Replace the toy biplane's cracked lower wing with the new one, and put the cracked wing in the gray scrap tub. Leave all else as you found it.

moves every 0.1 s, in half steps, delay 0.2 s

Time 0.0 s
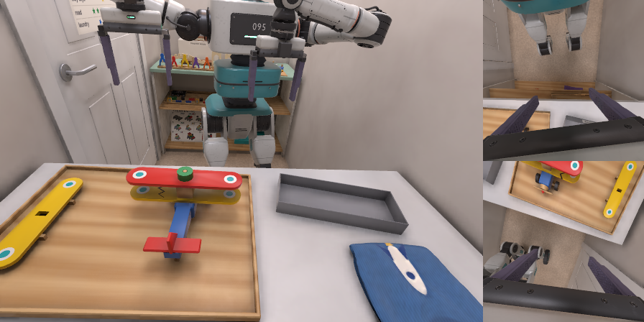C535 R434552412500600500403500477128e383493466 L528561425500600500597500523128e599509447

hold
B500500495
B500500483
B500500466
R498500501 L497500499 B500500451
R497500502 B500500441
B500500435
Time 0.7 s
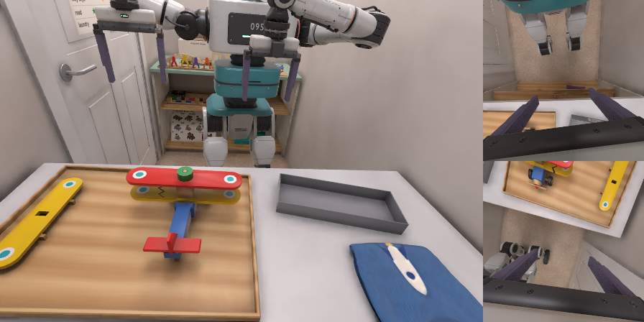C535 R423552421500600500401500489128e379493478 L517561423500600500599500512128e592509438

B500500434
B500500439
B500500449
B500500462
B500500477
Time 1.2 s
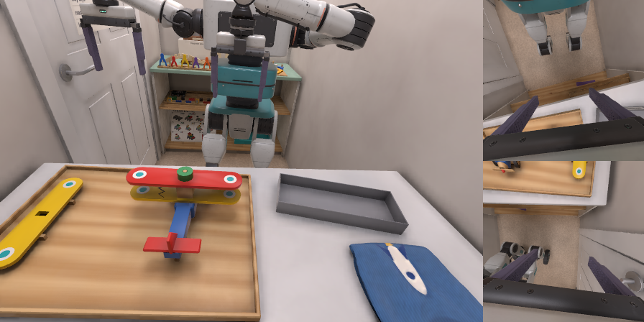C535 R405552441500600500400500510128e373493509 L498561423500600500600500491128e571509421

R502500499 B503500494
R502500496 L503500501 B513500511
B528501526
B542501537
R501502494 L501502494 B550502543
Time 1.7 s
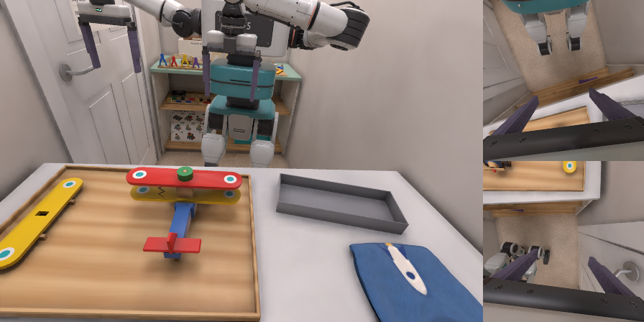C535 R405552432500600499400500509128e373493503 L498561415500600500600500492128e570509415

B552502544
B546502540
B535501530
B519500517
R499498506 L498498504 B505500510
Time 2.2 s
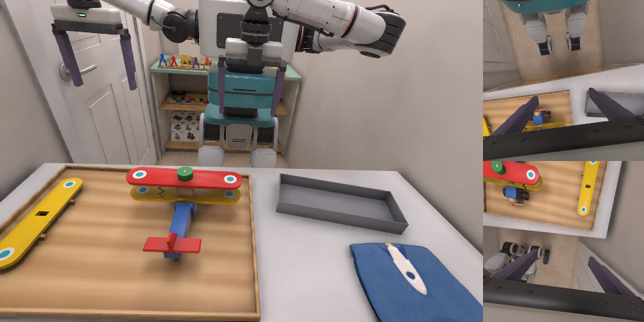C535 R416552395500600500400500495128e375492458 L511561391500600500600500505128e584509400

B498500519
B498500535
R502500496 B499500547
B500500546
L501500502 B500500534
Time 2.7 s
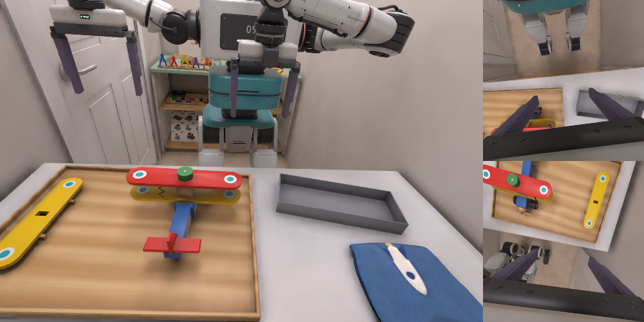C535 R426552385500600500401500485128e378492443 L520561391500600500599500516128e592509408

B501500516
R497502502 L497500499
hold
hold
R500498500
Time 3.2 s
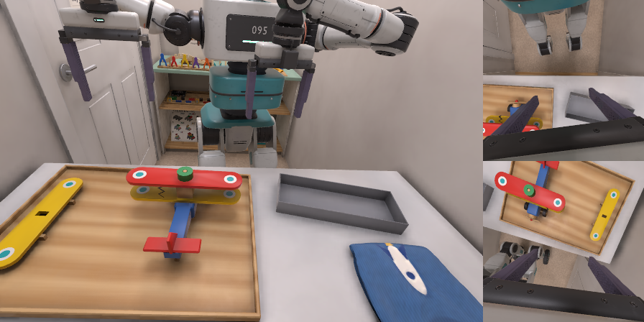C535 R432552380500600500402500478128e381493435 L526561392500600500598500522128e596509413

hold
hold
hold
R508504494500514500500 L492504488507488503460e492490498
R518508487500532500460 L482508474515474504460e479484495
R527510479500552500460 L471510454523458508460e468500488
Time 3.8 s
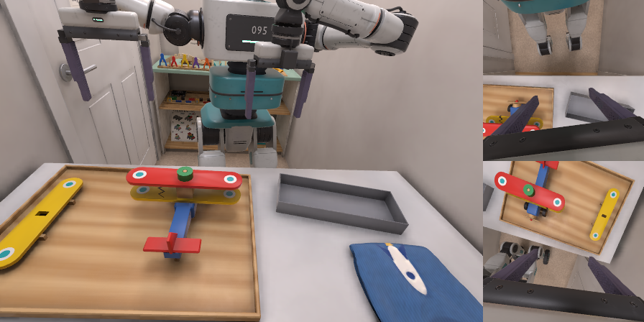C535 R432552380500600500402500483128e381492435 L525561392499600502597500525128e596508413

R533512474500566500460 L463512443526446513500
R537514472500572500460 L457516435527442518460
R538514471499574498460 L453516433528440522477
R538516471499574498500 L451514429523438526500
R538514471499574498500 L452512426519438528500
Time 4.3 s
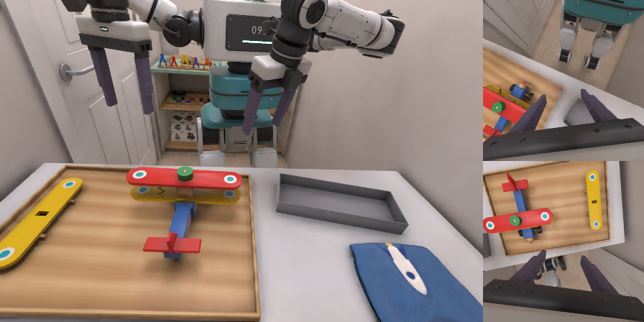C535 R442556372500600500412500548083e391479428 L513565374476594524569499572088e585513409

R538514471500574500500 L450512425517438532500
R538514471500574500500 L449512423514438534500
R538514471499574498500e535492466 L451510419509438535500
R538514471497574499500e522512461 L455508421506442533500
R538516471497574499500e518520459 L467506438503454525500
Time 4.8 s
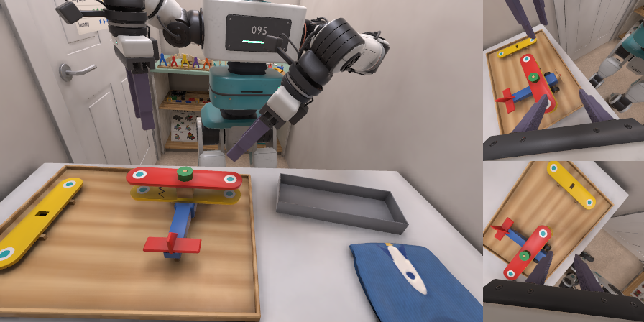C535 R452560365500600501458499591054e404471419 L501568356442580515524500597080e582523408

R538516471499574498500e515526458 L478504457501468519500
R537514472499576498500e518528459 L487500477498484511500
R537514472500576500500e522524461
R538514471500574500500e528518463 L502500499
R538516471497574499500e528518466
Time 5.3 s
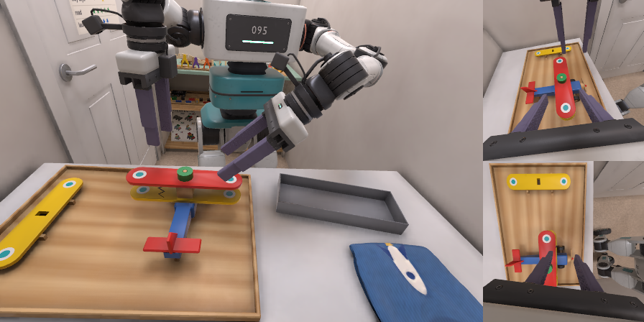C535 R463564356500600501535499594054e410477407 L495569346429571499499500600080e584528409

R538516471497574499500e533512470 L500500500500500500500
R538514471499574498500e534514472
R538514471499574498500e537512472
R535514473500570500500e536510475
R530510480500554500500e528510481
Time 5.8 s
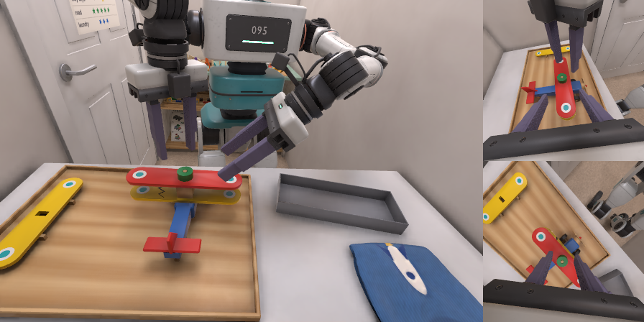C535 R474568348500600500587500549054e420481398 L496569346429571499499500600080e584528409

R520508486497538499500e515512487
R509504492497520499500e504508495
Re501504497
R500498500500500500500
hold
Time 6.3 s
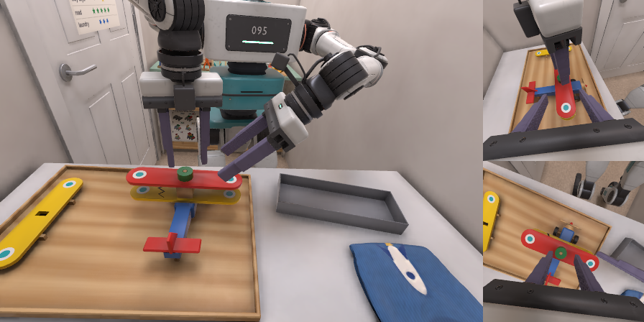C535 R478570346500600500596500527054e424483395 L496569346429571499499500600080e584528409

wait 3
R494512499 L493514500
R489524498 L486528500500498500500
R490534500 L487538499
R496536501 L494540502
R498528501 L498534501
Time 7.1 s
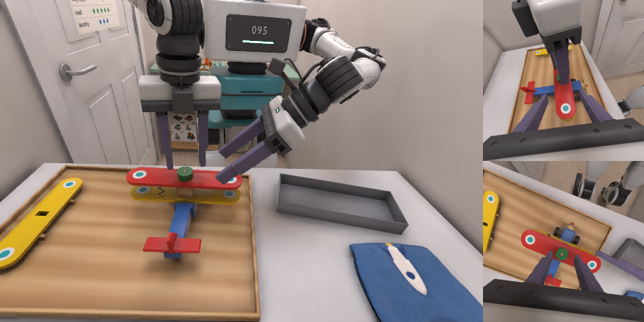C535 R476574345500600500596500527054e423485394 L493574346429571499498500600080e583531409

R500518500500500500460 L500522500500500500460
R500508500500500500460 L500510500500500500460
R500502500500500500460 L500502500500500500460
L500500500500500500460
L500500500500500500490
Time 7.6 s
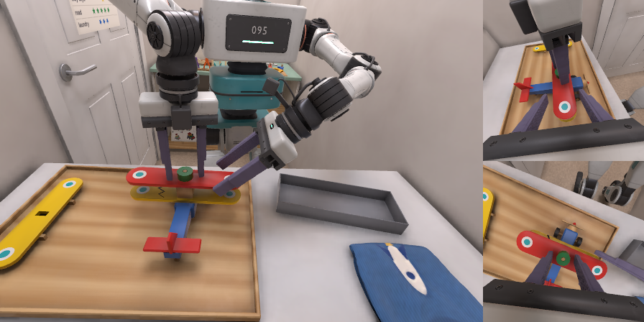C535 R476579346500600500596500527054e423486393 L493579346429571499498500600059e582534410

R500500500500500500462 L500500500500500500490
L500500500500500500490
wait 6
R500500500500454500500
R500500500500406500500e487520495
R500500500500390500500
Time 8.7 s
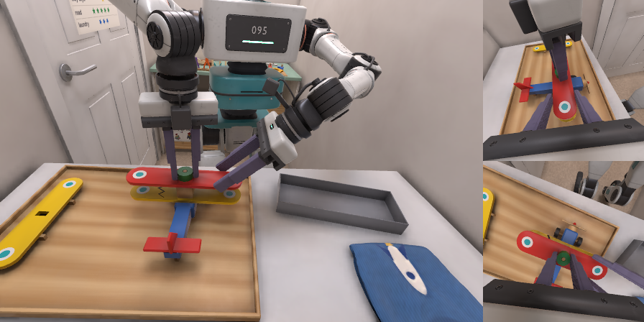C535 R476579345500600500595500531032e423487393 L493579346429571499498500600055e582534410

R500500500500390500500
R500500500500390500500
R500500500502390499500e489520498
R500500500502390499500
R500500500502390499500
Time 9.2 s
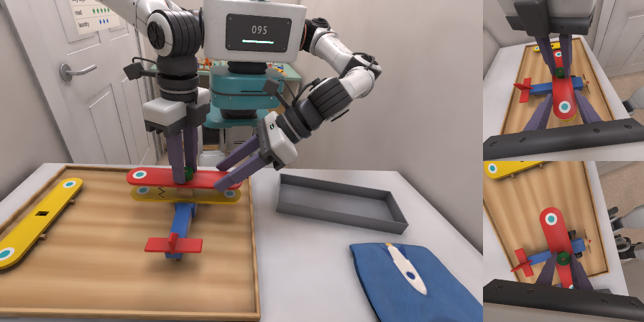C535 R476578345500600500522500598032e420492392 L493579346429571499498500600055e582534410

R500500500502390499500
R500500500500388500500
R501500502501388502500
R500500500501390502500
R500500500503390501500e503494501
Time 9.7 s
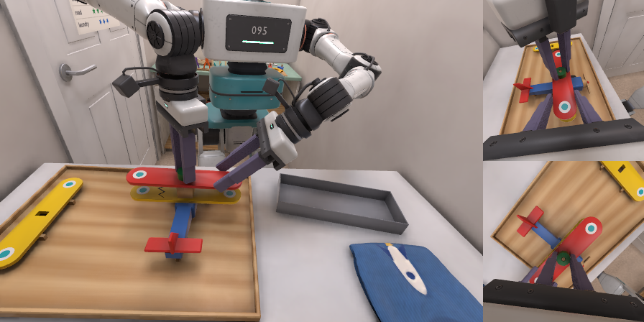C535 R476578345500600499426501567032e419494392 L493579346429571499498500600055e583534410

R498500501501390502500
R500500500501388502500
R500500500500396500511
R500500500500436500500
hold
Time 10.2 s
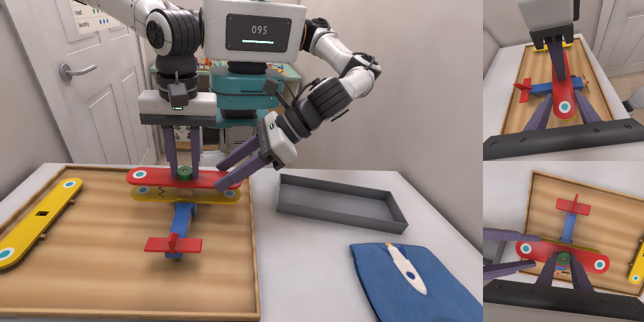C535 R476578345501600500408500462032e418495392 L493579346429571499498500600055e582534410

hold
R500500500500500500500
hold
R500500500500508500500
R500500500500546500500
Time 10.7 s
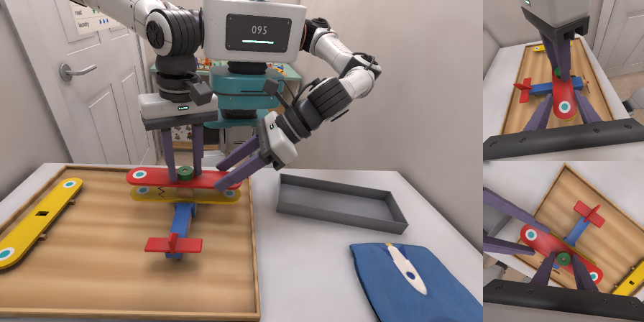C535 R476578345500600500412500453043e418495392 L493579346429571499498500600055e582534410

R500500500500588500500e506492501
R500500500500606500500
R500500500500610500500
R500498500500610500500e507486503
R500500500500610500500
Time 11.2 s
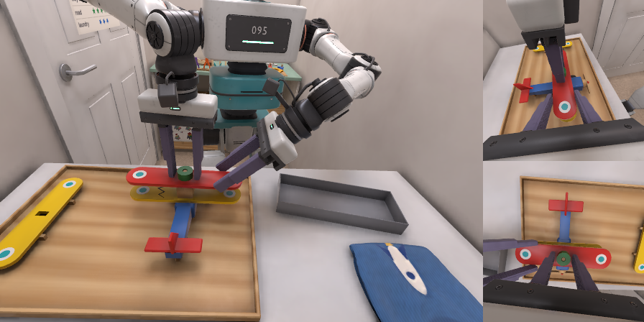C535 R476578345500600500404500527043e420492392 L493579346429571499498500600055e582534410

R500500500500612500500
R500500500500612500500e509484503
R500500500500610500500
R500500500500610500500
R500498500500610500500e509484503
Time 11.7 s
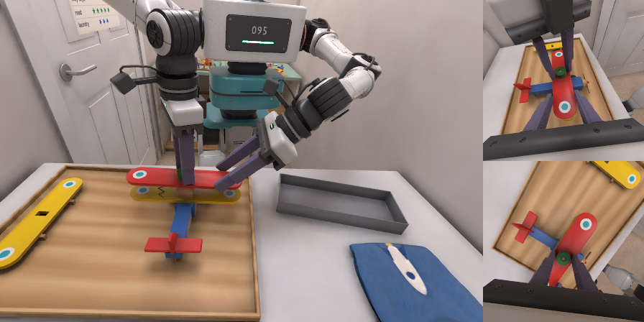C535 R476578345500600500486500599043e422487393 L493579346429571499498500600055e582534410

R500500500500610500500e504492502
R500500500500610500500e503498501
R500500500500610500500e500500500
R500500500498610501500e500500500
R500500500498610501500e500500500
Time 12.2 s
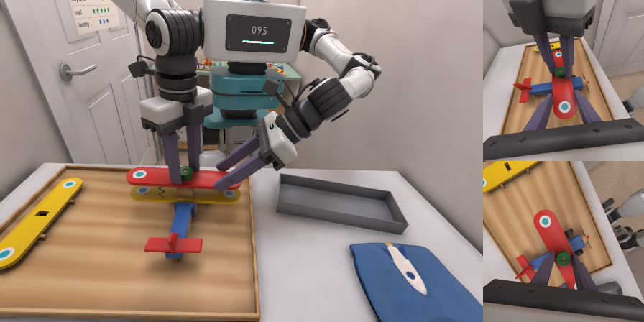C535 R476578345500600500579500562043e424485394 L493579346429571499498500600055e582534410

R501500502500610500500e500500500
R500500500500610500500e500500500
R500500500500610500500e500500500
R500500500500610500500e500500500
R500500500500612500500e500500500
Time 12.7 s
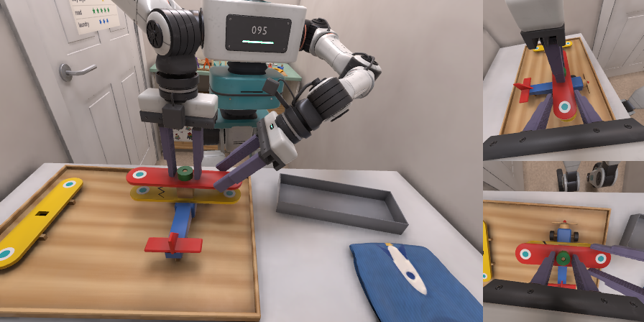C535 R476578345500600500596500473043e424485394 L493579346429571499498500600055e582534410

R500500500500612500500e500500500
R500500500500610500500e500500500
R500500500500610500500e500500500
R500500500500610500500e500500500
R500500500500602500460e500500500
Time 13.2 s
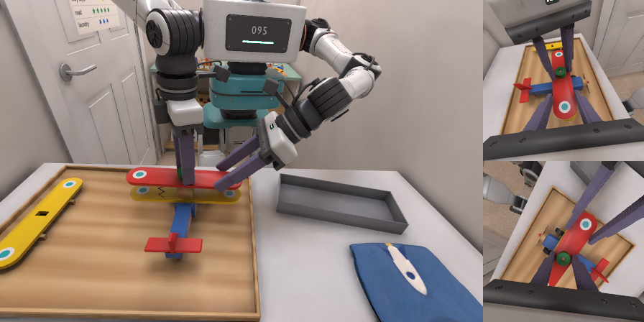C535 R476578345500600500524500403043e424485394 L493579346429571499498500600055e582534410

R500500500500564500460
R500500500501522502460
hold
R500500500500500500490
R498500501500500500490
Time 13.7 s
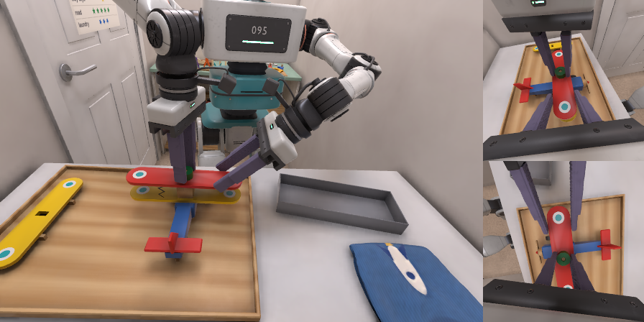C535 R476578345500600500475500403033e425485394 L493579346429571499498500600055e582534410

R500500500500500500490
hold
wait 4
R500500500500454500500e491512497
R500500500500406500500
R500500500500390500500
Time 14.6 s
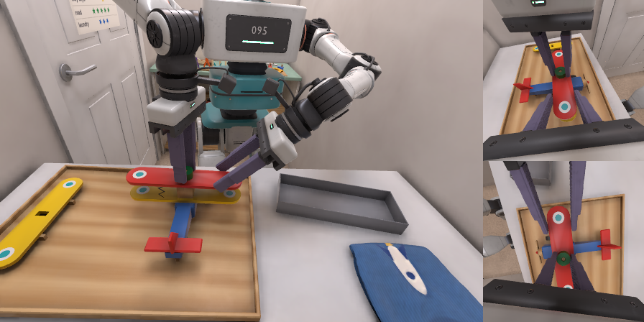C535 R476578345500600500489500401033e424486393 L493579346429571499498500600055e582534410

R500500500500390500500e488520496
R500500500500390500500
R500500500500390500500
R500500500500390500500e489520495
R500500500500390500500
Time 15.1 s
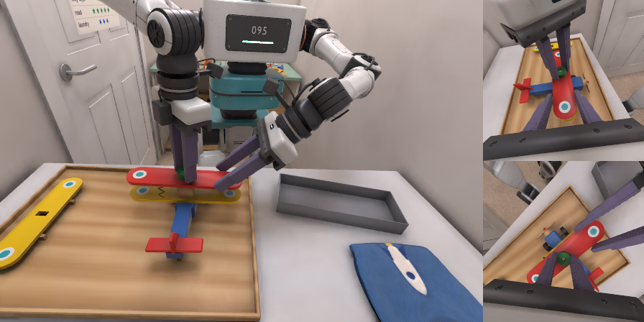C535 R476578346500600500580500440033e421490393 L493579346429571499498500600055e582534410

R500500500502390499500
R500500500502390499500e495516496
R500500500500390500500e499504498
R500500500500390500500
R500500500500390500500
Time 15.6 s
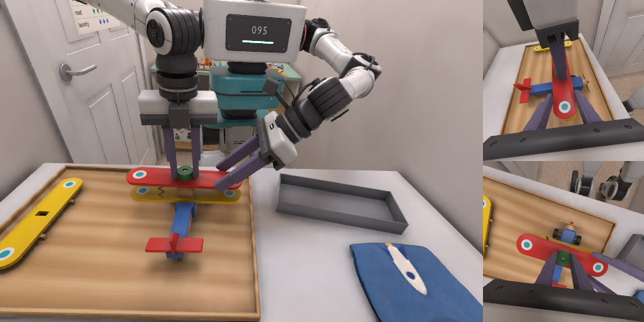C535 R476578346500600500592500539033e419494392 L493579346429571499498500600055e582534410

R500500500500390500500e503498501
R500500500500390500500
R502500499500390500500
R500500500500388500500
R500500500500388500500e503494501
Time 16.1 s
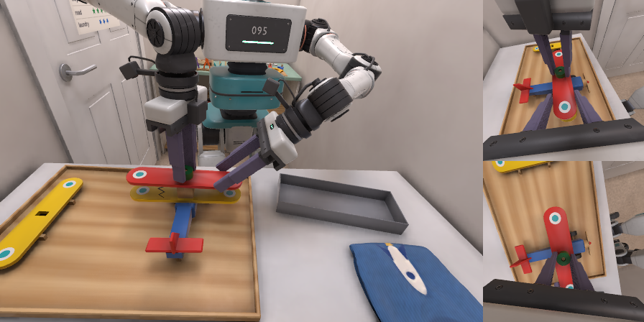C535 R476578345500600500513500599033e419494392 L493579346429571499498500600055e583534410

R500500500500390500500
R501500502500390500500
R501500502501390502500e503496501
R501500502501390502500
R500500500500390500500
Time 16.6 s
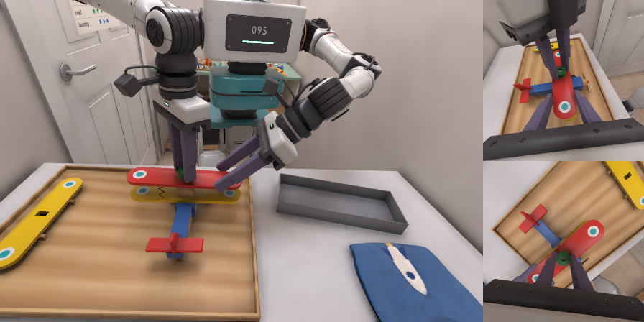C535 R476578345500600500414500552033e419493392 L493579346429571499498500600055e582534410

R500500500502390499500e500500500
R500500500500390500500
R500500500500396500510
R500500500500436500500
R500500500500478500500
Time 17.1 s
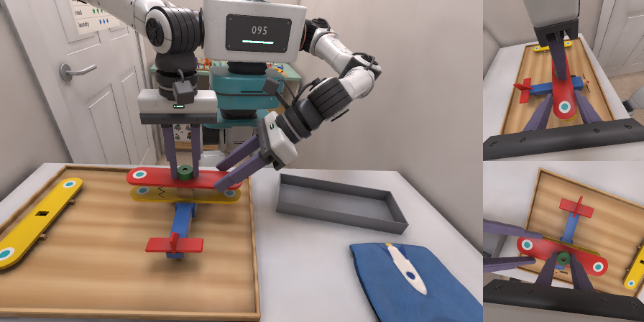C535 R476577345501600500409501458033e419494392 L493579346429571499498500600055e582534410

hold
R500500500500508500500
R500500500500546500500
R500500500500588500500e506490501
R500500500500608500500
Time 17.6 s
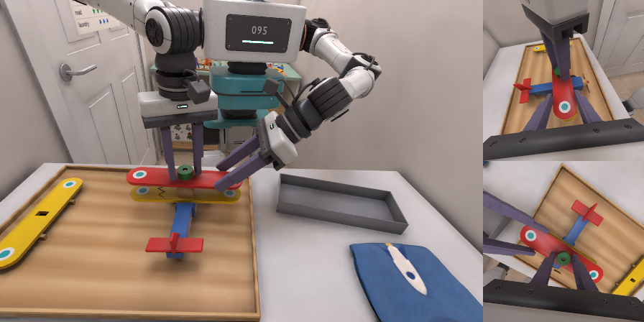C535 R476578345501600500403500477043e419493392 L493579346429571499498500600055e582534410

R500500500500610500500
R500500500500610500500e508488502
R500500500500612500500
R500500500500612500500
R500498500500610500500e509484503
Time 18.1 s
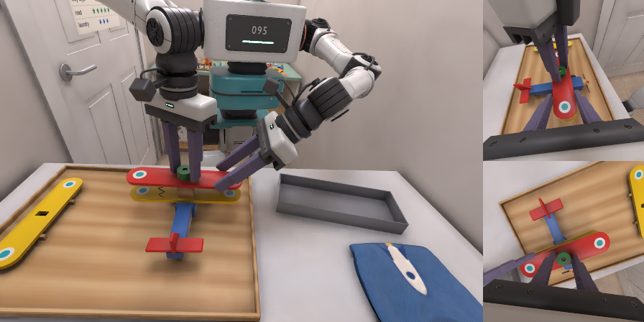C535 R476578345500600500424500565043e421490393 L493579346429571499498500600055e582534410

R498500501500610500500
R500500500500610500500
R500500500500610500500e509486503
R499500498500610500500e503496501
R500500500500610500500e500500500
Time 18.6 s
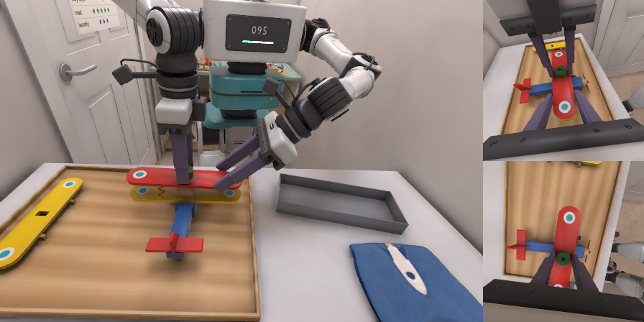C535 R476577345500600500519500598043e424485394 L493579346429571499498500600055e582534409

R501500502500610500500e500500500
R501500502500610500500e500500500
R500500500500612500500e500500500
R499500498498612501500e500500500
R499500498498610501500e500500500
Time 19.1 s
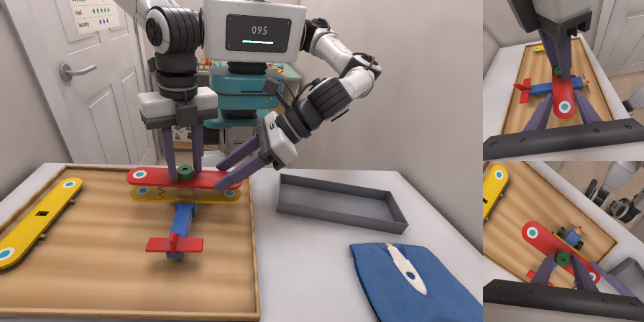C535 R476577345500600500597500522043e424485394 L493579346429571499498500600055e582534410

R500500500500610500500e500500500
R500500500500610500500e500500500
R500500500500610500500e500500500
R501500502500610500500e500500500
R500500500500610500500e500500500
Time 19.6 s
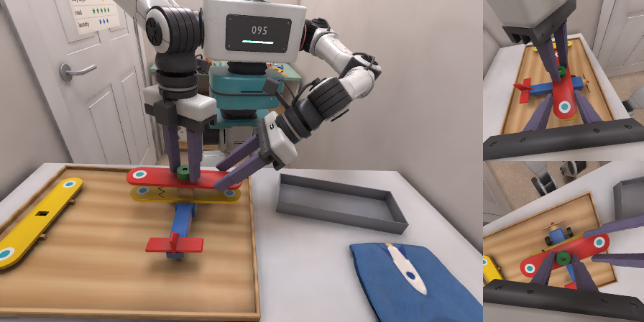C535 R476577345500600500576500434043e424485394 L493579346429571499498500600055e582534410

R500500500500610500500e500500500
R500500500500612500500e500500500
R500500500500604500460e500500500
R500500500500564500460
R500500500500522500460
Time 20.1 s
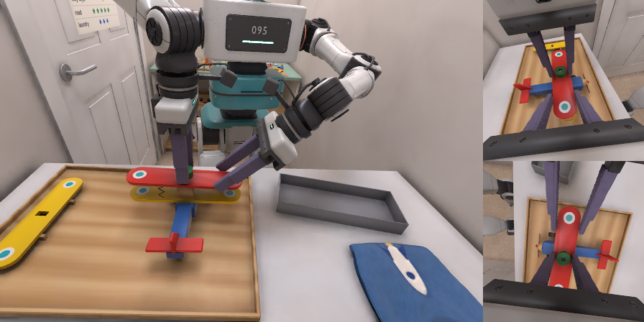C535 R476577345500600500483500402043e424485394 L493579346429571499498500600055e582534410

R500500500500502500467
hold
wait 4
R500500500500454500500e492512496
R500500500500408500500
R500500500500392500500e487522495
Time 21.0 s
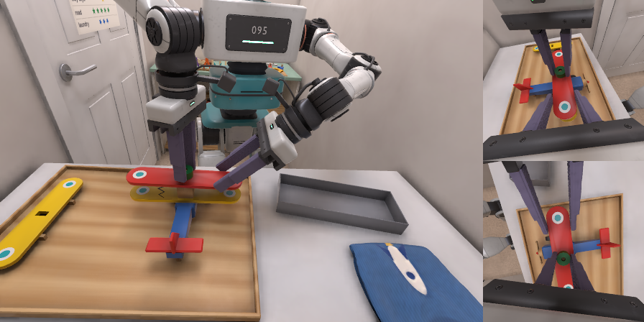C535 R476577345500600500487500401033e423485394 L493579346429571499498500600055e582534410

R500500500500390500500
R500500500500388500500
R500500500500388500500e492518496
R500500500500390500500
R500500500500390500500e492518496
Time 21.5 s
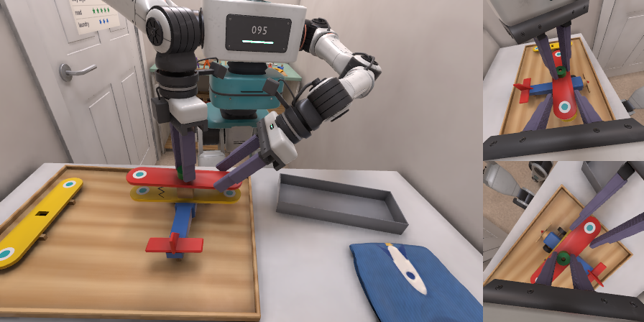C535 R476577345500600500579500439033e420490393 L493579346429571499498500600055e582534410

R500500500500390500500
R500500500500390500500
R500500500500390500500
R500500500500388500500
R500500500500388500500
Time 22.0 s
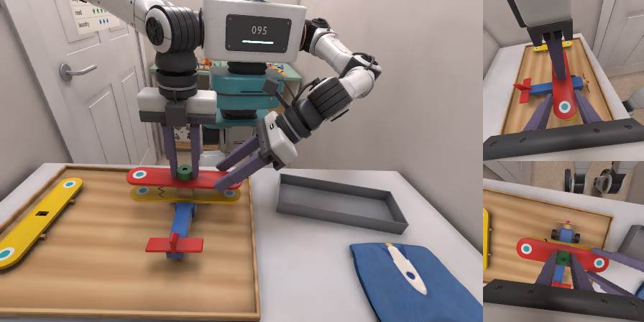C535 R476577345500600500593500538033e419494392 L493579346429571499498500600055e582534410

R500500500500390500500e506490501
R500500500500390500500
R500500500500390500500
R500500500500390500500
R500500500500388500500e502500499
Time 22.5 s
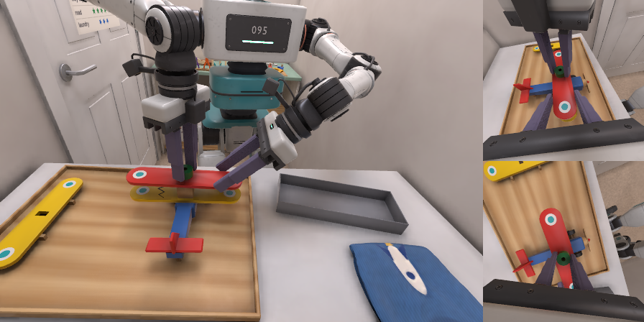C535 R476577345500600500514500599033e419493392 L493579346429571499498500600055e582534410

R500500500500388500500
R500500500500390500500
R500500500500390500500e503496501
R500500500500388500500
R500500500500388500500
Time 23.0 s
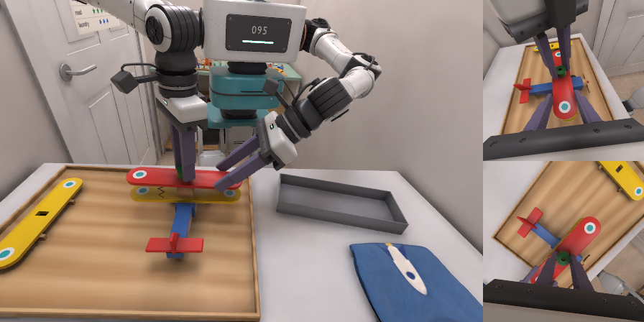C535 R476577345500600500421500561033e419493392 L493579346429571499498500600055e582534410

R500500500500390500500e502500499
R500500500500390500500
R500500500500398500511
R500500500500436500500
hold
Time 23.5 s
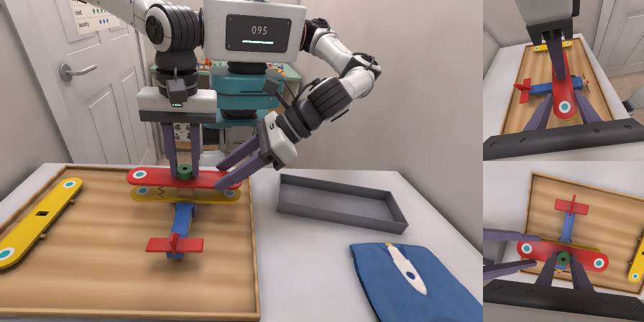C535 R476577345500600500407500464033e418494392 L493579346429571499498500600055e582534410

R500500500500496500500
hold
hold
R500500500500508500500
R500500500500548500500
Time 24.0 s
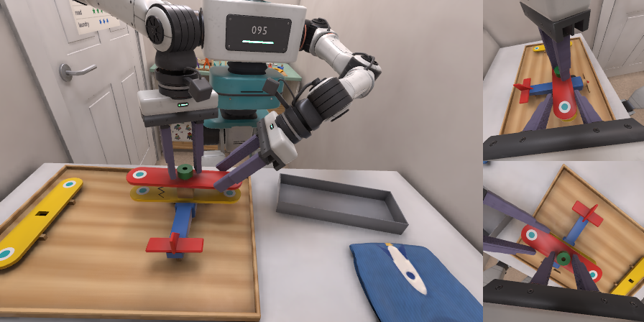C535 R476577345500600500411500454044e418494392 L493579346429571499498500600055e582534410

R500500500500588500500
R500500500500606500500e506490501
R500500500500610500500
R500500500500612500500
R500500500500612500500
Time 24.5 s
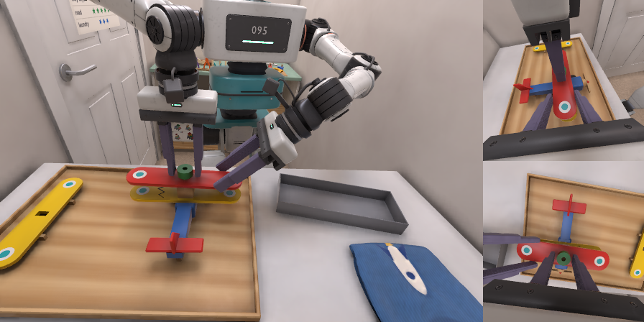C535 R476577345500600500404500529044e420491392 L493579346429571499498500600055e582534410

R500500500500610500500e508484504
R500500500500610500500
R500500500500610500500
R500498500500610500500e511482505
R500500500500610500500e505490504
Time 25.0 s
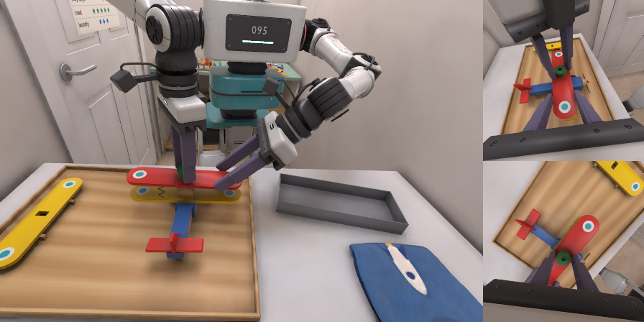C535 R476577345500600500467500595044e423486393 L493579346429571499498500600055e582534410

R500500500500610500500e503496501
R500500500500610500500e500498500
R500500500498612501500e500500500
R500502500498612501500e500502500
R500500500500610500500e500500500
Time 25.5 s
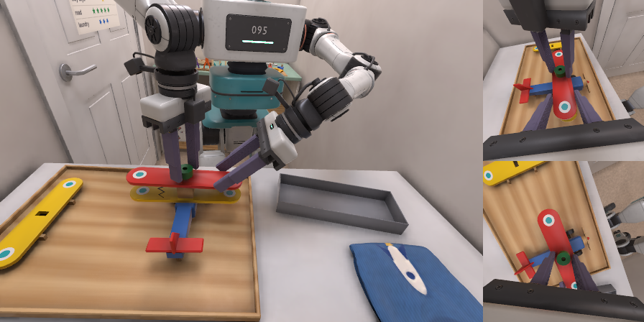C535 R476577345500600500566500575044e424485394 L493579346429571499498500600055e582534410

R500500500500610500500e500500500
R500500500500610500500e500500500
R500500500500610500500e500500500
R500500500500610500500e500500500
R500500500500612500500e500500500
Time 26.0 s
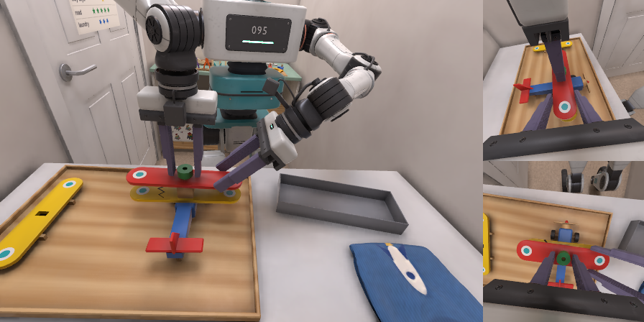C535 R476577345500600500598500481044e424485394 L493579346429571499498500600055e582534410

R500500500500612500500e500500500
R500500500500610500500e500500500
R500500500500610500500e500500500
R500500500501610502500e500500500
R500500500501602502460e502500499
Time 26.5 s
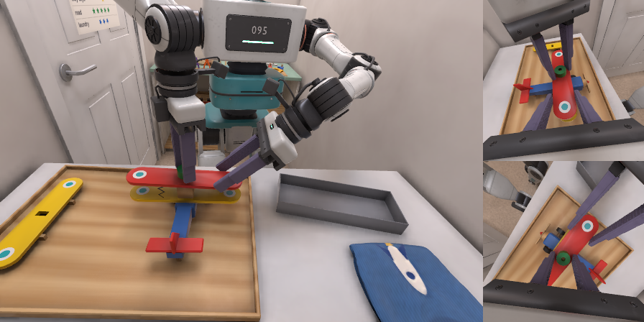C535 R476577345501600500522500402044e424484394 L493579346429571499498500600055e582534410

R500500500500564500460
R500500500500522500460
hold
R500500500500500500490
R500500500500500500490
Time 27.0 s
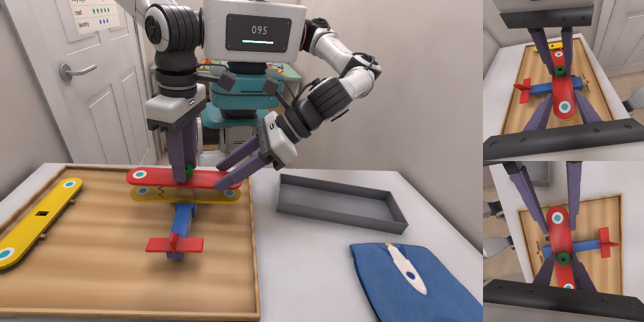C535 R476577345500600500473500404033e424484394 L493579346429571499498500600055e582534410

R500500500500500500490
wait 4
R500500500500454500500e492512498
R500500500500406500500
R500500500500390500500
R500500500500390500500e487520495
R500500500500390500500
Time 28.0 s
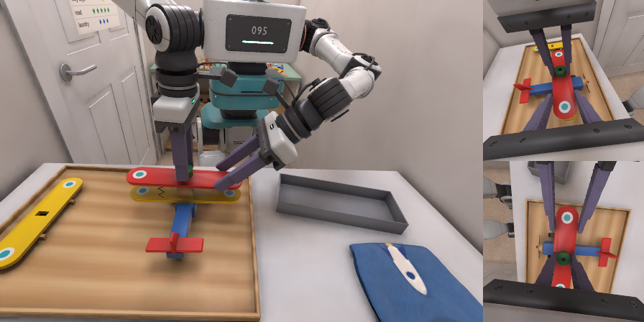C535 R476577345500600500517500402033e422487393 L493579346429571499498500600055e582534410

R500500500500390500500
R500500500500390500500e491518497
R500500500500390500500
R500500500502388499500e491518497
R500500500502388499500
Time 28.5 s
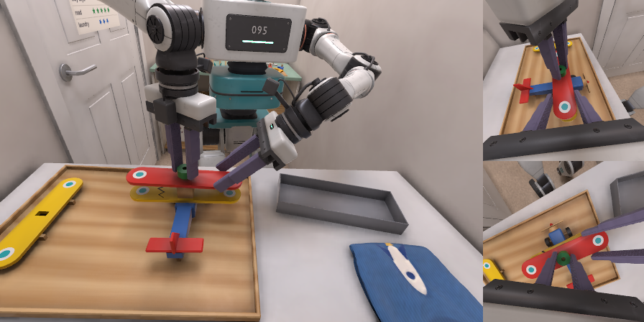C535 R476577345500600500597500475033e420492392 L493579346429571499498500600055e582534410

R500500500500390500500e500500500
R500500500500390500500
R500500500500390500500
R500500500500390500500e500498500
R500500500500388500500
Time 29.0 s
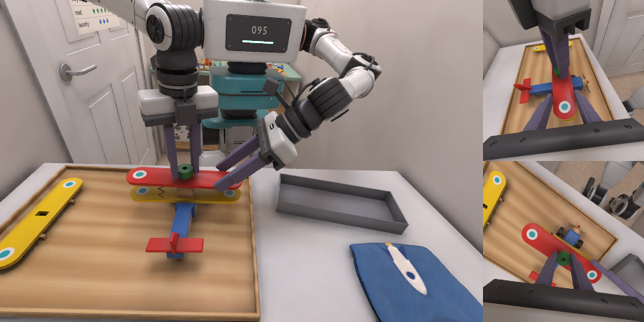C535 R476577345500600500570500572033e419493392 L493579346429571499498500600055e582534410

R500500500500388500500
R500500500502390499500e503498501
R500500500500390500500
R500500500500390500500
R500500500500388500500
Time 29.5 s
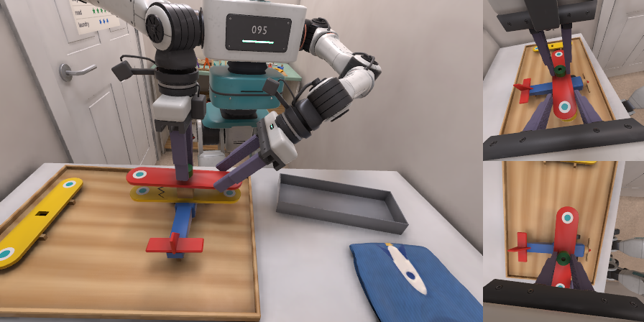C535 R476576345500600500483500598033e419493392 L493579346429571499498500600055e582534410

R500500500500388500500e504496499
R500500500501390502500
R500500500500390500500
R500500500500388500500e502498499
R500500500500388500500
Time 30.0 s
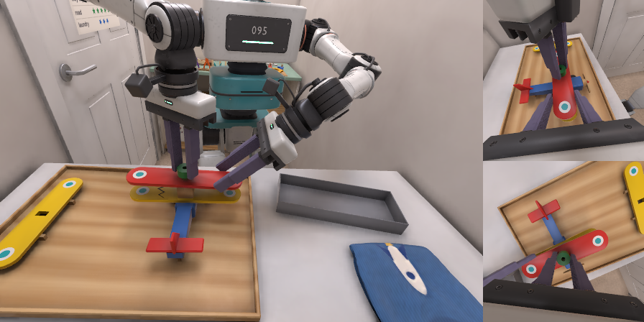C535 R476576345500600500403500524033e418493392 L493579346429571499498500600055e582534410

R500500500500398500500
R500500500501438502500
R500500500500478500500
R500500500500496500500
hold
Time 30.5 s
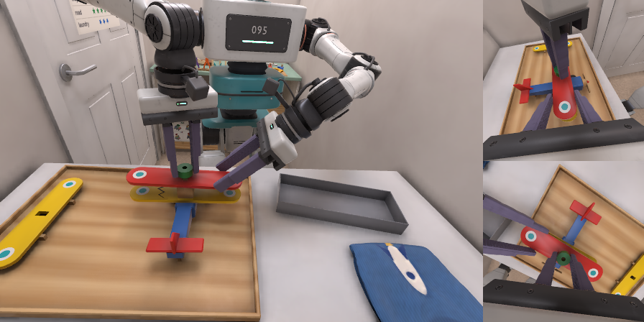C535 R476576345500600500411500455033e419494392 L493579346429571499498500600055e582534410

R500496500
R500482500
R496462501500502500500
R473448507500512500500
R443448513500526500500e453488530
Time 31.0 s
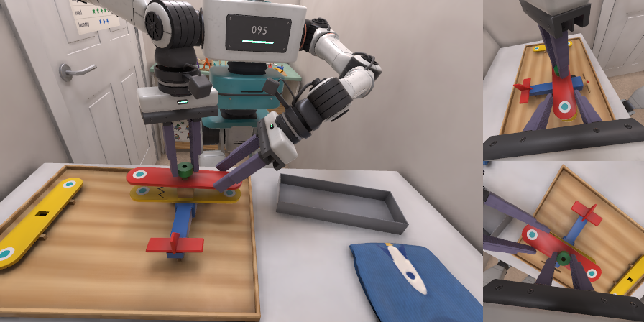C535 R475572345500600500411500455033e418492393 L493579346429571499498500600055e582534410

R415478518500538500500e436496542
R399510519500546500500e432498549
R393526521501548502500
R391528522501548502500
R394536522501548502500
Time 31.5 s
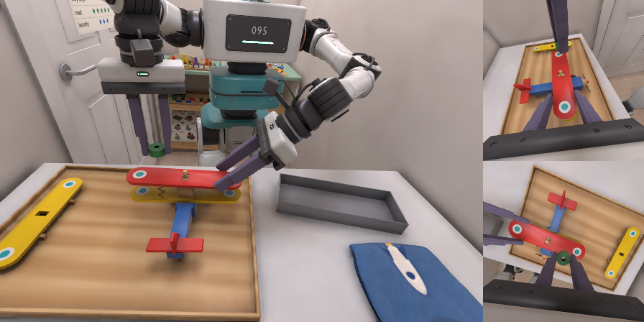C535 R452568350500600499401500490033e401491405 L493579346429571499498500600055e582534410

R400544521500546500500 L500496500
R409558517500540500500 L500480500
R421574516501534502500 L502460499500498500500
R439590513501528502500 L514442493500486500500
R457598508500520500500 L530436487500472500500
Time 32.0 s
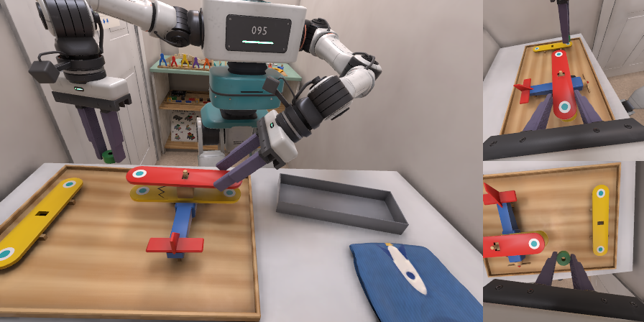C535 R428581355501600500404501527033e386501418 L493576346429571499498500600055e583532409

R476592504498510501500e505506489 L552468476500452500500
R489578502498504501500e515490480 L569508467500436500500
R498550501 L578528465499430503500
R500528500 L579528470499430503500
R500512500 L578530473501430502500
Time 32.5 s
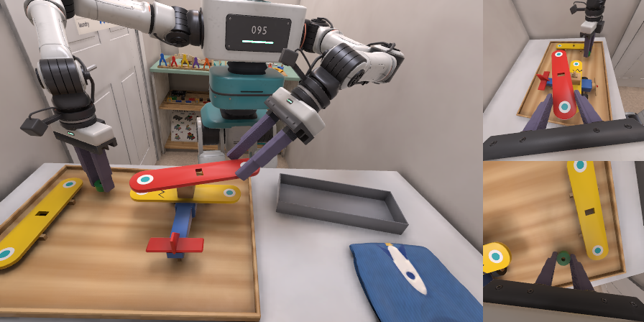C535 R420605357500600500408500539033e387504416 L509570338439571465451501587055e603525415

L582534470501428502500
L582550470501428502500
L578566473501432502500
L563586478500446500500
L546598485498462501500e481558496
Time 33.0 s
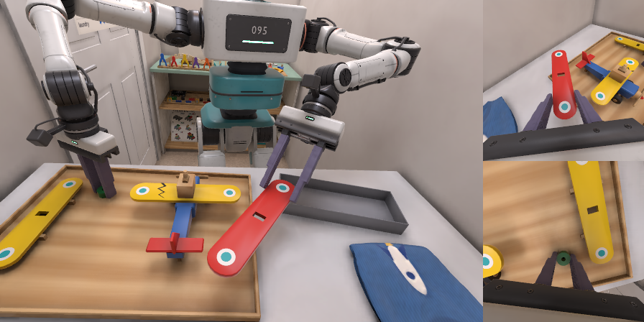C535 R420607357500600500408500539033e387504415 L530583331473571435408500539055e609526419

L526594492498478501500e483552500
L511578498500490500500
L503554501
L502530499
L500512500
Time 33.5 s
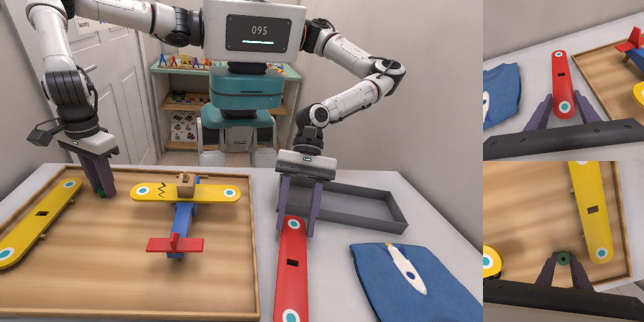C535 R420607357500600500408500539033e387504415 L537605329486571431402500520055e605539419

hold
hold
L500500500
R500500500500500500520
hold
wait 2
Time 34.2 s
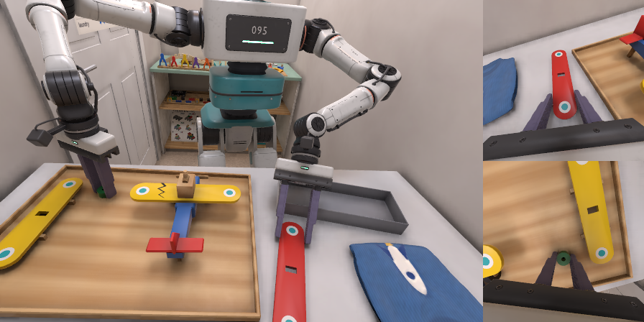C535 R420607357500600500408500539033e387504415 L537607329486571431402500520055e605540419

hold
hold
R500496500
R500478500
R503454498500502500513
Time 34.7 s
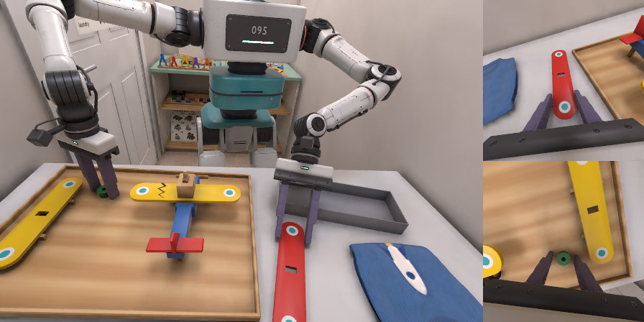C535 R420606357500600500408500539053e387504415 L537607329486571431402500520055e605540419

R519428496500510500500
R539414493500522500500
R566422486501538502500
R590440482501552502500
R601458481500558500500
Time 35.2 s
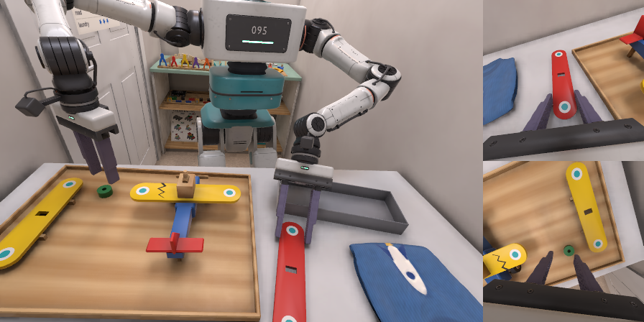C535 R428588355500600499416500554053e390496415 L537607329486571431402500520055e605540419

R606468478501560497500
R606470478501562497500
R607470479500562500500
R607470479500562500500e582474460
R600474479499558498500e568492465
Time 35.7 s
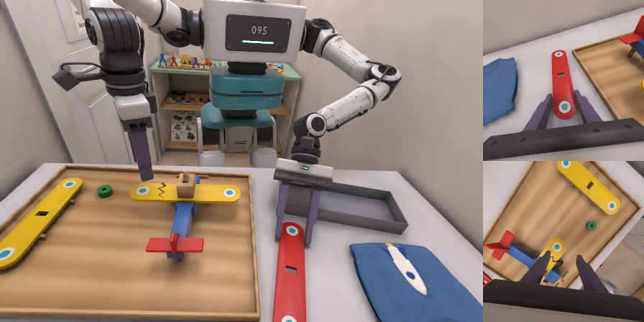C535 R457578349499600500459500591066e411483401 L537607329486571431402500520055e605540419

R576478484499546498500e551500475
R553484488499532498500e532504483
R528492495499516498500e513506491
hold
hold
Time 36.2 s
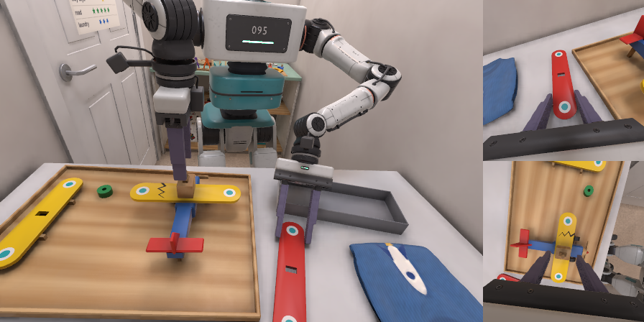C535 R476573345500600500495500600066e424483395 L537607329486571431402500520055e605540419

hold
hold
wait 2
R500520500
R499542498
R499556498
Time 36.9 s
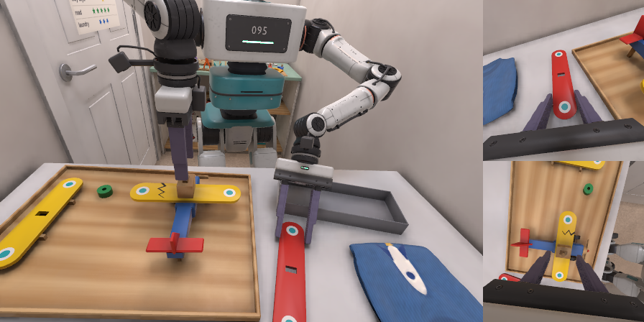C535 R476573345500600500495500600066e424484395 L537607329486571431402500520055e605540419

R502556499e501528484
R501544502e499524488
R500530500500500500460e500516493
R500514500500498500460
R502502499500500500460
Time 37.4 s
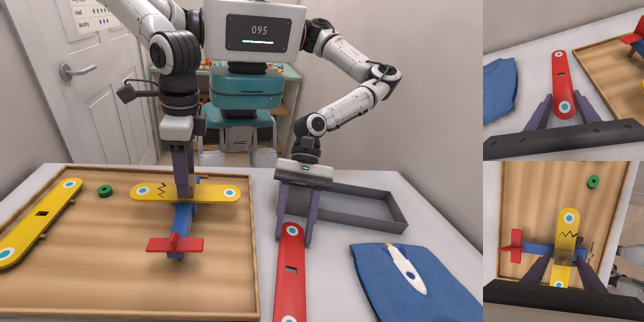C535 R476587345500600500495500600066e424490391 L537607329486571431402500520055e605540419

R500500500500500500460
R500500500500500500490
R500500500500500500490
R500500500500500500490
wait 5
R500480500 L500500500500500500520
R500458500
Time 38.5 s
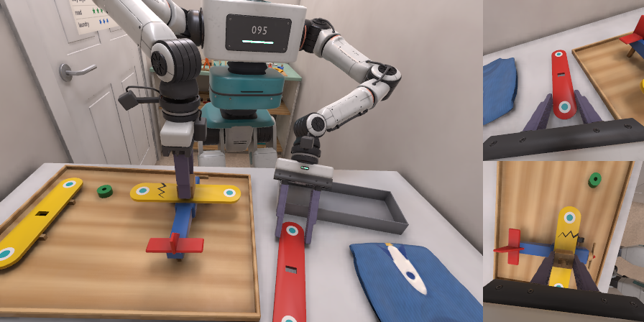C535 R476588345500600500494500600044e425490391 L537607329486571431402500520055e605540419

R500430500
R495414503
R477428516
R457462532 L500496500
R442514543e437506532 L500476500
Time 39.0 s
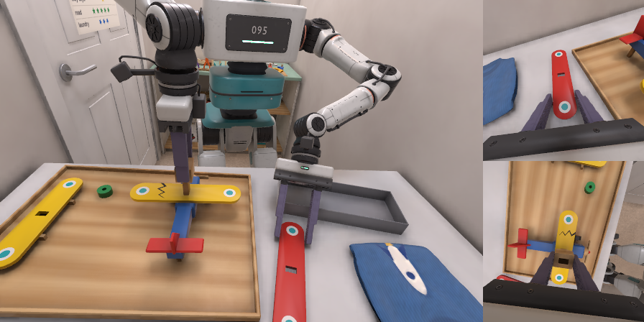C535 R475572346500600500494500600044e421482396 L537607329486571431402500520075e605540419

R436556549e433524527 L496452501500502500505
R435576550e435532526 L481426504502514499500
R435578550 L462412512506528498500
R436580549 L436428520509548496500
R443582544 L414454528513564494500
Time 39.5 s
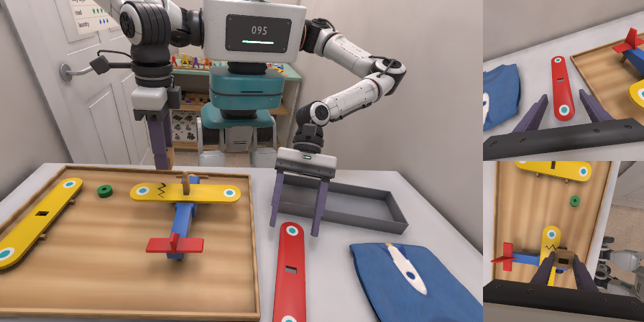C535 R457584360500600500494500600044e404488405 L533592330479572434405500530080e607530418

R462580529 L408474529512570492500
R480572514 L408484529510572490500
R493550505 L410490531510572490500
R498528501 L410492535509572489500
R500512500 L413492536506572488500
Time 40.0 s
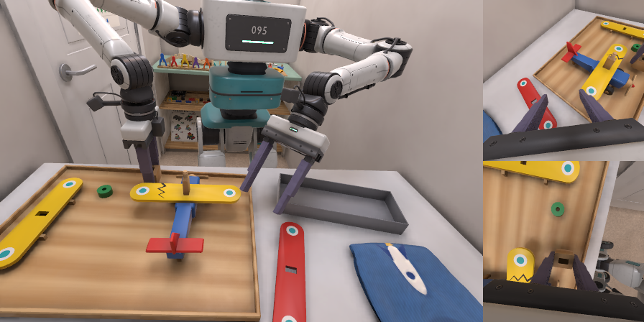C535 R448603367500600500494500600044e398495406 L509584338452581465442501581080e596524412

L421492533504568488500
L439494525502554489500
L460496516500536493500
L481498508501518497500
hold
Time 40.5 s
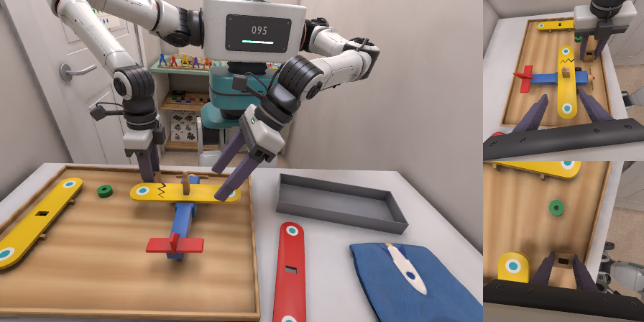C535 R448605367500600500494500600044e399496405 L491582345450586495490500600080e571524407

hold
hold
hold
hold
hold
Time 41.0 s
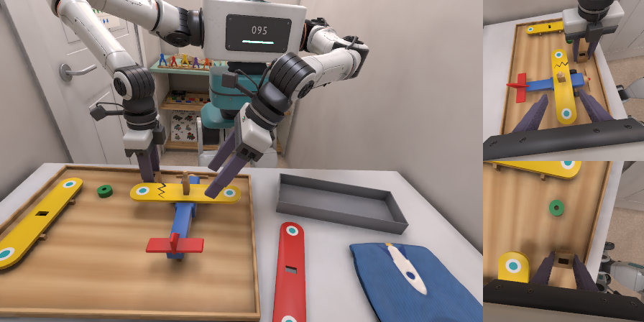C535 R448605367500600500494500600044e399496405 L489582346450587498495500600080e569524407

R500500500500500500520 L499512498
L497524499
L498532501
L500534500
L500528500
R500496500 L500518500499500498460
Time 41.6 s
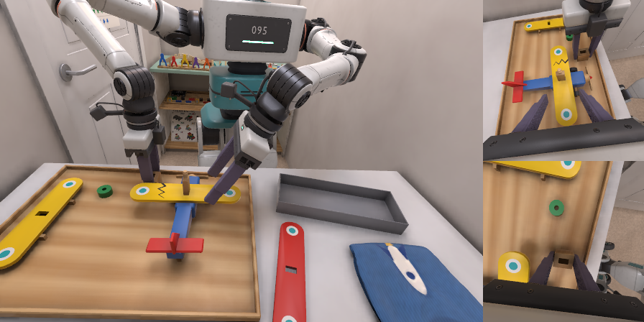C535 R448605367500600500494500600063e399496405 L489589346450587498495500600080e569527407

R500474500 L500508500499500498460
R497448499499502498517 L498502501500500500460
R485426496500516493500e457498547
R468418493500534486500e439514566 L500500500500500500460
R449450486497552478500 L499500498500500500490
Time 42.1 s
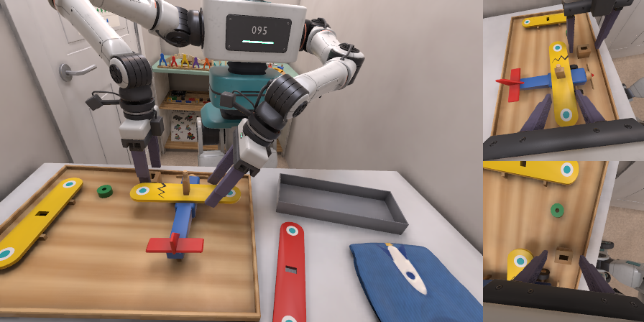C535 R447594366502600500500500600081e394494411 L489591346450587498495500600055e568528407

R439488482495564472500 L500498500500500500490
R432510479492568471500 L500498500500500500490
R434514478487568475500
R435516477484568477500e471658595 L500500500
R430516473481570479500e494648594
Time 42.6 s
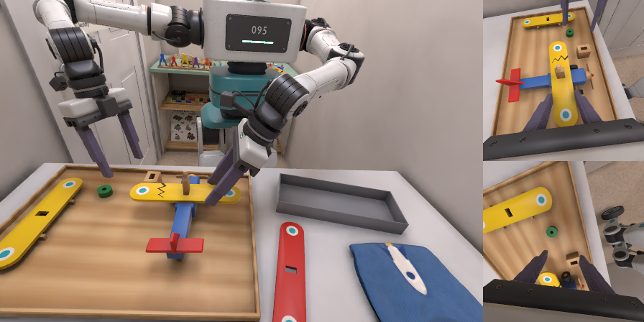C535 R429589361525595482560500580081e376518436 L489591346450587498495500600055e568528407

R420516472477572482500e512624591
R420512472475570485500
R420512472473570489500
R420510472471568493500
R435508479476554497500
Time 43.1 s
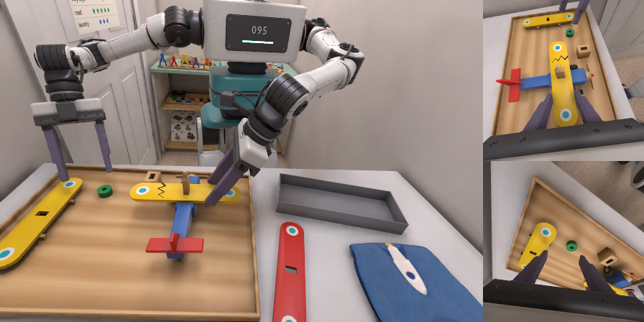C535 R410593354518585450595499532081e379551459 L489591346450587498495500600055e568528407

R455506487483538500500
R475502493490520500500
hold
hold
hold
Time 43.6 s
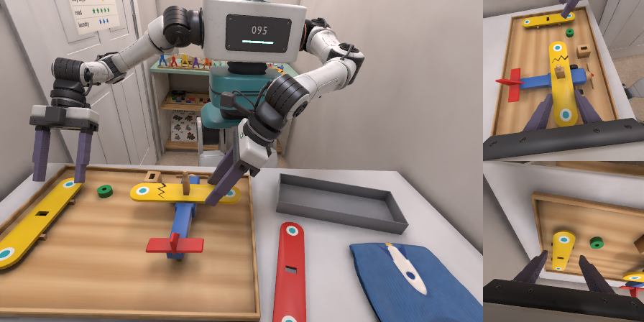C535 R399594351502576436600500502081e384559467 L489591346450587498495500600055e568528407

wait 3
R496512501 L500480500
R491526501 L500454500
R494534502 L500424500
R498534501 L504404499
R500528500 L527402503
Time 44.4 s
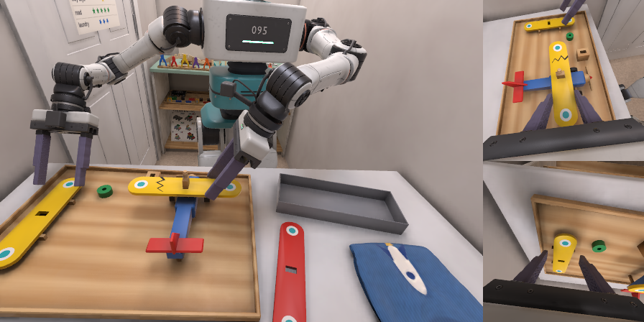C535 R398599351502577436600500502081e385560468 L489581346450587497495500600055e569523407

R500516500500500500460 L553418507500502500500
R501506502500500500460 L582462509501506502500
R500502500500500500460 L603506512501508502500
R500500500500500500460 L614530514501508502500
R500500500500500500460 L616532512500508500500
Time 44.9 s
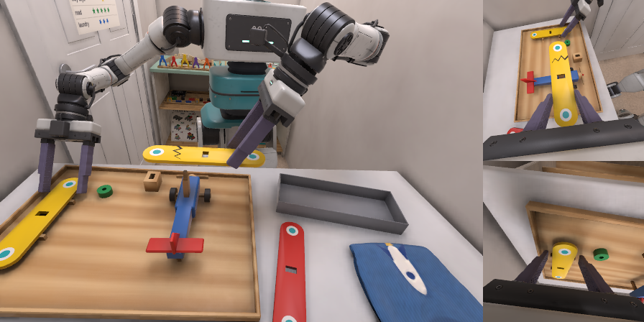C535 R398603351502577436600500502056e386561469 L509567348450587499499500600055e584517409

R500500500500502500490 L614532514502508499500
R500500500500502500490 L613530512502508499500
R500500500500500500490 L613532512500508500500
L613530512500508500500
L614532514502508499500
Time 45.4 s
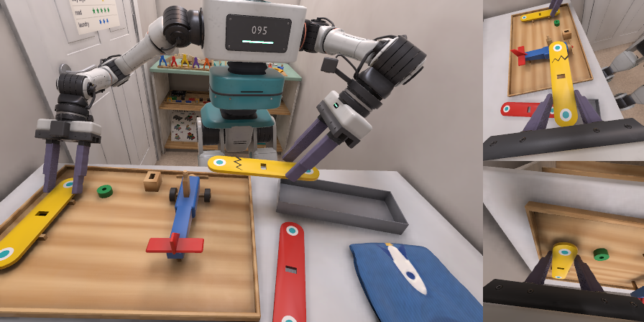C535 R398603351501577436600500502055e386562469 L541576351450587503506501600055e605523416

L614530514502508499500
L613532512500508500500
L613530512500506500500
L611530513501506497500
L603532512501508497500
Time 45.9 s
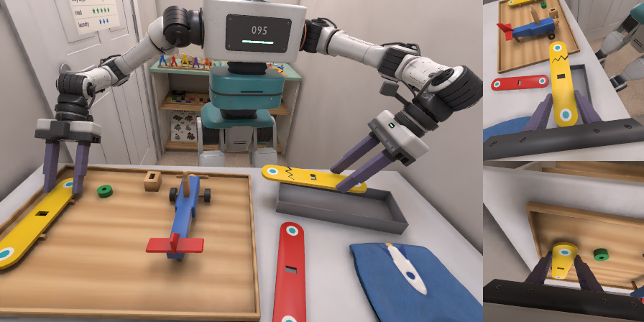C535 R398603351501577436600500502055e386561469 L569584354450586506513500599055e616527424

L573536508
L539536504500502500500
L516522501
L504506499
hold
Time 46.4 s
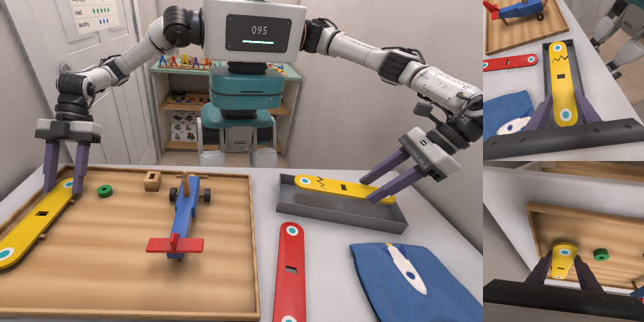C535 R398603351501577436600500502055e386561469 L586592356451587508517500599055e617530426

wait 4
L497498499
hold
hold
L500500500
hold
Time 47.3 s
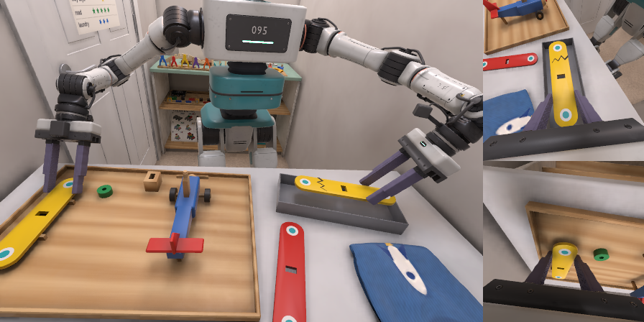C535 R398603351501577436600500502055e386561469 L586592356451587508517500599055e617530426

R500496500 L500504500
R500478500 L498518504
R503454498500498500500 L493536507
R513424498500490500500 L495552506
R528404495500480500500 L499558503
R556406490500460500500 L500546500
R585422485498440501500 L500528500500498500500
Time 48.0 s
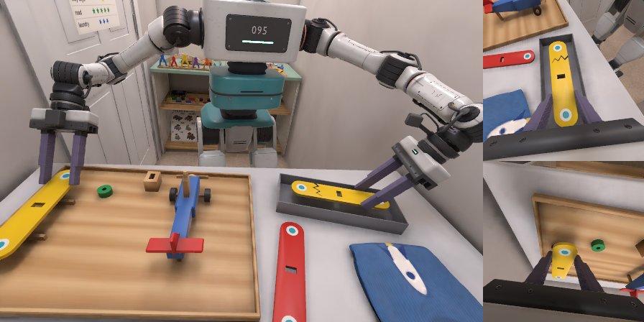C535 R401588351507577436600500510055e382557465 L585602357451587509517500599055e617535426

R597450486498428501500 L500512500
R603470487499424498500 L502502499500500500514
R606478488501424497500
R602482490499424498500e484396421 L500500500
R586484494499434498500e490366426
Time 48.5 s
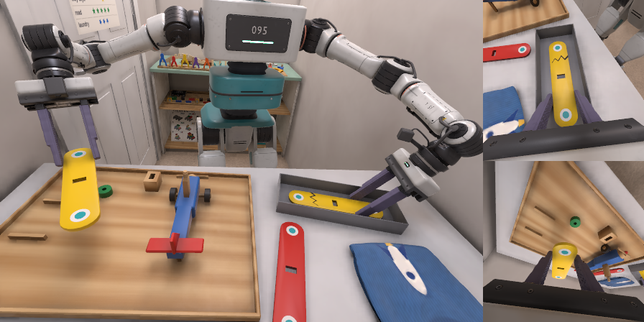C535 R424575347541577451577500563055e376541448 L585606357451587508516500599055e616536426

R567486495499446498500e507348429
R561488494500448500500e532354420
R570486493500440500500e559376399 Le504492502
R583488494500434500500e578416388 L500496500
R569502494499448498500 L500476500
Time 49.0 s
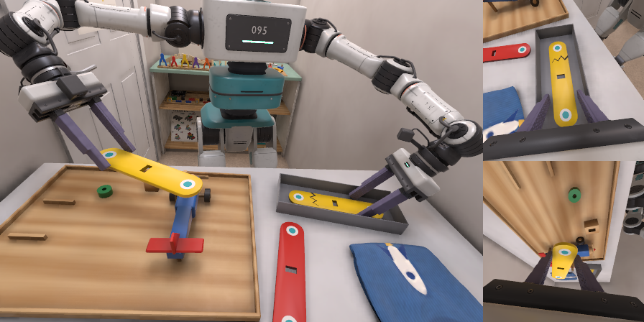C535 R448570346562577487522499598055e382503424 L585606357451587508516500599069e616536426

R544518496499468498500 L497452499500498500511
R517514500498486497500 L485424493499488503500
L470412484501476504500
L446442472500456507500
L424482457498438511500
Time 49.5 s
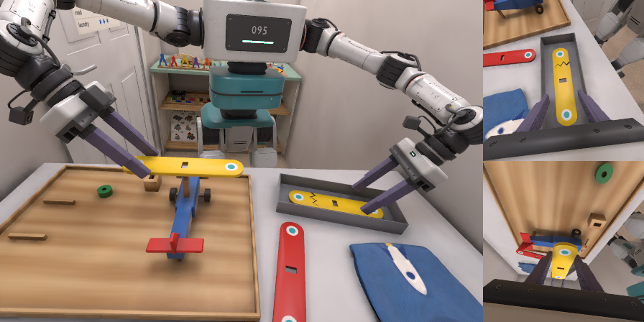C535 R458572345564576504494500600055e392499410 L582591355449586504507500600080e620530428

L418506452497428514500e526512531
R500500500 L419510454496428512500e518504519
L423510456494432512500
L429510457492434510500
L437512461492438510500
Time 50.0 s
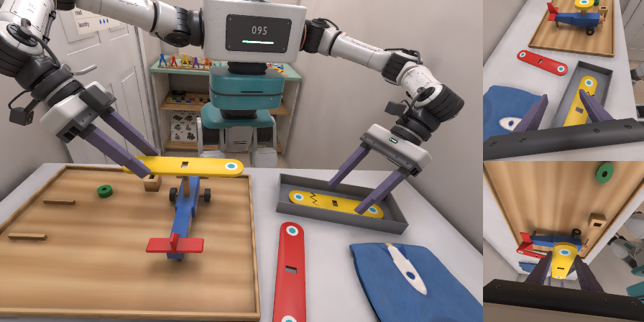C535 R458572345564576504494500600055e392499411 L561590343450581468447501585080e625531433

L441510463491444508500e477506477
L442508465493446507500e463518467
L444508465492444506500e451524461
L444510465491444504500e438532456
L455514470491452504500e437536461
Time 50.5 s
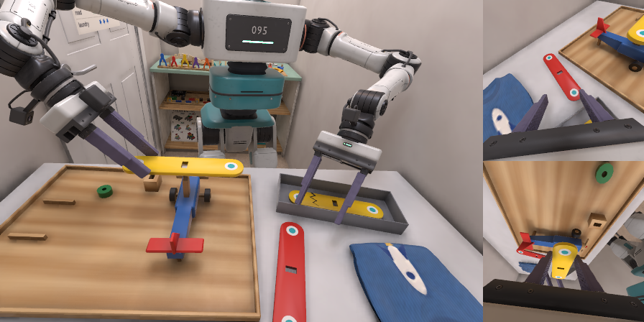C535 R458572345564576504494500600055e392499410 L546593334467575443413500550080e617533426

L471524479492466503500
L488522489494482502500
L498512497498494501500
hold
L500500500500500500500
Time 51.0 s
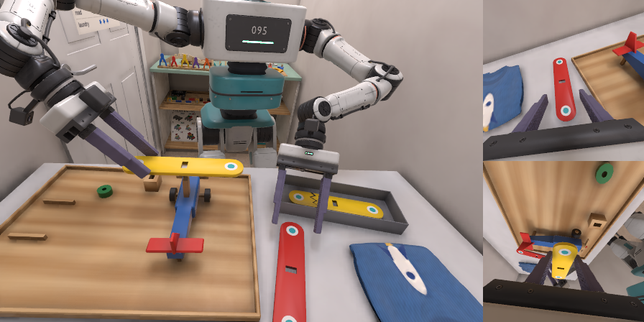C535 R458572345564576504494500600055e392499411 L537598329486571431402500520080e606541420

hold
L500500500
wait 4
L503500501
L503502501
hold
hold
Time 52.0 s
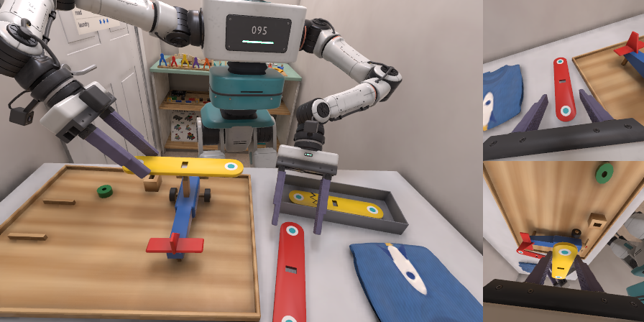C535 R458572345564576504494500600055e392499411 L537598329486571431402500520080e606541420

L500502500
R501502497 L500512500
R502508496 L500524500
R501520497 L498532501
R500530500 L500534500
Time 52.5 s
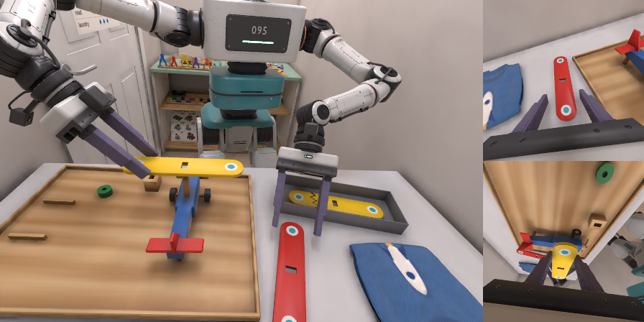C535 R458573344564576504494500600055e393499410 L537601329486571431402500520080e606542421

R500532500e508502490 L500526500
R500532500e511498488 L500518500500500500460
R500540500e510506486 L500508500500500500460
R498550501e511508485 L500502500500500500460
R500546500e513506484 L500500500500500500460
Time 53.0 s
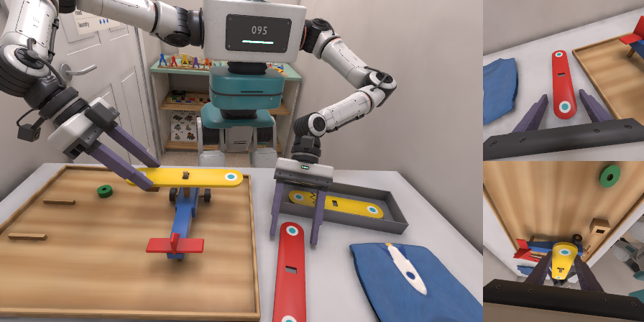C535 R458582344565576504494500600055e395500407 L537607329486571431402500520074e605546421

R500534500e511504488 L502500499500500500460
R500522500 L500500500500500500490
R500514500 L500500500500500500490
L500500500500500500490
hold
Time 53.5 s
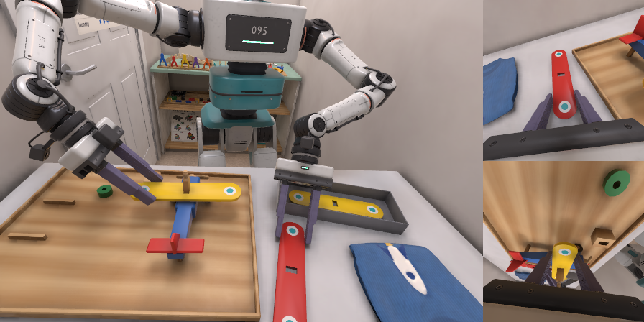C535 R459591344564576504494500600055e397502404 L537607329486571431402500520055e605546421

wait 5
R500500500500500500520
hold
hold
hold
hold
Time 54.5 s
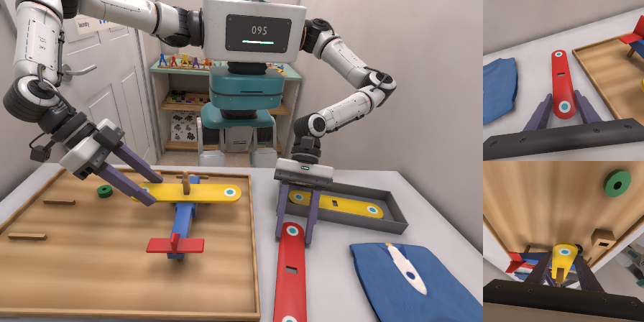C535 R459591344564576504494500600075e397502404 L537607329486571431402500520055e605546421

hold
R498490501
R498472504499500503500
R492462520500500517490
R483466546500500542500e515408529
R472476565497500558500e543376531
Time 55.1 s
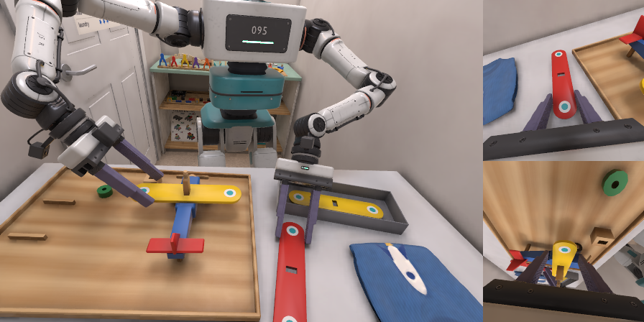C535 R458587345562578503494500600075e396497407 L537607329486571431402500520055e605546421

R465484573495500567500e565374531
R460506569496500564500e567408517
R466540560497500556500e564452490
R478558542500500539500e546490471
R490552521501500519500e520516469
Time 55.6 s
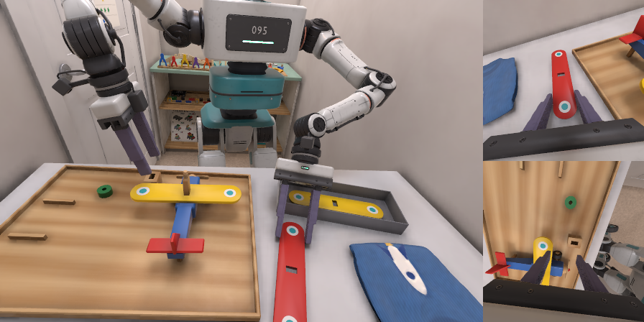C535 R449586364509600500494501600065e411471412 L537607329486571431402500520055e605546421

R499534506e501520480
R500516500
R500504500
R500500500
hold
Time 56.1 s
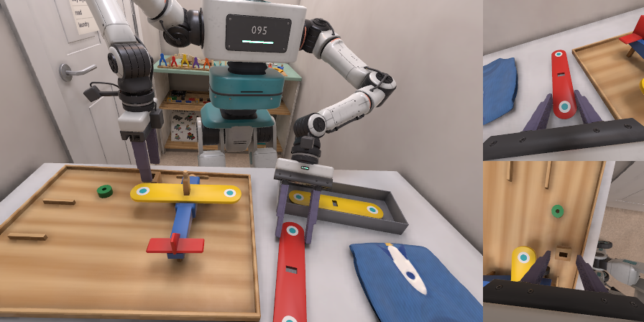C535 R448594367500600500494500600065e413474407 L537607329486571431402500520055e605546421

hold
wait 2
R500514500500502500500e493514493
R500528500e488528486
R500538500e486534483
R500538500e486536483
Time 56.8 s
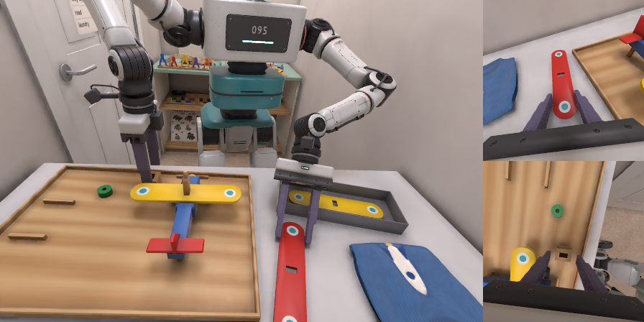C535 R448598367500600500495500600065e412477406 L537607329486571431402500520055e605546421

R500530500e489528488
R500520500500500500460e493520493
R500510500500500500460e495510496
R500502500500500500460e497502499
Re498500501
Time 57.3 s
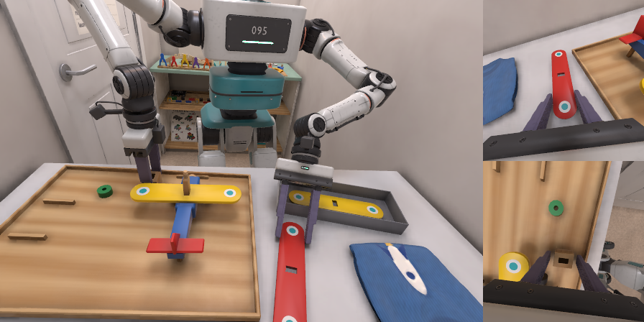C535 R448604367500600500495500600065e409483403 L537607329486571431402500520055e605546421

R500500500500500500460
R502500499500500500460
R502500499500500500490
R500500500500500500490
R500500500500500500490
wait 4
R500480500e482500513
R500456500e468498524
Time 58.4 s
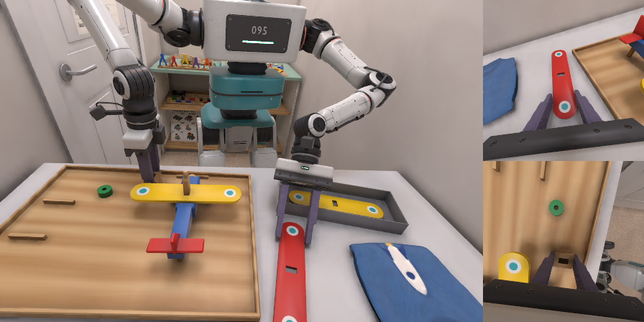C535 R448604367500600500495500600043e409484403 L537607329486571431402500520055e605546421

R503428498e472484534
R510408490
R527402479
R547408465e519482496
R565424450e528504471
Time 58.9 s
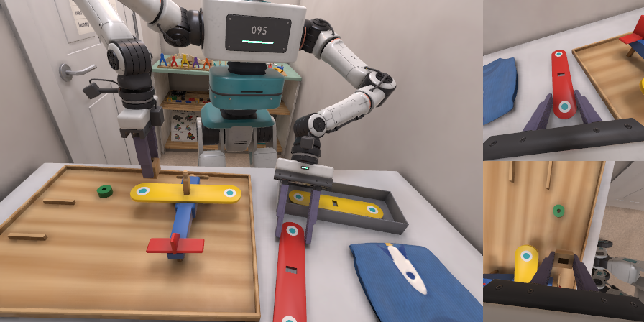C535 R450587365500600500495500600043e405479410 L537607329486571431402500520055e605546421

R576442440500500500500e547510455
R579456435e561512451
R580466440e567510453
R560488456e554508465
R535510473e533512477
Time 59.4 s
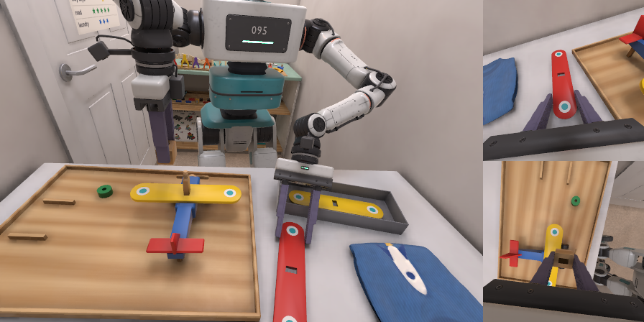C535 R471568349500600501495499600043e419480399 L537607329486571431402500520055e605546421

R514512488
R504506495
hold
hold
hold
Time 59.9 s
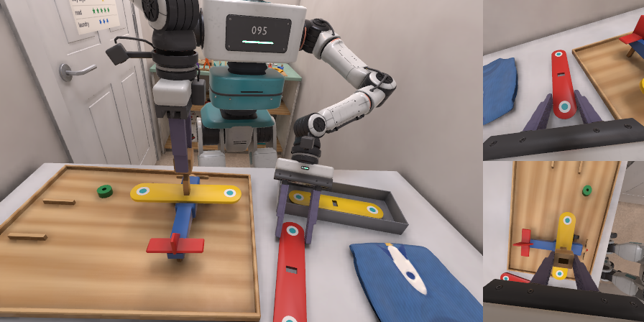C535 R476570345500600500495500600043e424482395 L537607329486571431402500520055e605546421

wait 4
R501506502
R501512502
R501524502
R500532500
R500534500
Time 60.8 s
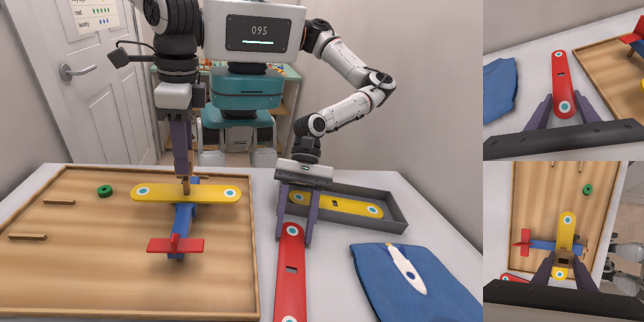C535 R476573345500600500495500600043e424483395 L537607329486571431402500520055e605546421

R500532500e499516491
R500534500e498520489
R500538500e500520490
R500536500e502518492
R500528500e500514493
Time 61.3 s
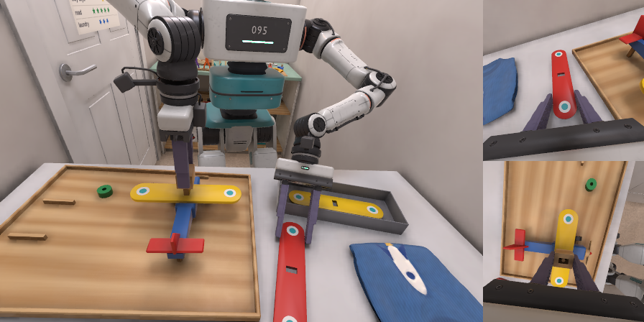C535 R476584345500600500495500600043e424488392 L537607329486571431402500520055e605546421

R501520502
R500512500
R500506500
hold
hold
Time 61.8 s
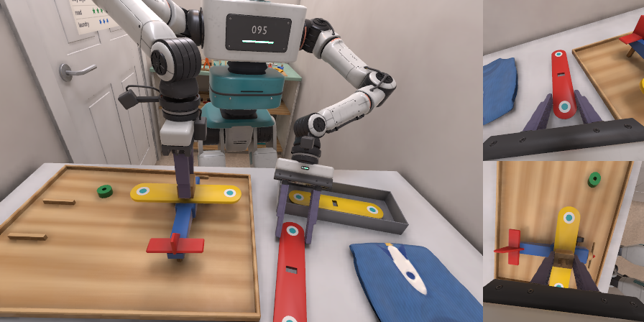C535 R476587345500600500495500600043e424490391 L537607329486571431402500520055e605545421

R500502500500500500520
hold
hold
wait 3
R500486500
R500466500
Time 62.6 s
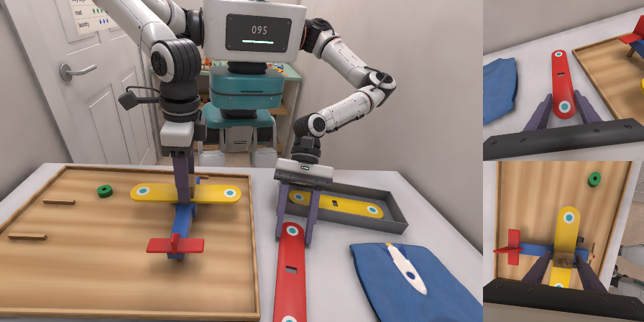C535 R476588345500600500495500600063e425490391 L537607329486571431402500520055e605545421

R497438499500498500500 L500488500
R493412500500494500500 L500466500
R472422505500478500491 L494434502500504500500
R437466514500454500500 L486406505500512500500e515444490
R409512519500436500500 L465394509500528500500
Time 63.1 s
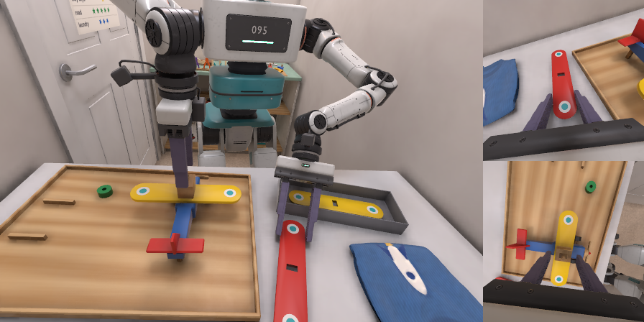C535 R473571346500600500487500599063e421483396 L537599329485571431402500521055e606542421

R402540519500430500500e415542532 L439398518500548500500
R403552521501428502500e423546533 L422418525500564500500
R403554521501428502500e438530538 L414444530500574500500
R404552520501430502500 L411462533498578501500
R406550519501432502500 L413470533498576501500
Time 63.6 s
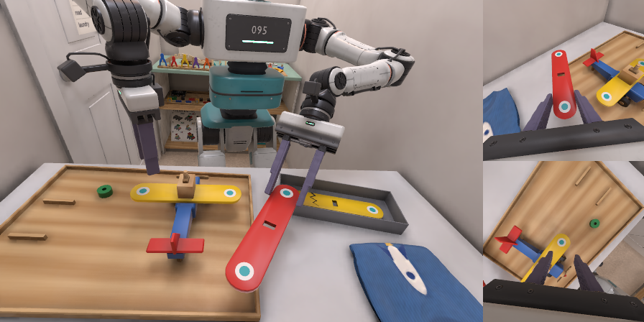C535 R450579351501600500435501576054e400492406 L523577334459571443419500558055e608527419

R406552519501432502500 L415474535500576500500
R408552518500432500500 L414474538500576500500
R424550516500442500500 L426484534498566501500
R454546510499464503500 L449504525497546502500
R478534503499482503500 L474514515497526502500
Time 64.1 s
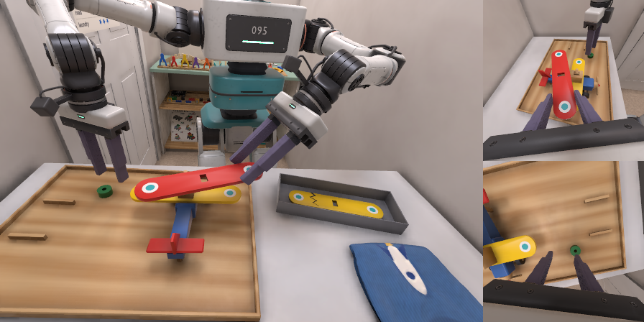C535 R425593356501600500402501522054e386503418 L499569344432571485477499597055e591529411

R491516501 L492510506498510501500
hold
L500500500500500500500
hold
hold
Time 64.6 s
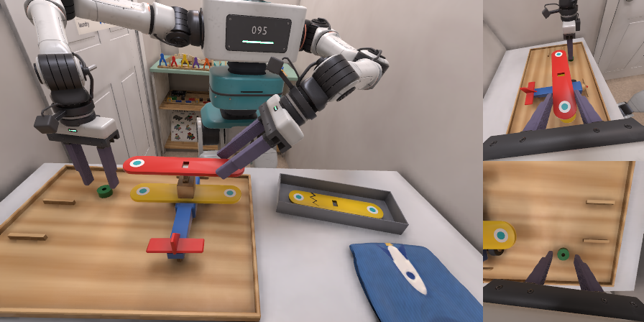C535 R420599357500600500400500510054e385505418 L494571346429571496495501600055e586530410

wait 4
R500520500e509490489 L499504498
R500538500e515486483 L499512498
R500536500 L497524499
R500526500500500500460 L498530501
R500514500500500500460 L500526500
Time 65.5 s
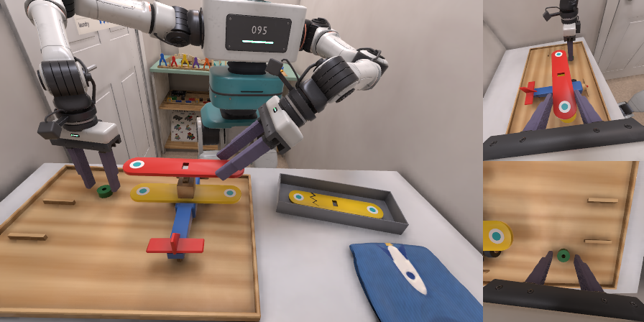C535 R420605357500600500400500510054e387503415 L494574346429571496495500600055e585532410

R500504500500500500460 L500522500
R500500500500500500460 L500516500
R500500500500500500490 L500510500
R500500500500500500490 L502506499
R500500500500500500490
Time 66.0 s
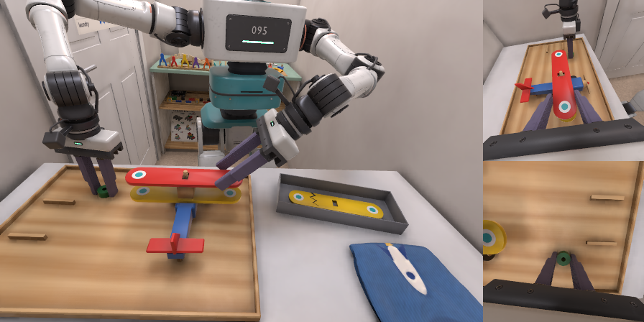C535 R420607357500600500400500510033e388504415 L494579346429571496495500600055e585534410

hold
hold
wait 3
R500480500
R500456500
R509430499500498500500
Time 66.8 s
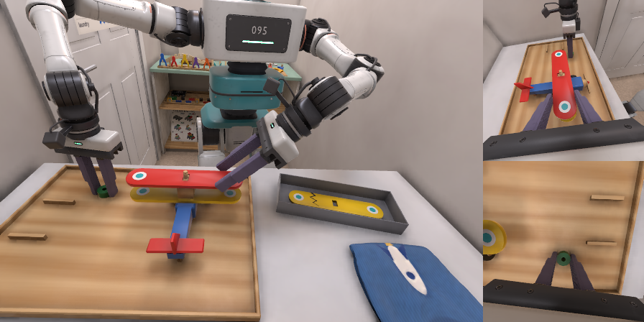C535 R420605357500600500400500510033e387503415 L494579346429570496495500600055e585535410

R518410497500496500500
R534400493500492500500
R553404488502486499500
R574420483503482501500
R590436482501478502500e551458458
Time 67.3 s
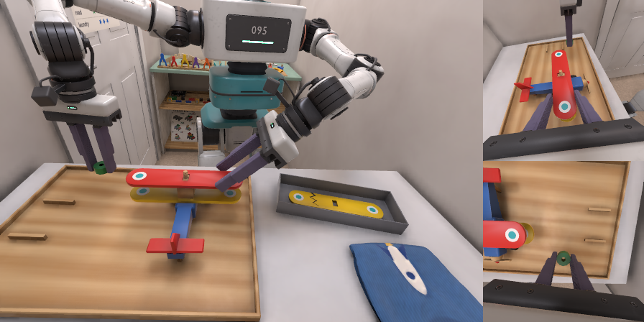C535 R427581355500600499400500503033e388495417 L494579346429571496495500600055e585535410

R600454479500474500500e559464452
R606468478499474498500
R611474477499474498500
R611478477499472498500
R606488478499474498500
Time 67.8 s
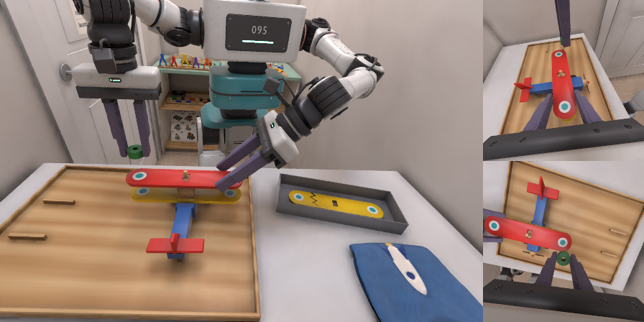C535 R458568349499600500403499477033e406484404 L494579346429570496495500600055e585534410

R596504480499476498500
R563524486500484500500
R527536493
R506526498499498498500
R500510500
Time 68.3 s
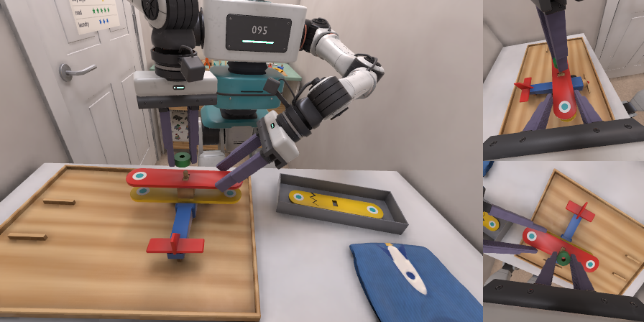C535 R476573345499600500407499463033e423484394 L494579346429570496495500600055e585534410

hold
hold
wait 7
R502502499
R502504499
R502508499
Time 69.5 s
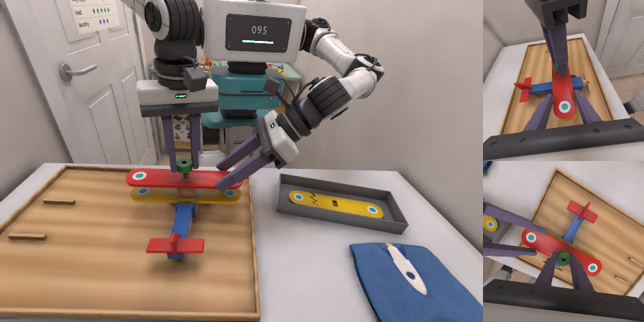C535 R476573345500600500407500463033e423485394 L494579346429570496495500600055e585534410

R502512499
R500514500
R500514500
hold
R500504500
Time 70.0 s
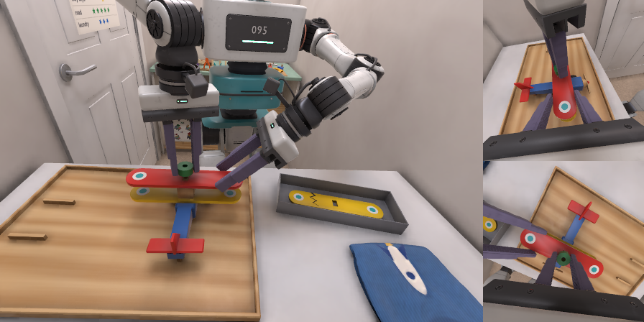C535 R476576345500600500407500463033e423486393 L494579346429570496495500600055e585534410

hold
hold
R500502500500546500500
R500502500500592500500e504494502
R500502500500608500500e501498502
R500502500500608500500e498500501
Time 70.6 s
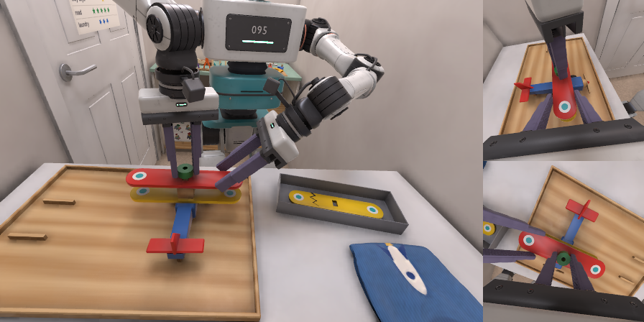C535 R476576345500600500401500485033e424485394 L494579346429570496495500600055e585534410

R500502500500608500500e498500501 L500500500
R500502500500610500500e498500501
R500502500500610500500e498500501
R500502500500608500500e498500501
R500502500498608501500e500500500
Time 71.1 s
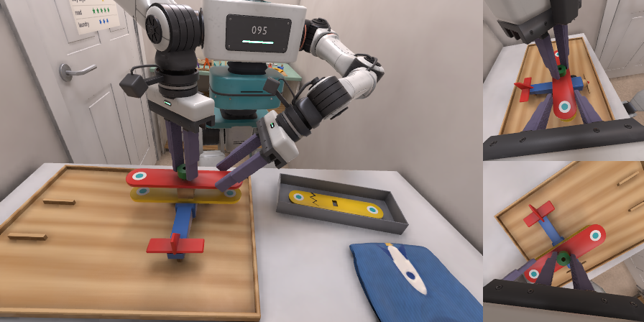C535 R476577345500600500437500577033e424485394 L494579346429570496495500600055e585534410

R500502500498610501500e500500500
R500502500500610500500e500500500
R500502500500610500500e500500500 L500500500502500499500
R500502500500608500500e500500500
R500502500500608500500e498500501
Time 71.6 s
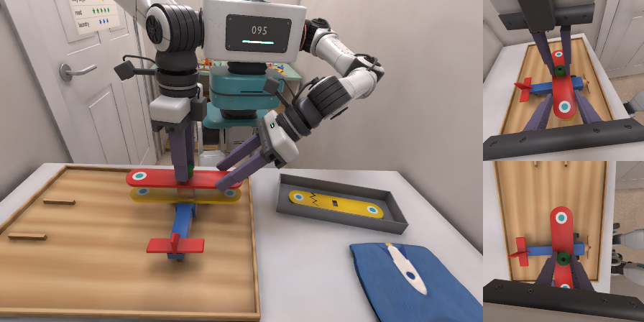C535 R476577345500600500534500594033e424485394 L494579346429571496495500600055e585534410

R500502500498610501500e498500501
R500502500498610501500e500500500
R500502500500608500500e500500500
R500502500500608500500e500500500
R500502500500610500500e500500500
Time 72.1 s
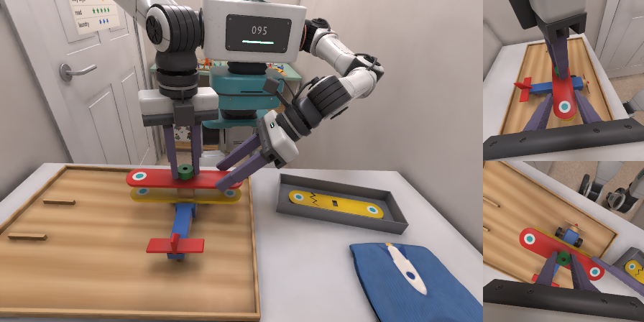C535 R476577345500600500598500519033e424485394 L494579346429571496495500600055e585534410

R500502500500610500500e500500500
R500502500500608500500e502500499
R500502500500608500500e502500499
R500502500500610500500e502500499
R500502500500610500500e502500499
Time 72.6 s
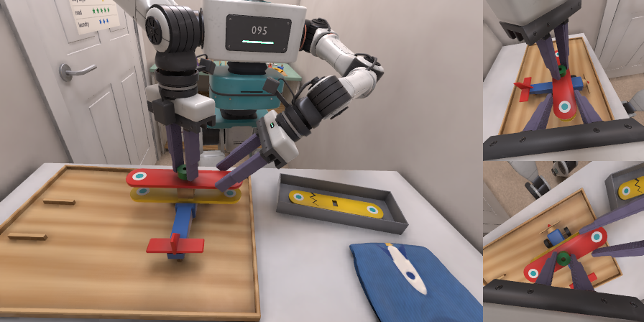C535 R476577345501600500567500426033e424485394 L494579346429571496495500600055e585534410

R500502500500608500500e499502498
R500502500501600502510e499504498
R500502500500564500500
hold
hold
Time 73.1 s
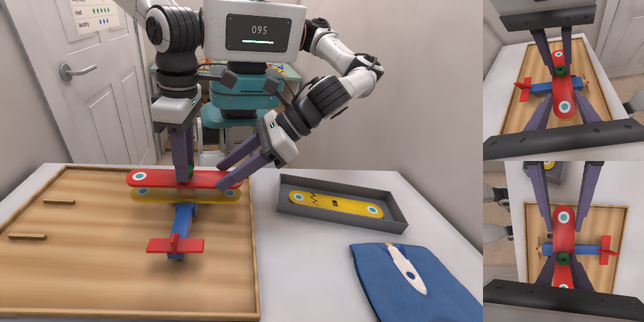C535 R476577345500600500474500403033e424485394 L494579346429571496495500600055e585534410

hold
R500500500500500500500
R500498500500492500500
R500498500500452500500
R500500500500410500500e489518495
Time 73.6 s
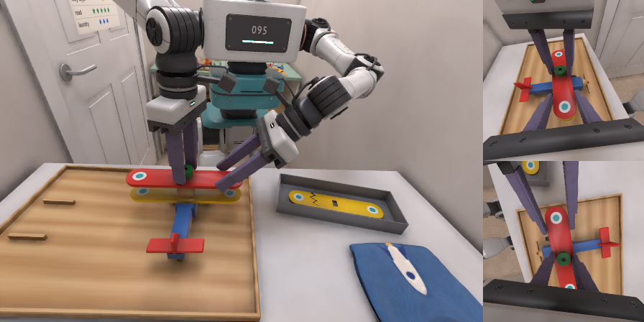C535 R476577345500600500475500403043e424485394 L494579346429571496495500600055e585534410

R500500500500392500500
R500500500500388500500e489520495
R500500500500388500500
R500500500500388500500e489520495
R501500497500388500500
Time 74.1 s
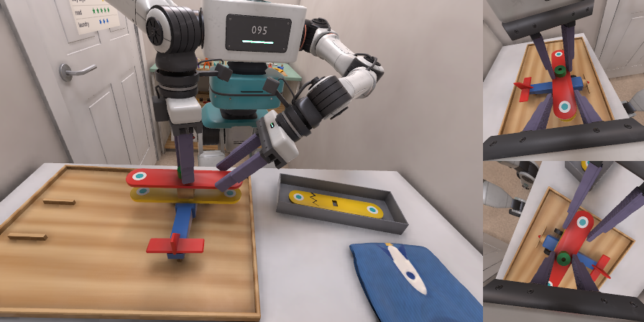C535 R476577345500600500565500424043e421490393 L494579346429571496495500600055e585534410

R499500498500388500500
R500500500500388500500e492516498
R501500502500386500500
R500500500500386500500e500500500
R500500500500388500500
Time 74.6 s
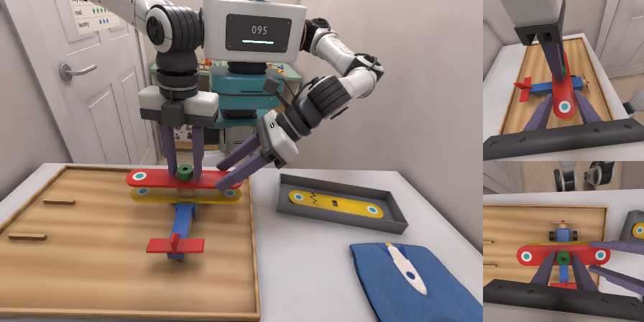C535 R476577345500600500599500510043e419494392 L494579346429571496495500600055e585534410

R500500500500388500500
R500500500502388499500e500498500
R500500500502388499500
R500500500500388500500
R500500500500388500500e501498502
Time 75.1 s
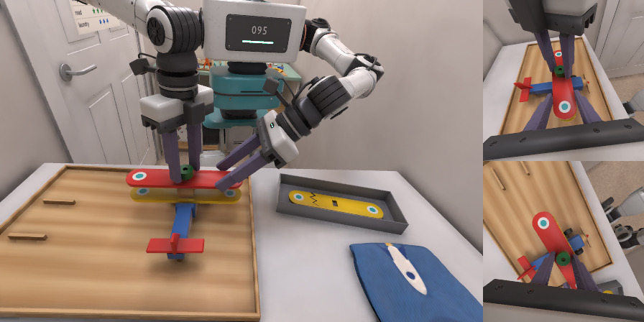C535 R476577345500600500529500596043e419493392 L494579346430571496495500600055e585534410

R500500500500388500500
R500498500500386500500
R500500500500386500500e500498500
R500500500500388500500
R500500500500396500460
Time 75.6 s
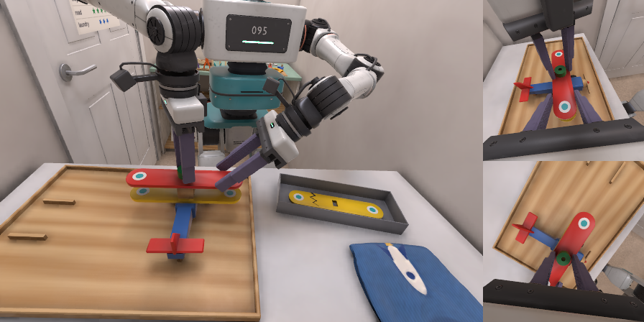C535 R476577345500600500430500571043e419494392 L494579346430571496495500600055e585534410

R500500500500436500460
R500500500500478500460
R500500500501496502500
R500500500501500502465
R500500500500500500500
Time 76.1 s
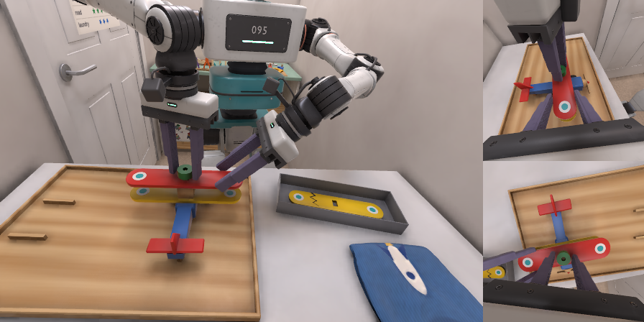C535 R476577345500600500404500528033e419494392 L494579346429571496495500600055e585534410

hold
hold
R500500500500548500500
R500500500500594500500
R500500500500610500500e508488502
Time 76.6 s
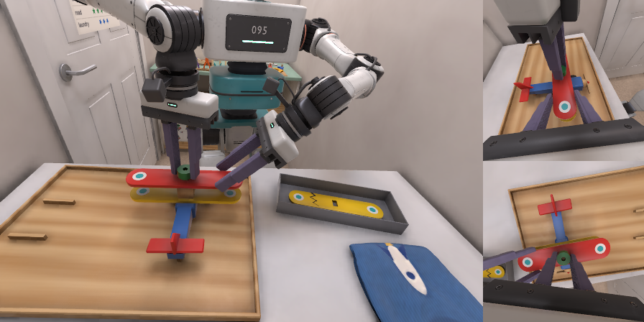C535 R476577345500600500405500533033e419493392 L494579346429571496495500600055e585534410

R500500500500610500500
R500500500500610500500
R500500500500612500500e508486502
R500500500500612500500
R500500500500612500500
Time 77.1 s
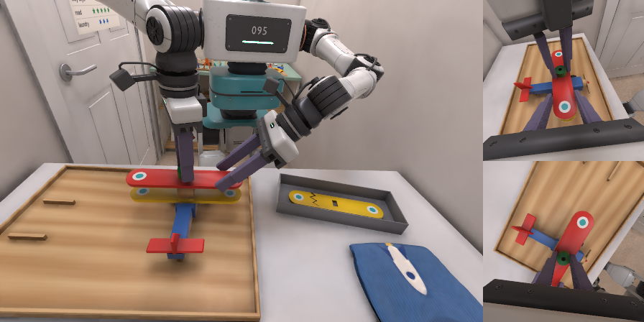C535 R476577345500600500480500598033e421489393 L494579346429571496495500600055e585534410

R500500500500612500500
R500500500500610500500e509486503
R498500501500610500500e501496502
R498500501500612500500e503498501
R500500500500612500500e502500499
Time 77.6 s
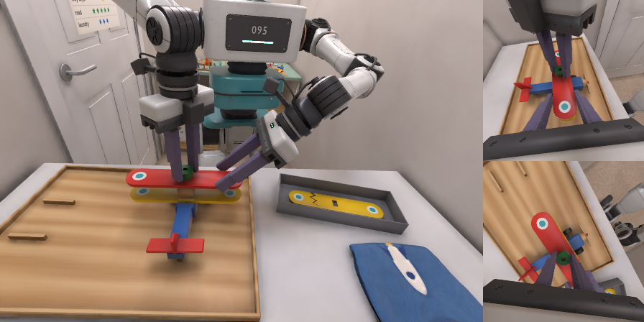C535 R476577345500600500582500557033e424485394 L494579346429571496495500600055e585534410

R500500500500612500500e502500499
R500500500500612500500e500500500
R500500500500610500500e500500500
R500500500500610500500e500500500
R500500500500612500500e500500500
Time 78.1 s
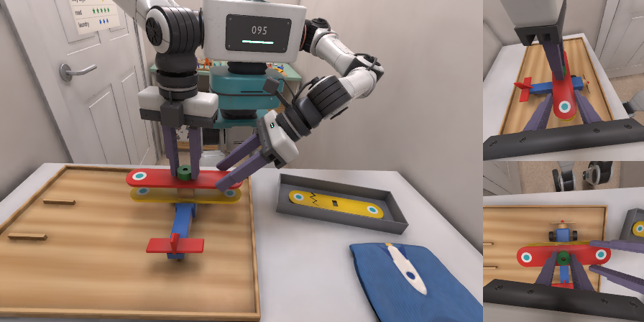C535 R476577345500600500590500457033e424485394 L494579346429571496495500600055e585534410

R500500500500612500500e500500500
R500500500500612500500e500500500
R500500500500612500500e500500500
R500500500500604500510e500500500
R500500500500564500500
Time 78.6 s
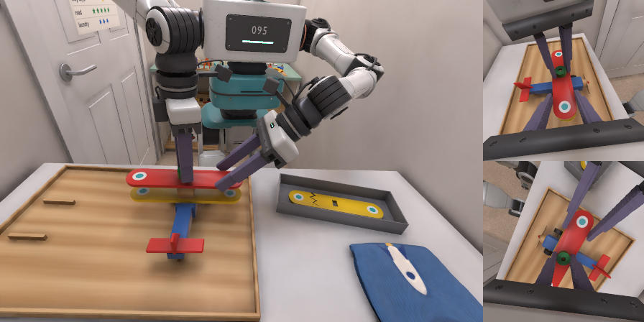C535 R476577345500600500517500401033e424485394 L494579346429571496495500600055e585534410

R500500500500522500500
hold
hold
hold
R500500500500492500500
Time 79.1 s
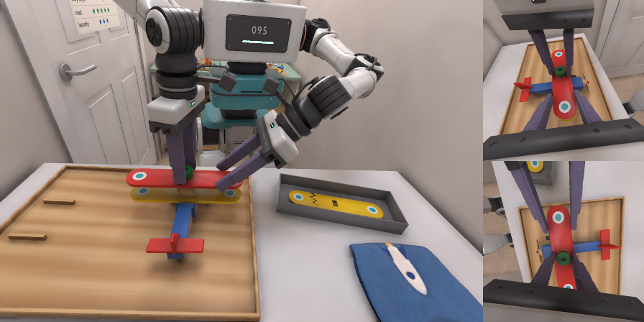C535 R476577345500600500478500402043e424485394 L494579346429571496495500600055e585534410

R500500500500452500500e492512496
R500502500500410500500
R500502500500390500500e489520495
R500500500500386500500
R500500500500386500500e489520495
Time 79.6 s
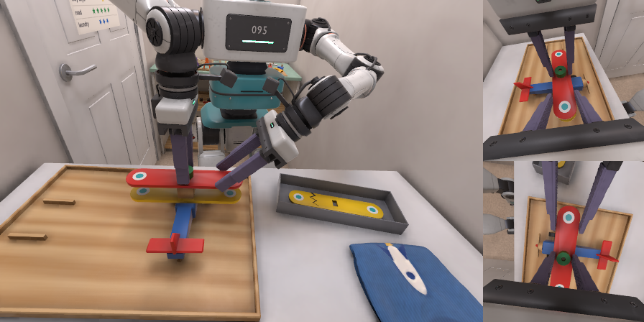C535 R476578345500600500524500403043e422488393 L494579346430571496495500600055e585534410

R500500500500388500500
R500500500500388500500e491518497
R500500500500386500500
R500500500500386500500
R500500500500388500500
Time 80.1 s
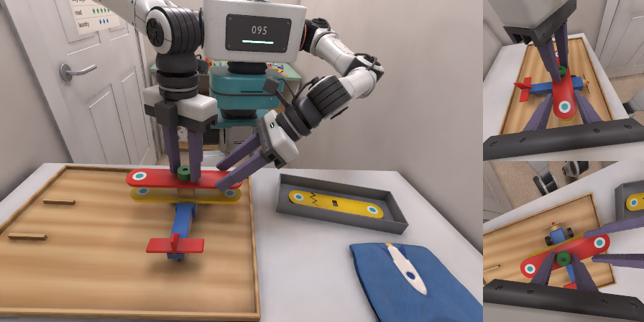C535 R476578345500600500599500485043e420493392 L494579346429571496495500600055e585534410

R500500500500388500500
R500500500500386500500
R500500500500386500500e500500500
R502500499500388500500e503494501
R502500499500388500500
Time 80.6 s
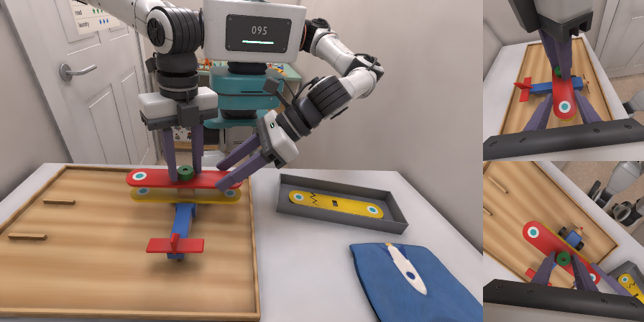C535 R476578345500600500560500580043e419494392 L494579346429571496495500600055e585534410

R500500500500386500500
R498500501503386501500e503498501
R500500500501386502500
R502500499500388500500
R500500500502388499500e500498500
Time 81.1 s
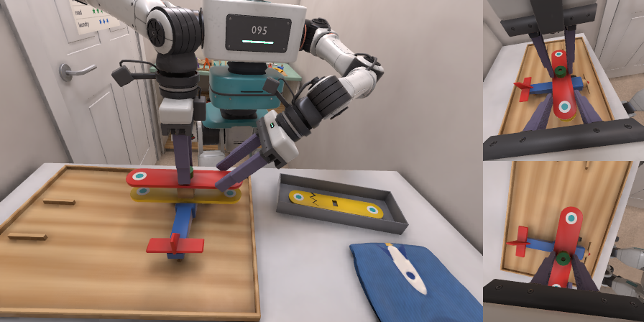C535 R476578345500600500468500595043e419493392 L494579346429571496495500600055e585534410

R500500500500386500500
R500500500500394500460
R498502501500434500460
R499500498500478500460
hold
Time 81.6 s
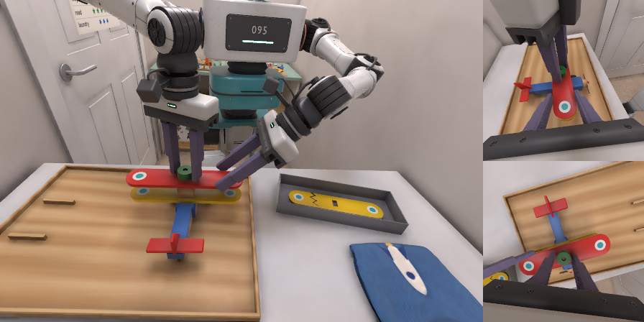C535 R476578345500600500403500524043e419494392 L494579346429571496495500600055e585534410

R500500500500500500490
R500500500500500500490
R500500500500500500490
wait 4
R500500500500548500500
R500500500500596500500e506490501
R500500500500612500500
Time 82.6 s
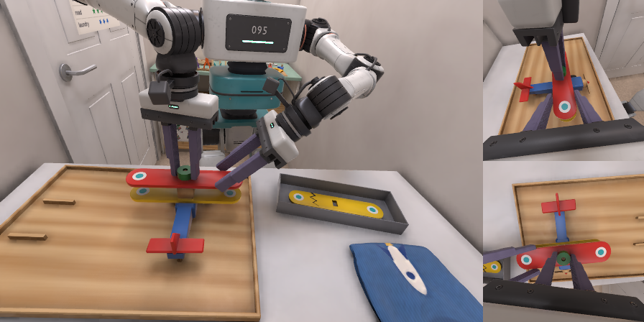C535 R476578345500600500406500534033e419493392 L494579346429571496495500600055e585534410

R500500500500614500500
R500500500500614500500e507486503
R500500500500612500500
R500500500500612500500
R500500500500614500500e511482505
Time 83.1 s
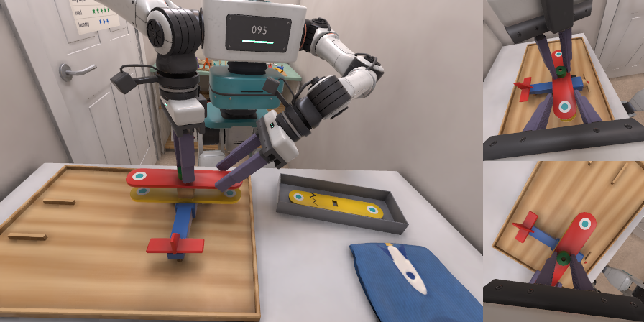C535 R476578345500600500484500599033e421489392 L494579346429571496495500600055e585534410

R500500500500614500500
R500500500500614500500e508486504
R500500500500614500500e506492501
R500500500500612500500e503496501
R500500500500612500500e500500500
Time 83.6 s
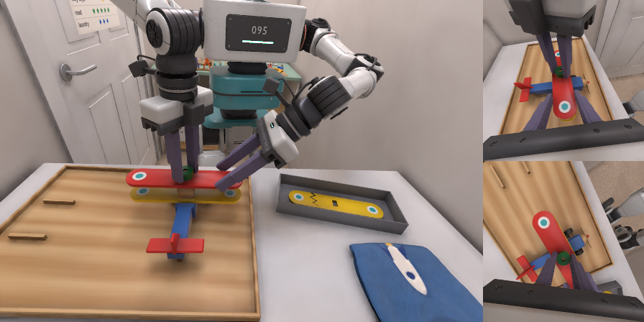C535 R476578345500600500573500569033e424485393 L494579346429571496495500600055e585534410

R500500500500614500500e500502500
R500500500500614500500e500500500
R500500500500614500500e500500500
R500500500500614500500e500500500
R500500500500614500500e500500500
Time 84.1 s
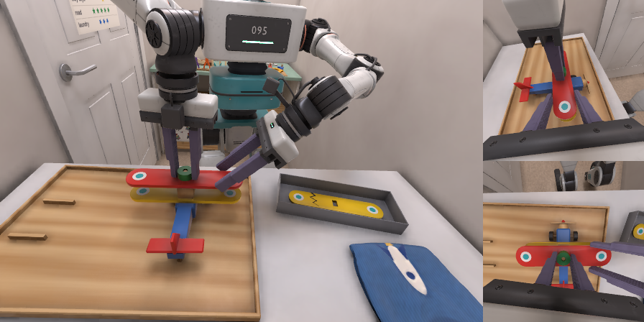C535 R476578345501600500591500459033e424485393 L494579346429571496495500600055e585534410

R500500500500612500500e502500499
R500500500500612500500e502500499
R500500500500614500500e502500499
R500500500500606500510e502500499
R500500500500566500500
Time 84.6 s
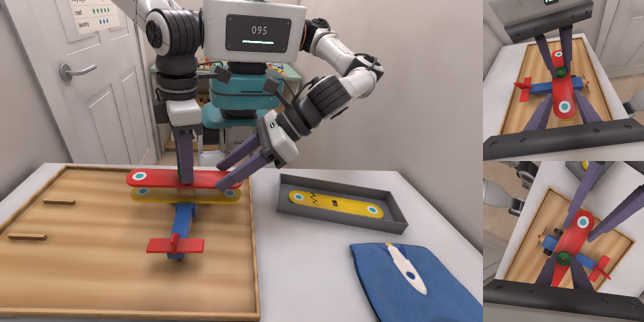C535 R476578345500600500518500402033e424485393 L494579346429571496495500600055e585534410

hold
R500500500500504500500
hold
hold
hold
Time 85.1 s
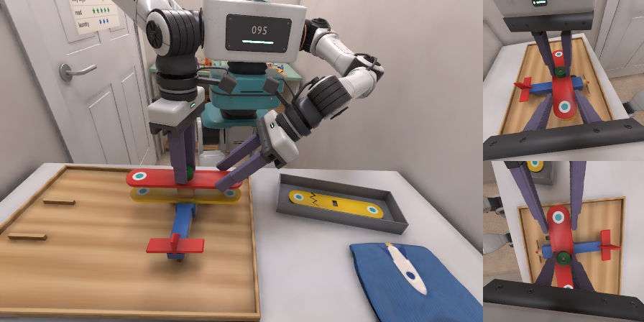C535 R476578345500600500478500403033e424485394 L494579346429571496495500600055e585534410

hold
R500500500500492500500
R500500500500452500500e492514496
R500500500501410502500
R500500500500390500500
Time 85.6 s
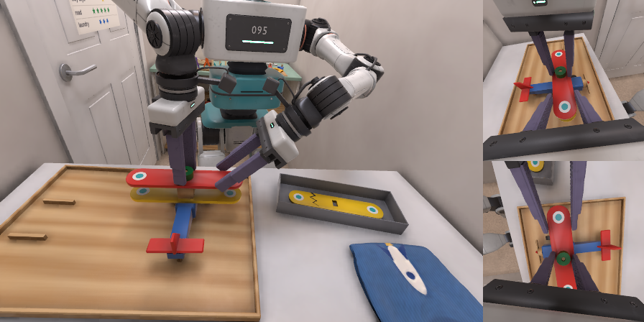C535 R476578345500600500493500400043e423486393 L494579346429571496495500600055e585534410

R500500500500386500500e485522496
R500500500500386500500
R500502500500388500500
R500500500500388500500e491518497
R500500500500386500500
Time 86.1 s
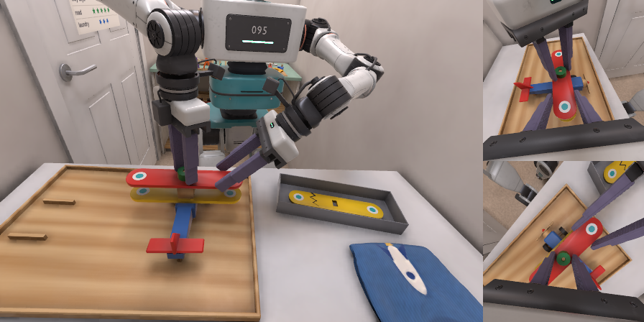C535 R476578345500600500577500437043e421491392 L494579346430571496495500600055e585534410

R500500500500386500500
R500500500500386500500
R500500500500388500500
R500500500500388500500
R500500500500386500500e500498500
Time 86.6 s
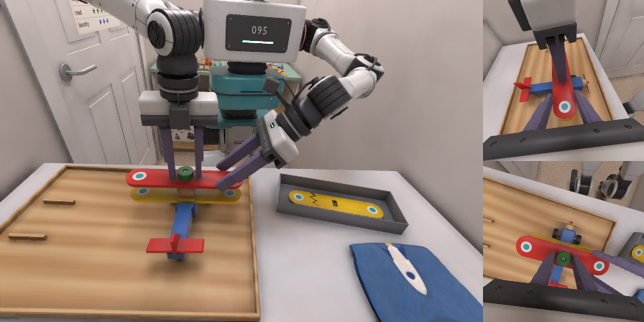C535 R476578345500600500588500548043e419494392 L494579346429571496495500600055e585534410

R500500500500386500500
R500500500500386500500
R500500500501388502500
R500500500501388502500e506492501
R500500500502386499500
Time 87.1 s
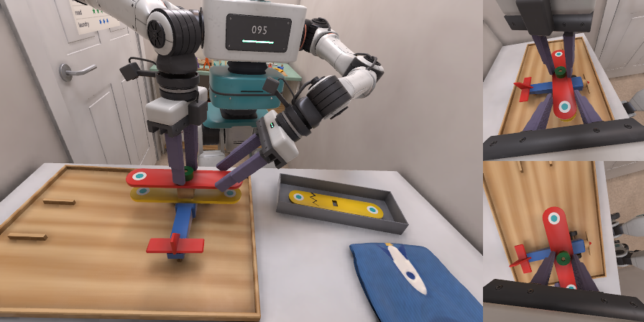C535 R476578345500600500510500599043e419495391 L494579346429571496495500600055e585534410

R500500500502386499500
R500500500500388500500e501496502
R500500500500386500500
R500500500500394500460
R500500500500436500460
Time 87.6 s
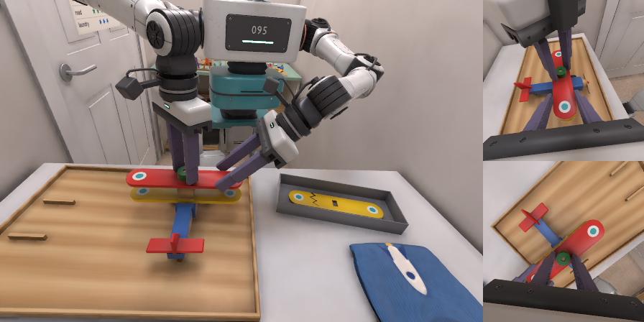C535 R476578345500600500418500557043e419494392 L494579346429571496495500600055e585534410

R500500500500478500460
hold
R500500500500500500460
hold
hold
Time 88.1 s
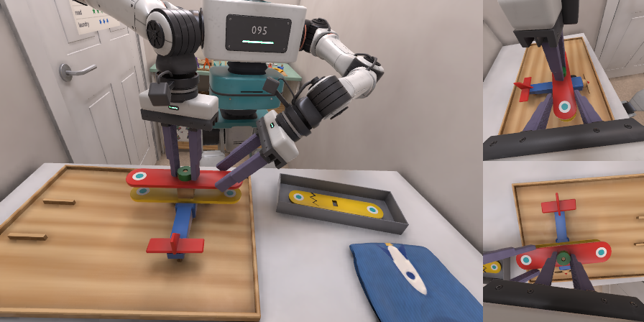C535 R476578345500600500402500520033e419494392 L494579346429571496495500600055e585534410

hold
R500500500500548500500
R500500500500596500500e506490501
R500500500500612500500
R500500500500612500500
R500500500500614500500e508488502
R500500500500614500500
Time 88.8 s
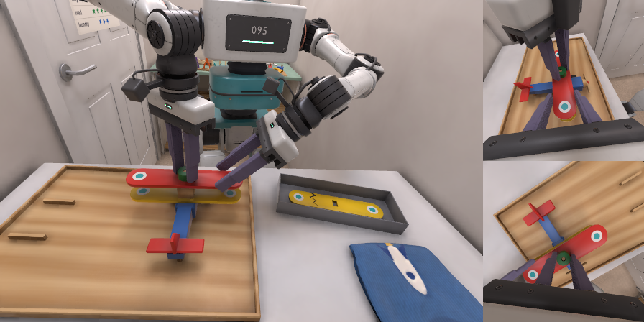C535 R476578345500600500436500577033e420491392 L494579346430571496495500600055e585534410

R500500500500612500500
R500500500500612500500e511482502
R500500500500614500500
R500500500500614500500e512484504
R500500500500614500500e507492503
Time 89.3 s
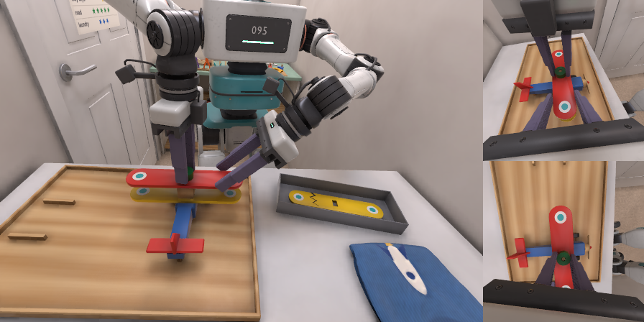C535 R476578345500600500537500593033e423486393 L494579346430571496495500600055e585534410

R500500500500614500500e500500500
R500500500500614500500e500500500
R500500500500614500500e500500500
R500500500500612500500e500500500
R500500500500612500500e500500500
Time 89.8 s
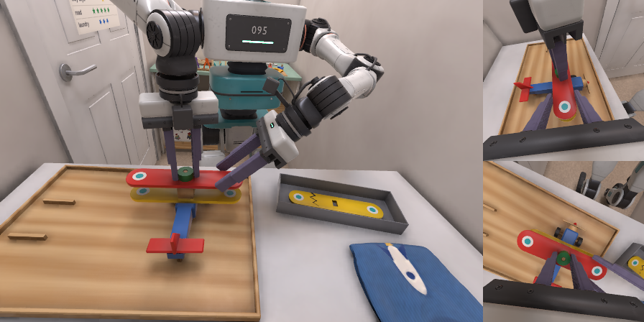C535 R476578345500600500600500501033e424486393 L494579346429571496495500600055e585534410

R500500500500614500500e500500500
R500500500500614500500e500500500
R500500500500614500500e500500500
R500500500500614500500e500500500
R500500500500614500500e500500500
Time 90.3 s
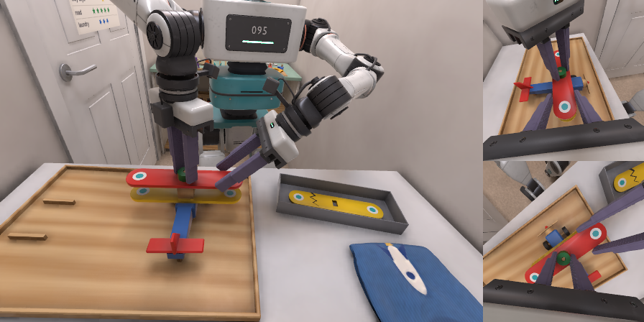C535 R476579345500600500557500418033e424486393 L494579346430571496495500600055e585534410

R500500500500606500500e500500500
R500500500500566500500
R500500500500524500500
hold
hold
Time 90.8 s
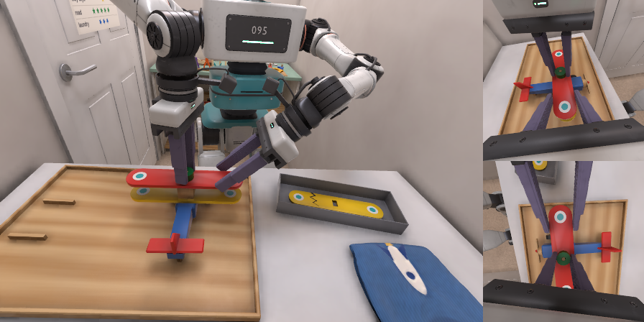C535 R476579345500600500479500402032e424485393 L494579346430571496495500600055e584534410

R500500500500502500520 L500500500500500500520
hold
hold
R500500500500500500500
R500498500 L500498500
R500480500 L500480500
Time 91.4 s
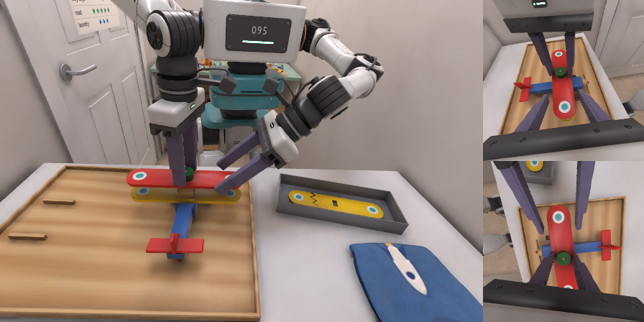C535 R476579345500600500478500402052e424485393 L494579346430571497495500600075e584534410

R498458501 L503458501
R483436507e479480519 L516436509
R466422514500500500538e464478529 L531422517500500500515
R450422520e456476538 L546418524
R446428520e454480539 L551428528
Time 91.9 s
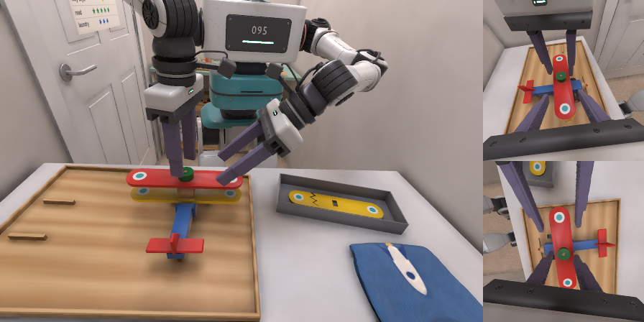C535 R473568346500600500478500402052e420481398 L496569347430571496495500600075e589528410

R454446517e463488531 L543446524
R469464512 L529464517
R485482506 L514482510
L504494502
hold
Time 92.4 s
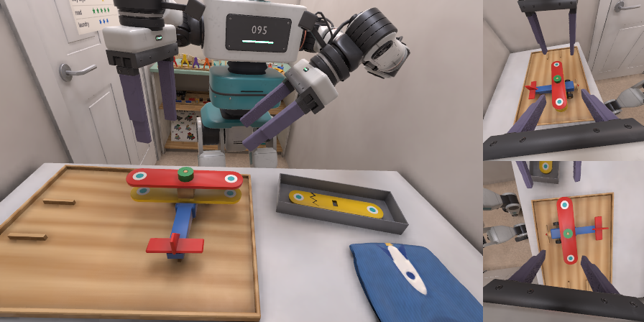C535 R462553351501600499478500402090e411477406 L507553353430571496495500600090e599522414

hold
hold
hold
hold
hold
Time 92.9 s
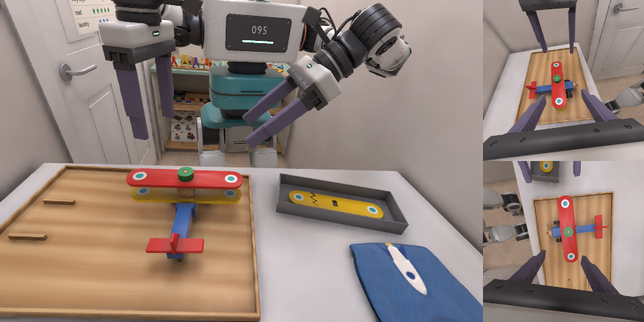C535 R462552351500600500478500402090e411477406 L507553353430571496495500600090e599522413

hold
hold
hold
hold
hold
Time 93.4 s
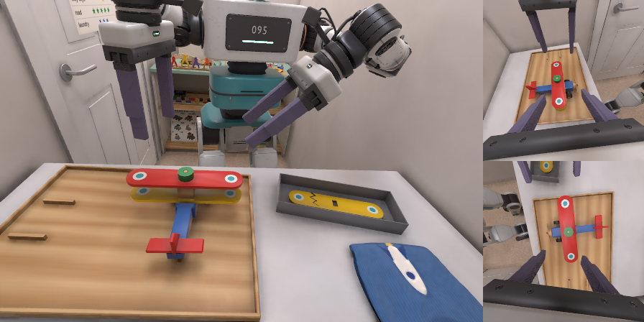C535 R462552351500600500478500402090e411477406 L507553353430571496495500600090e599522413

done
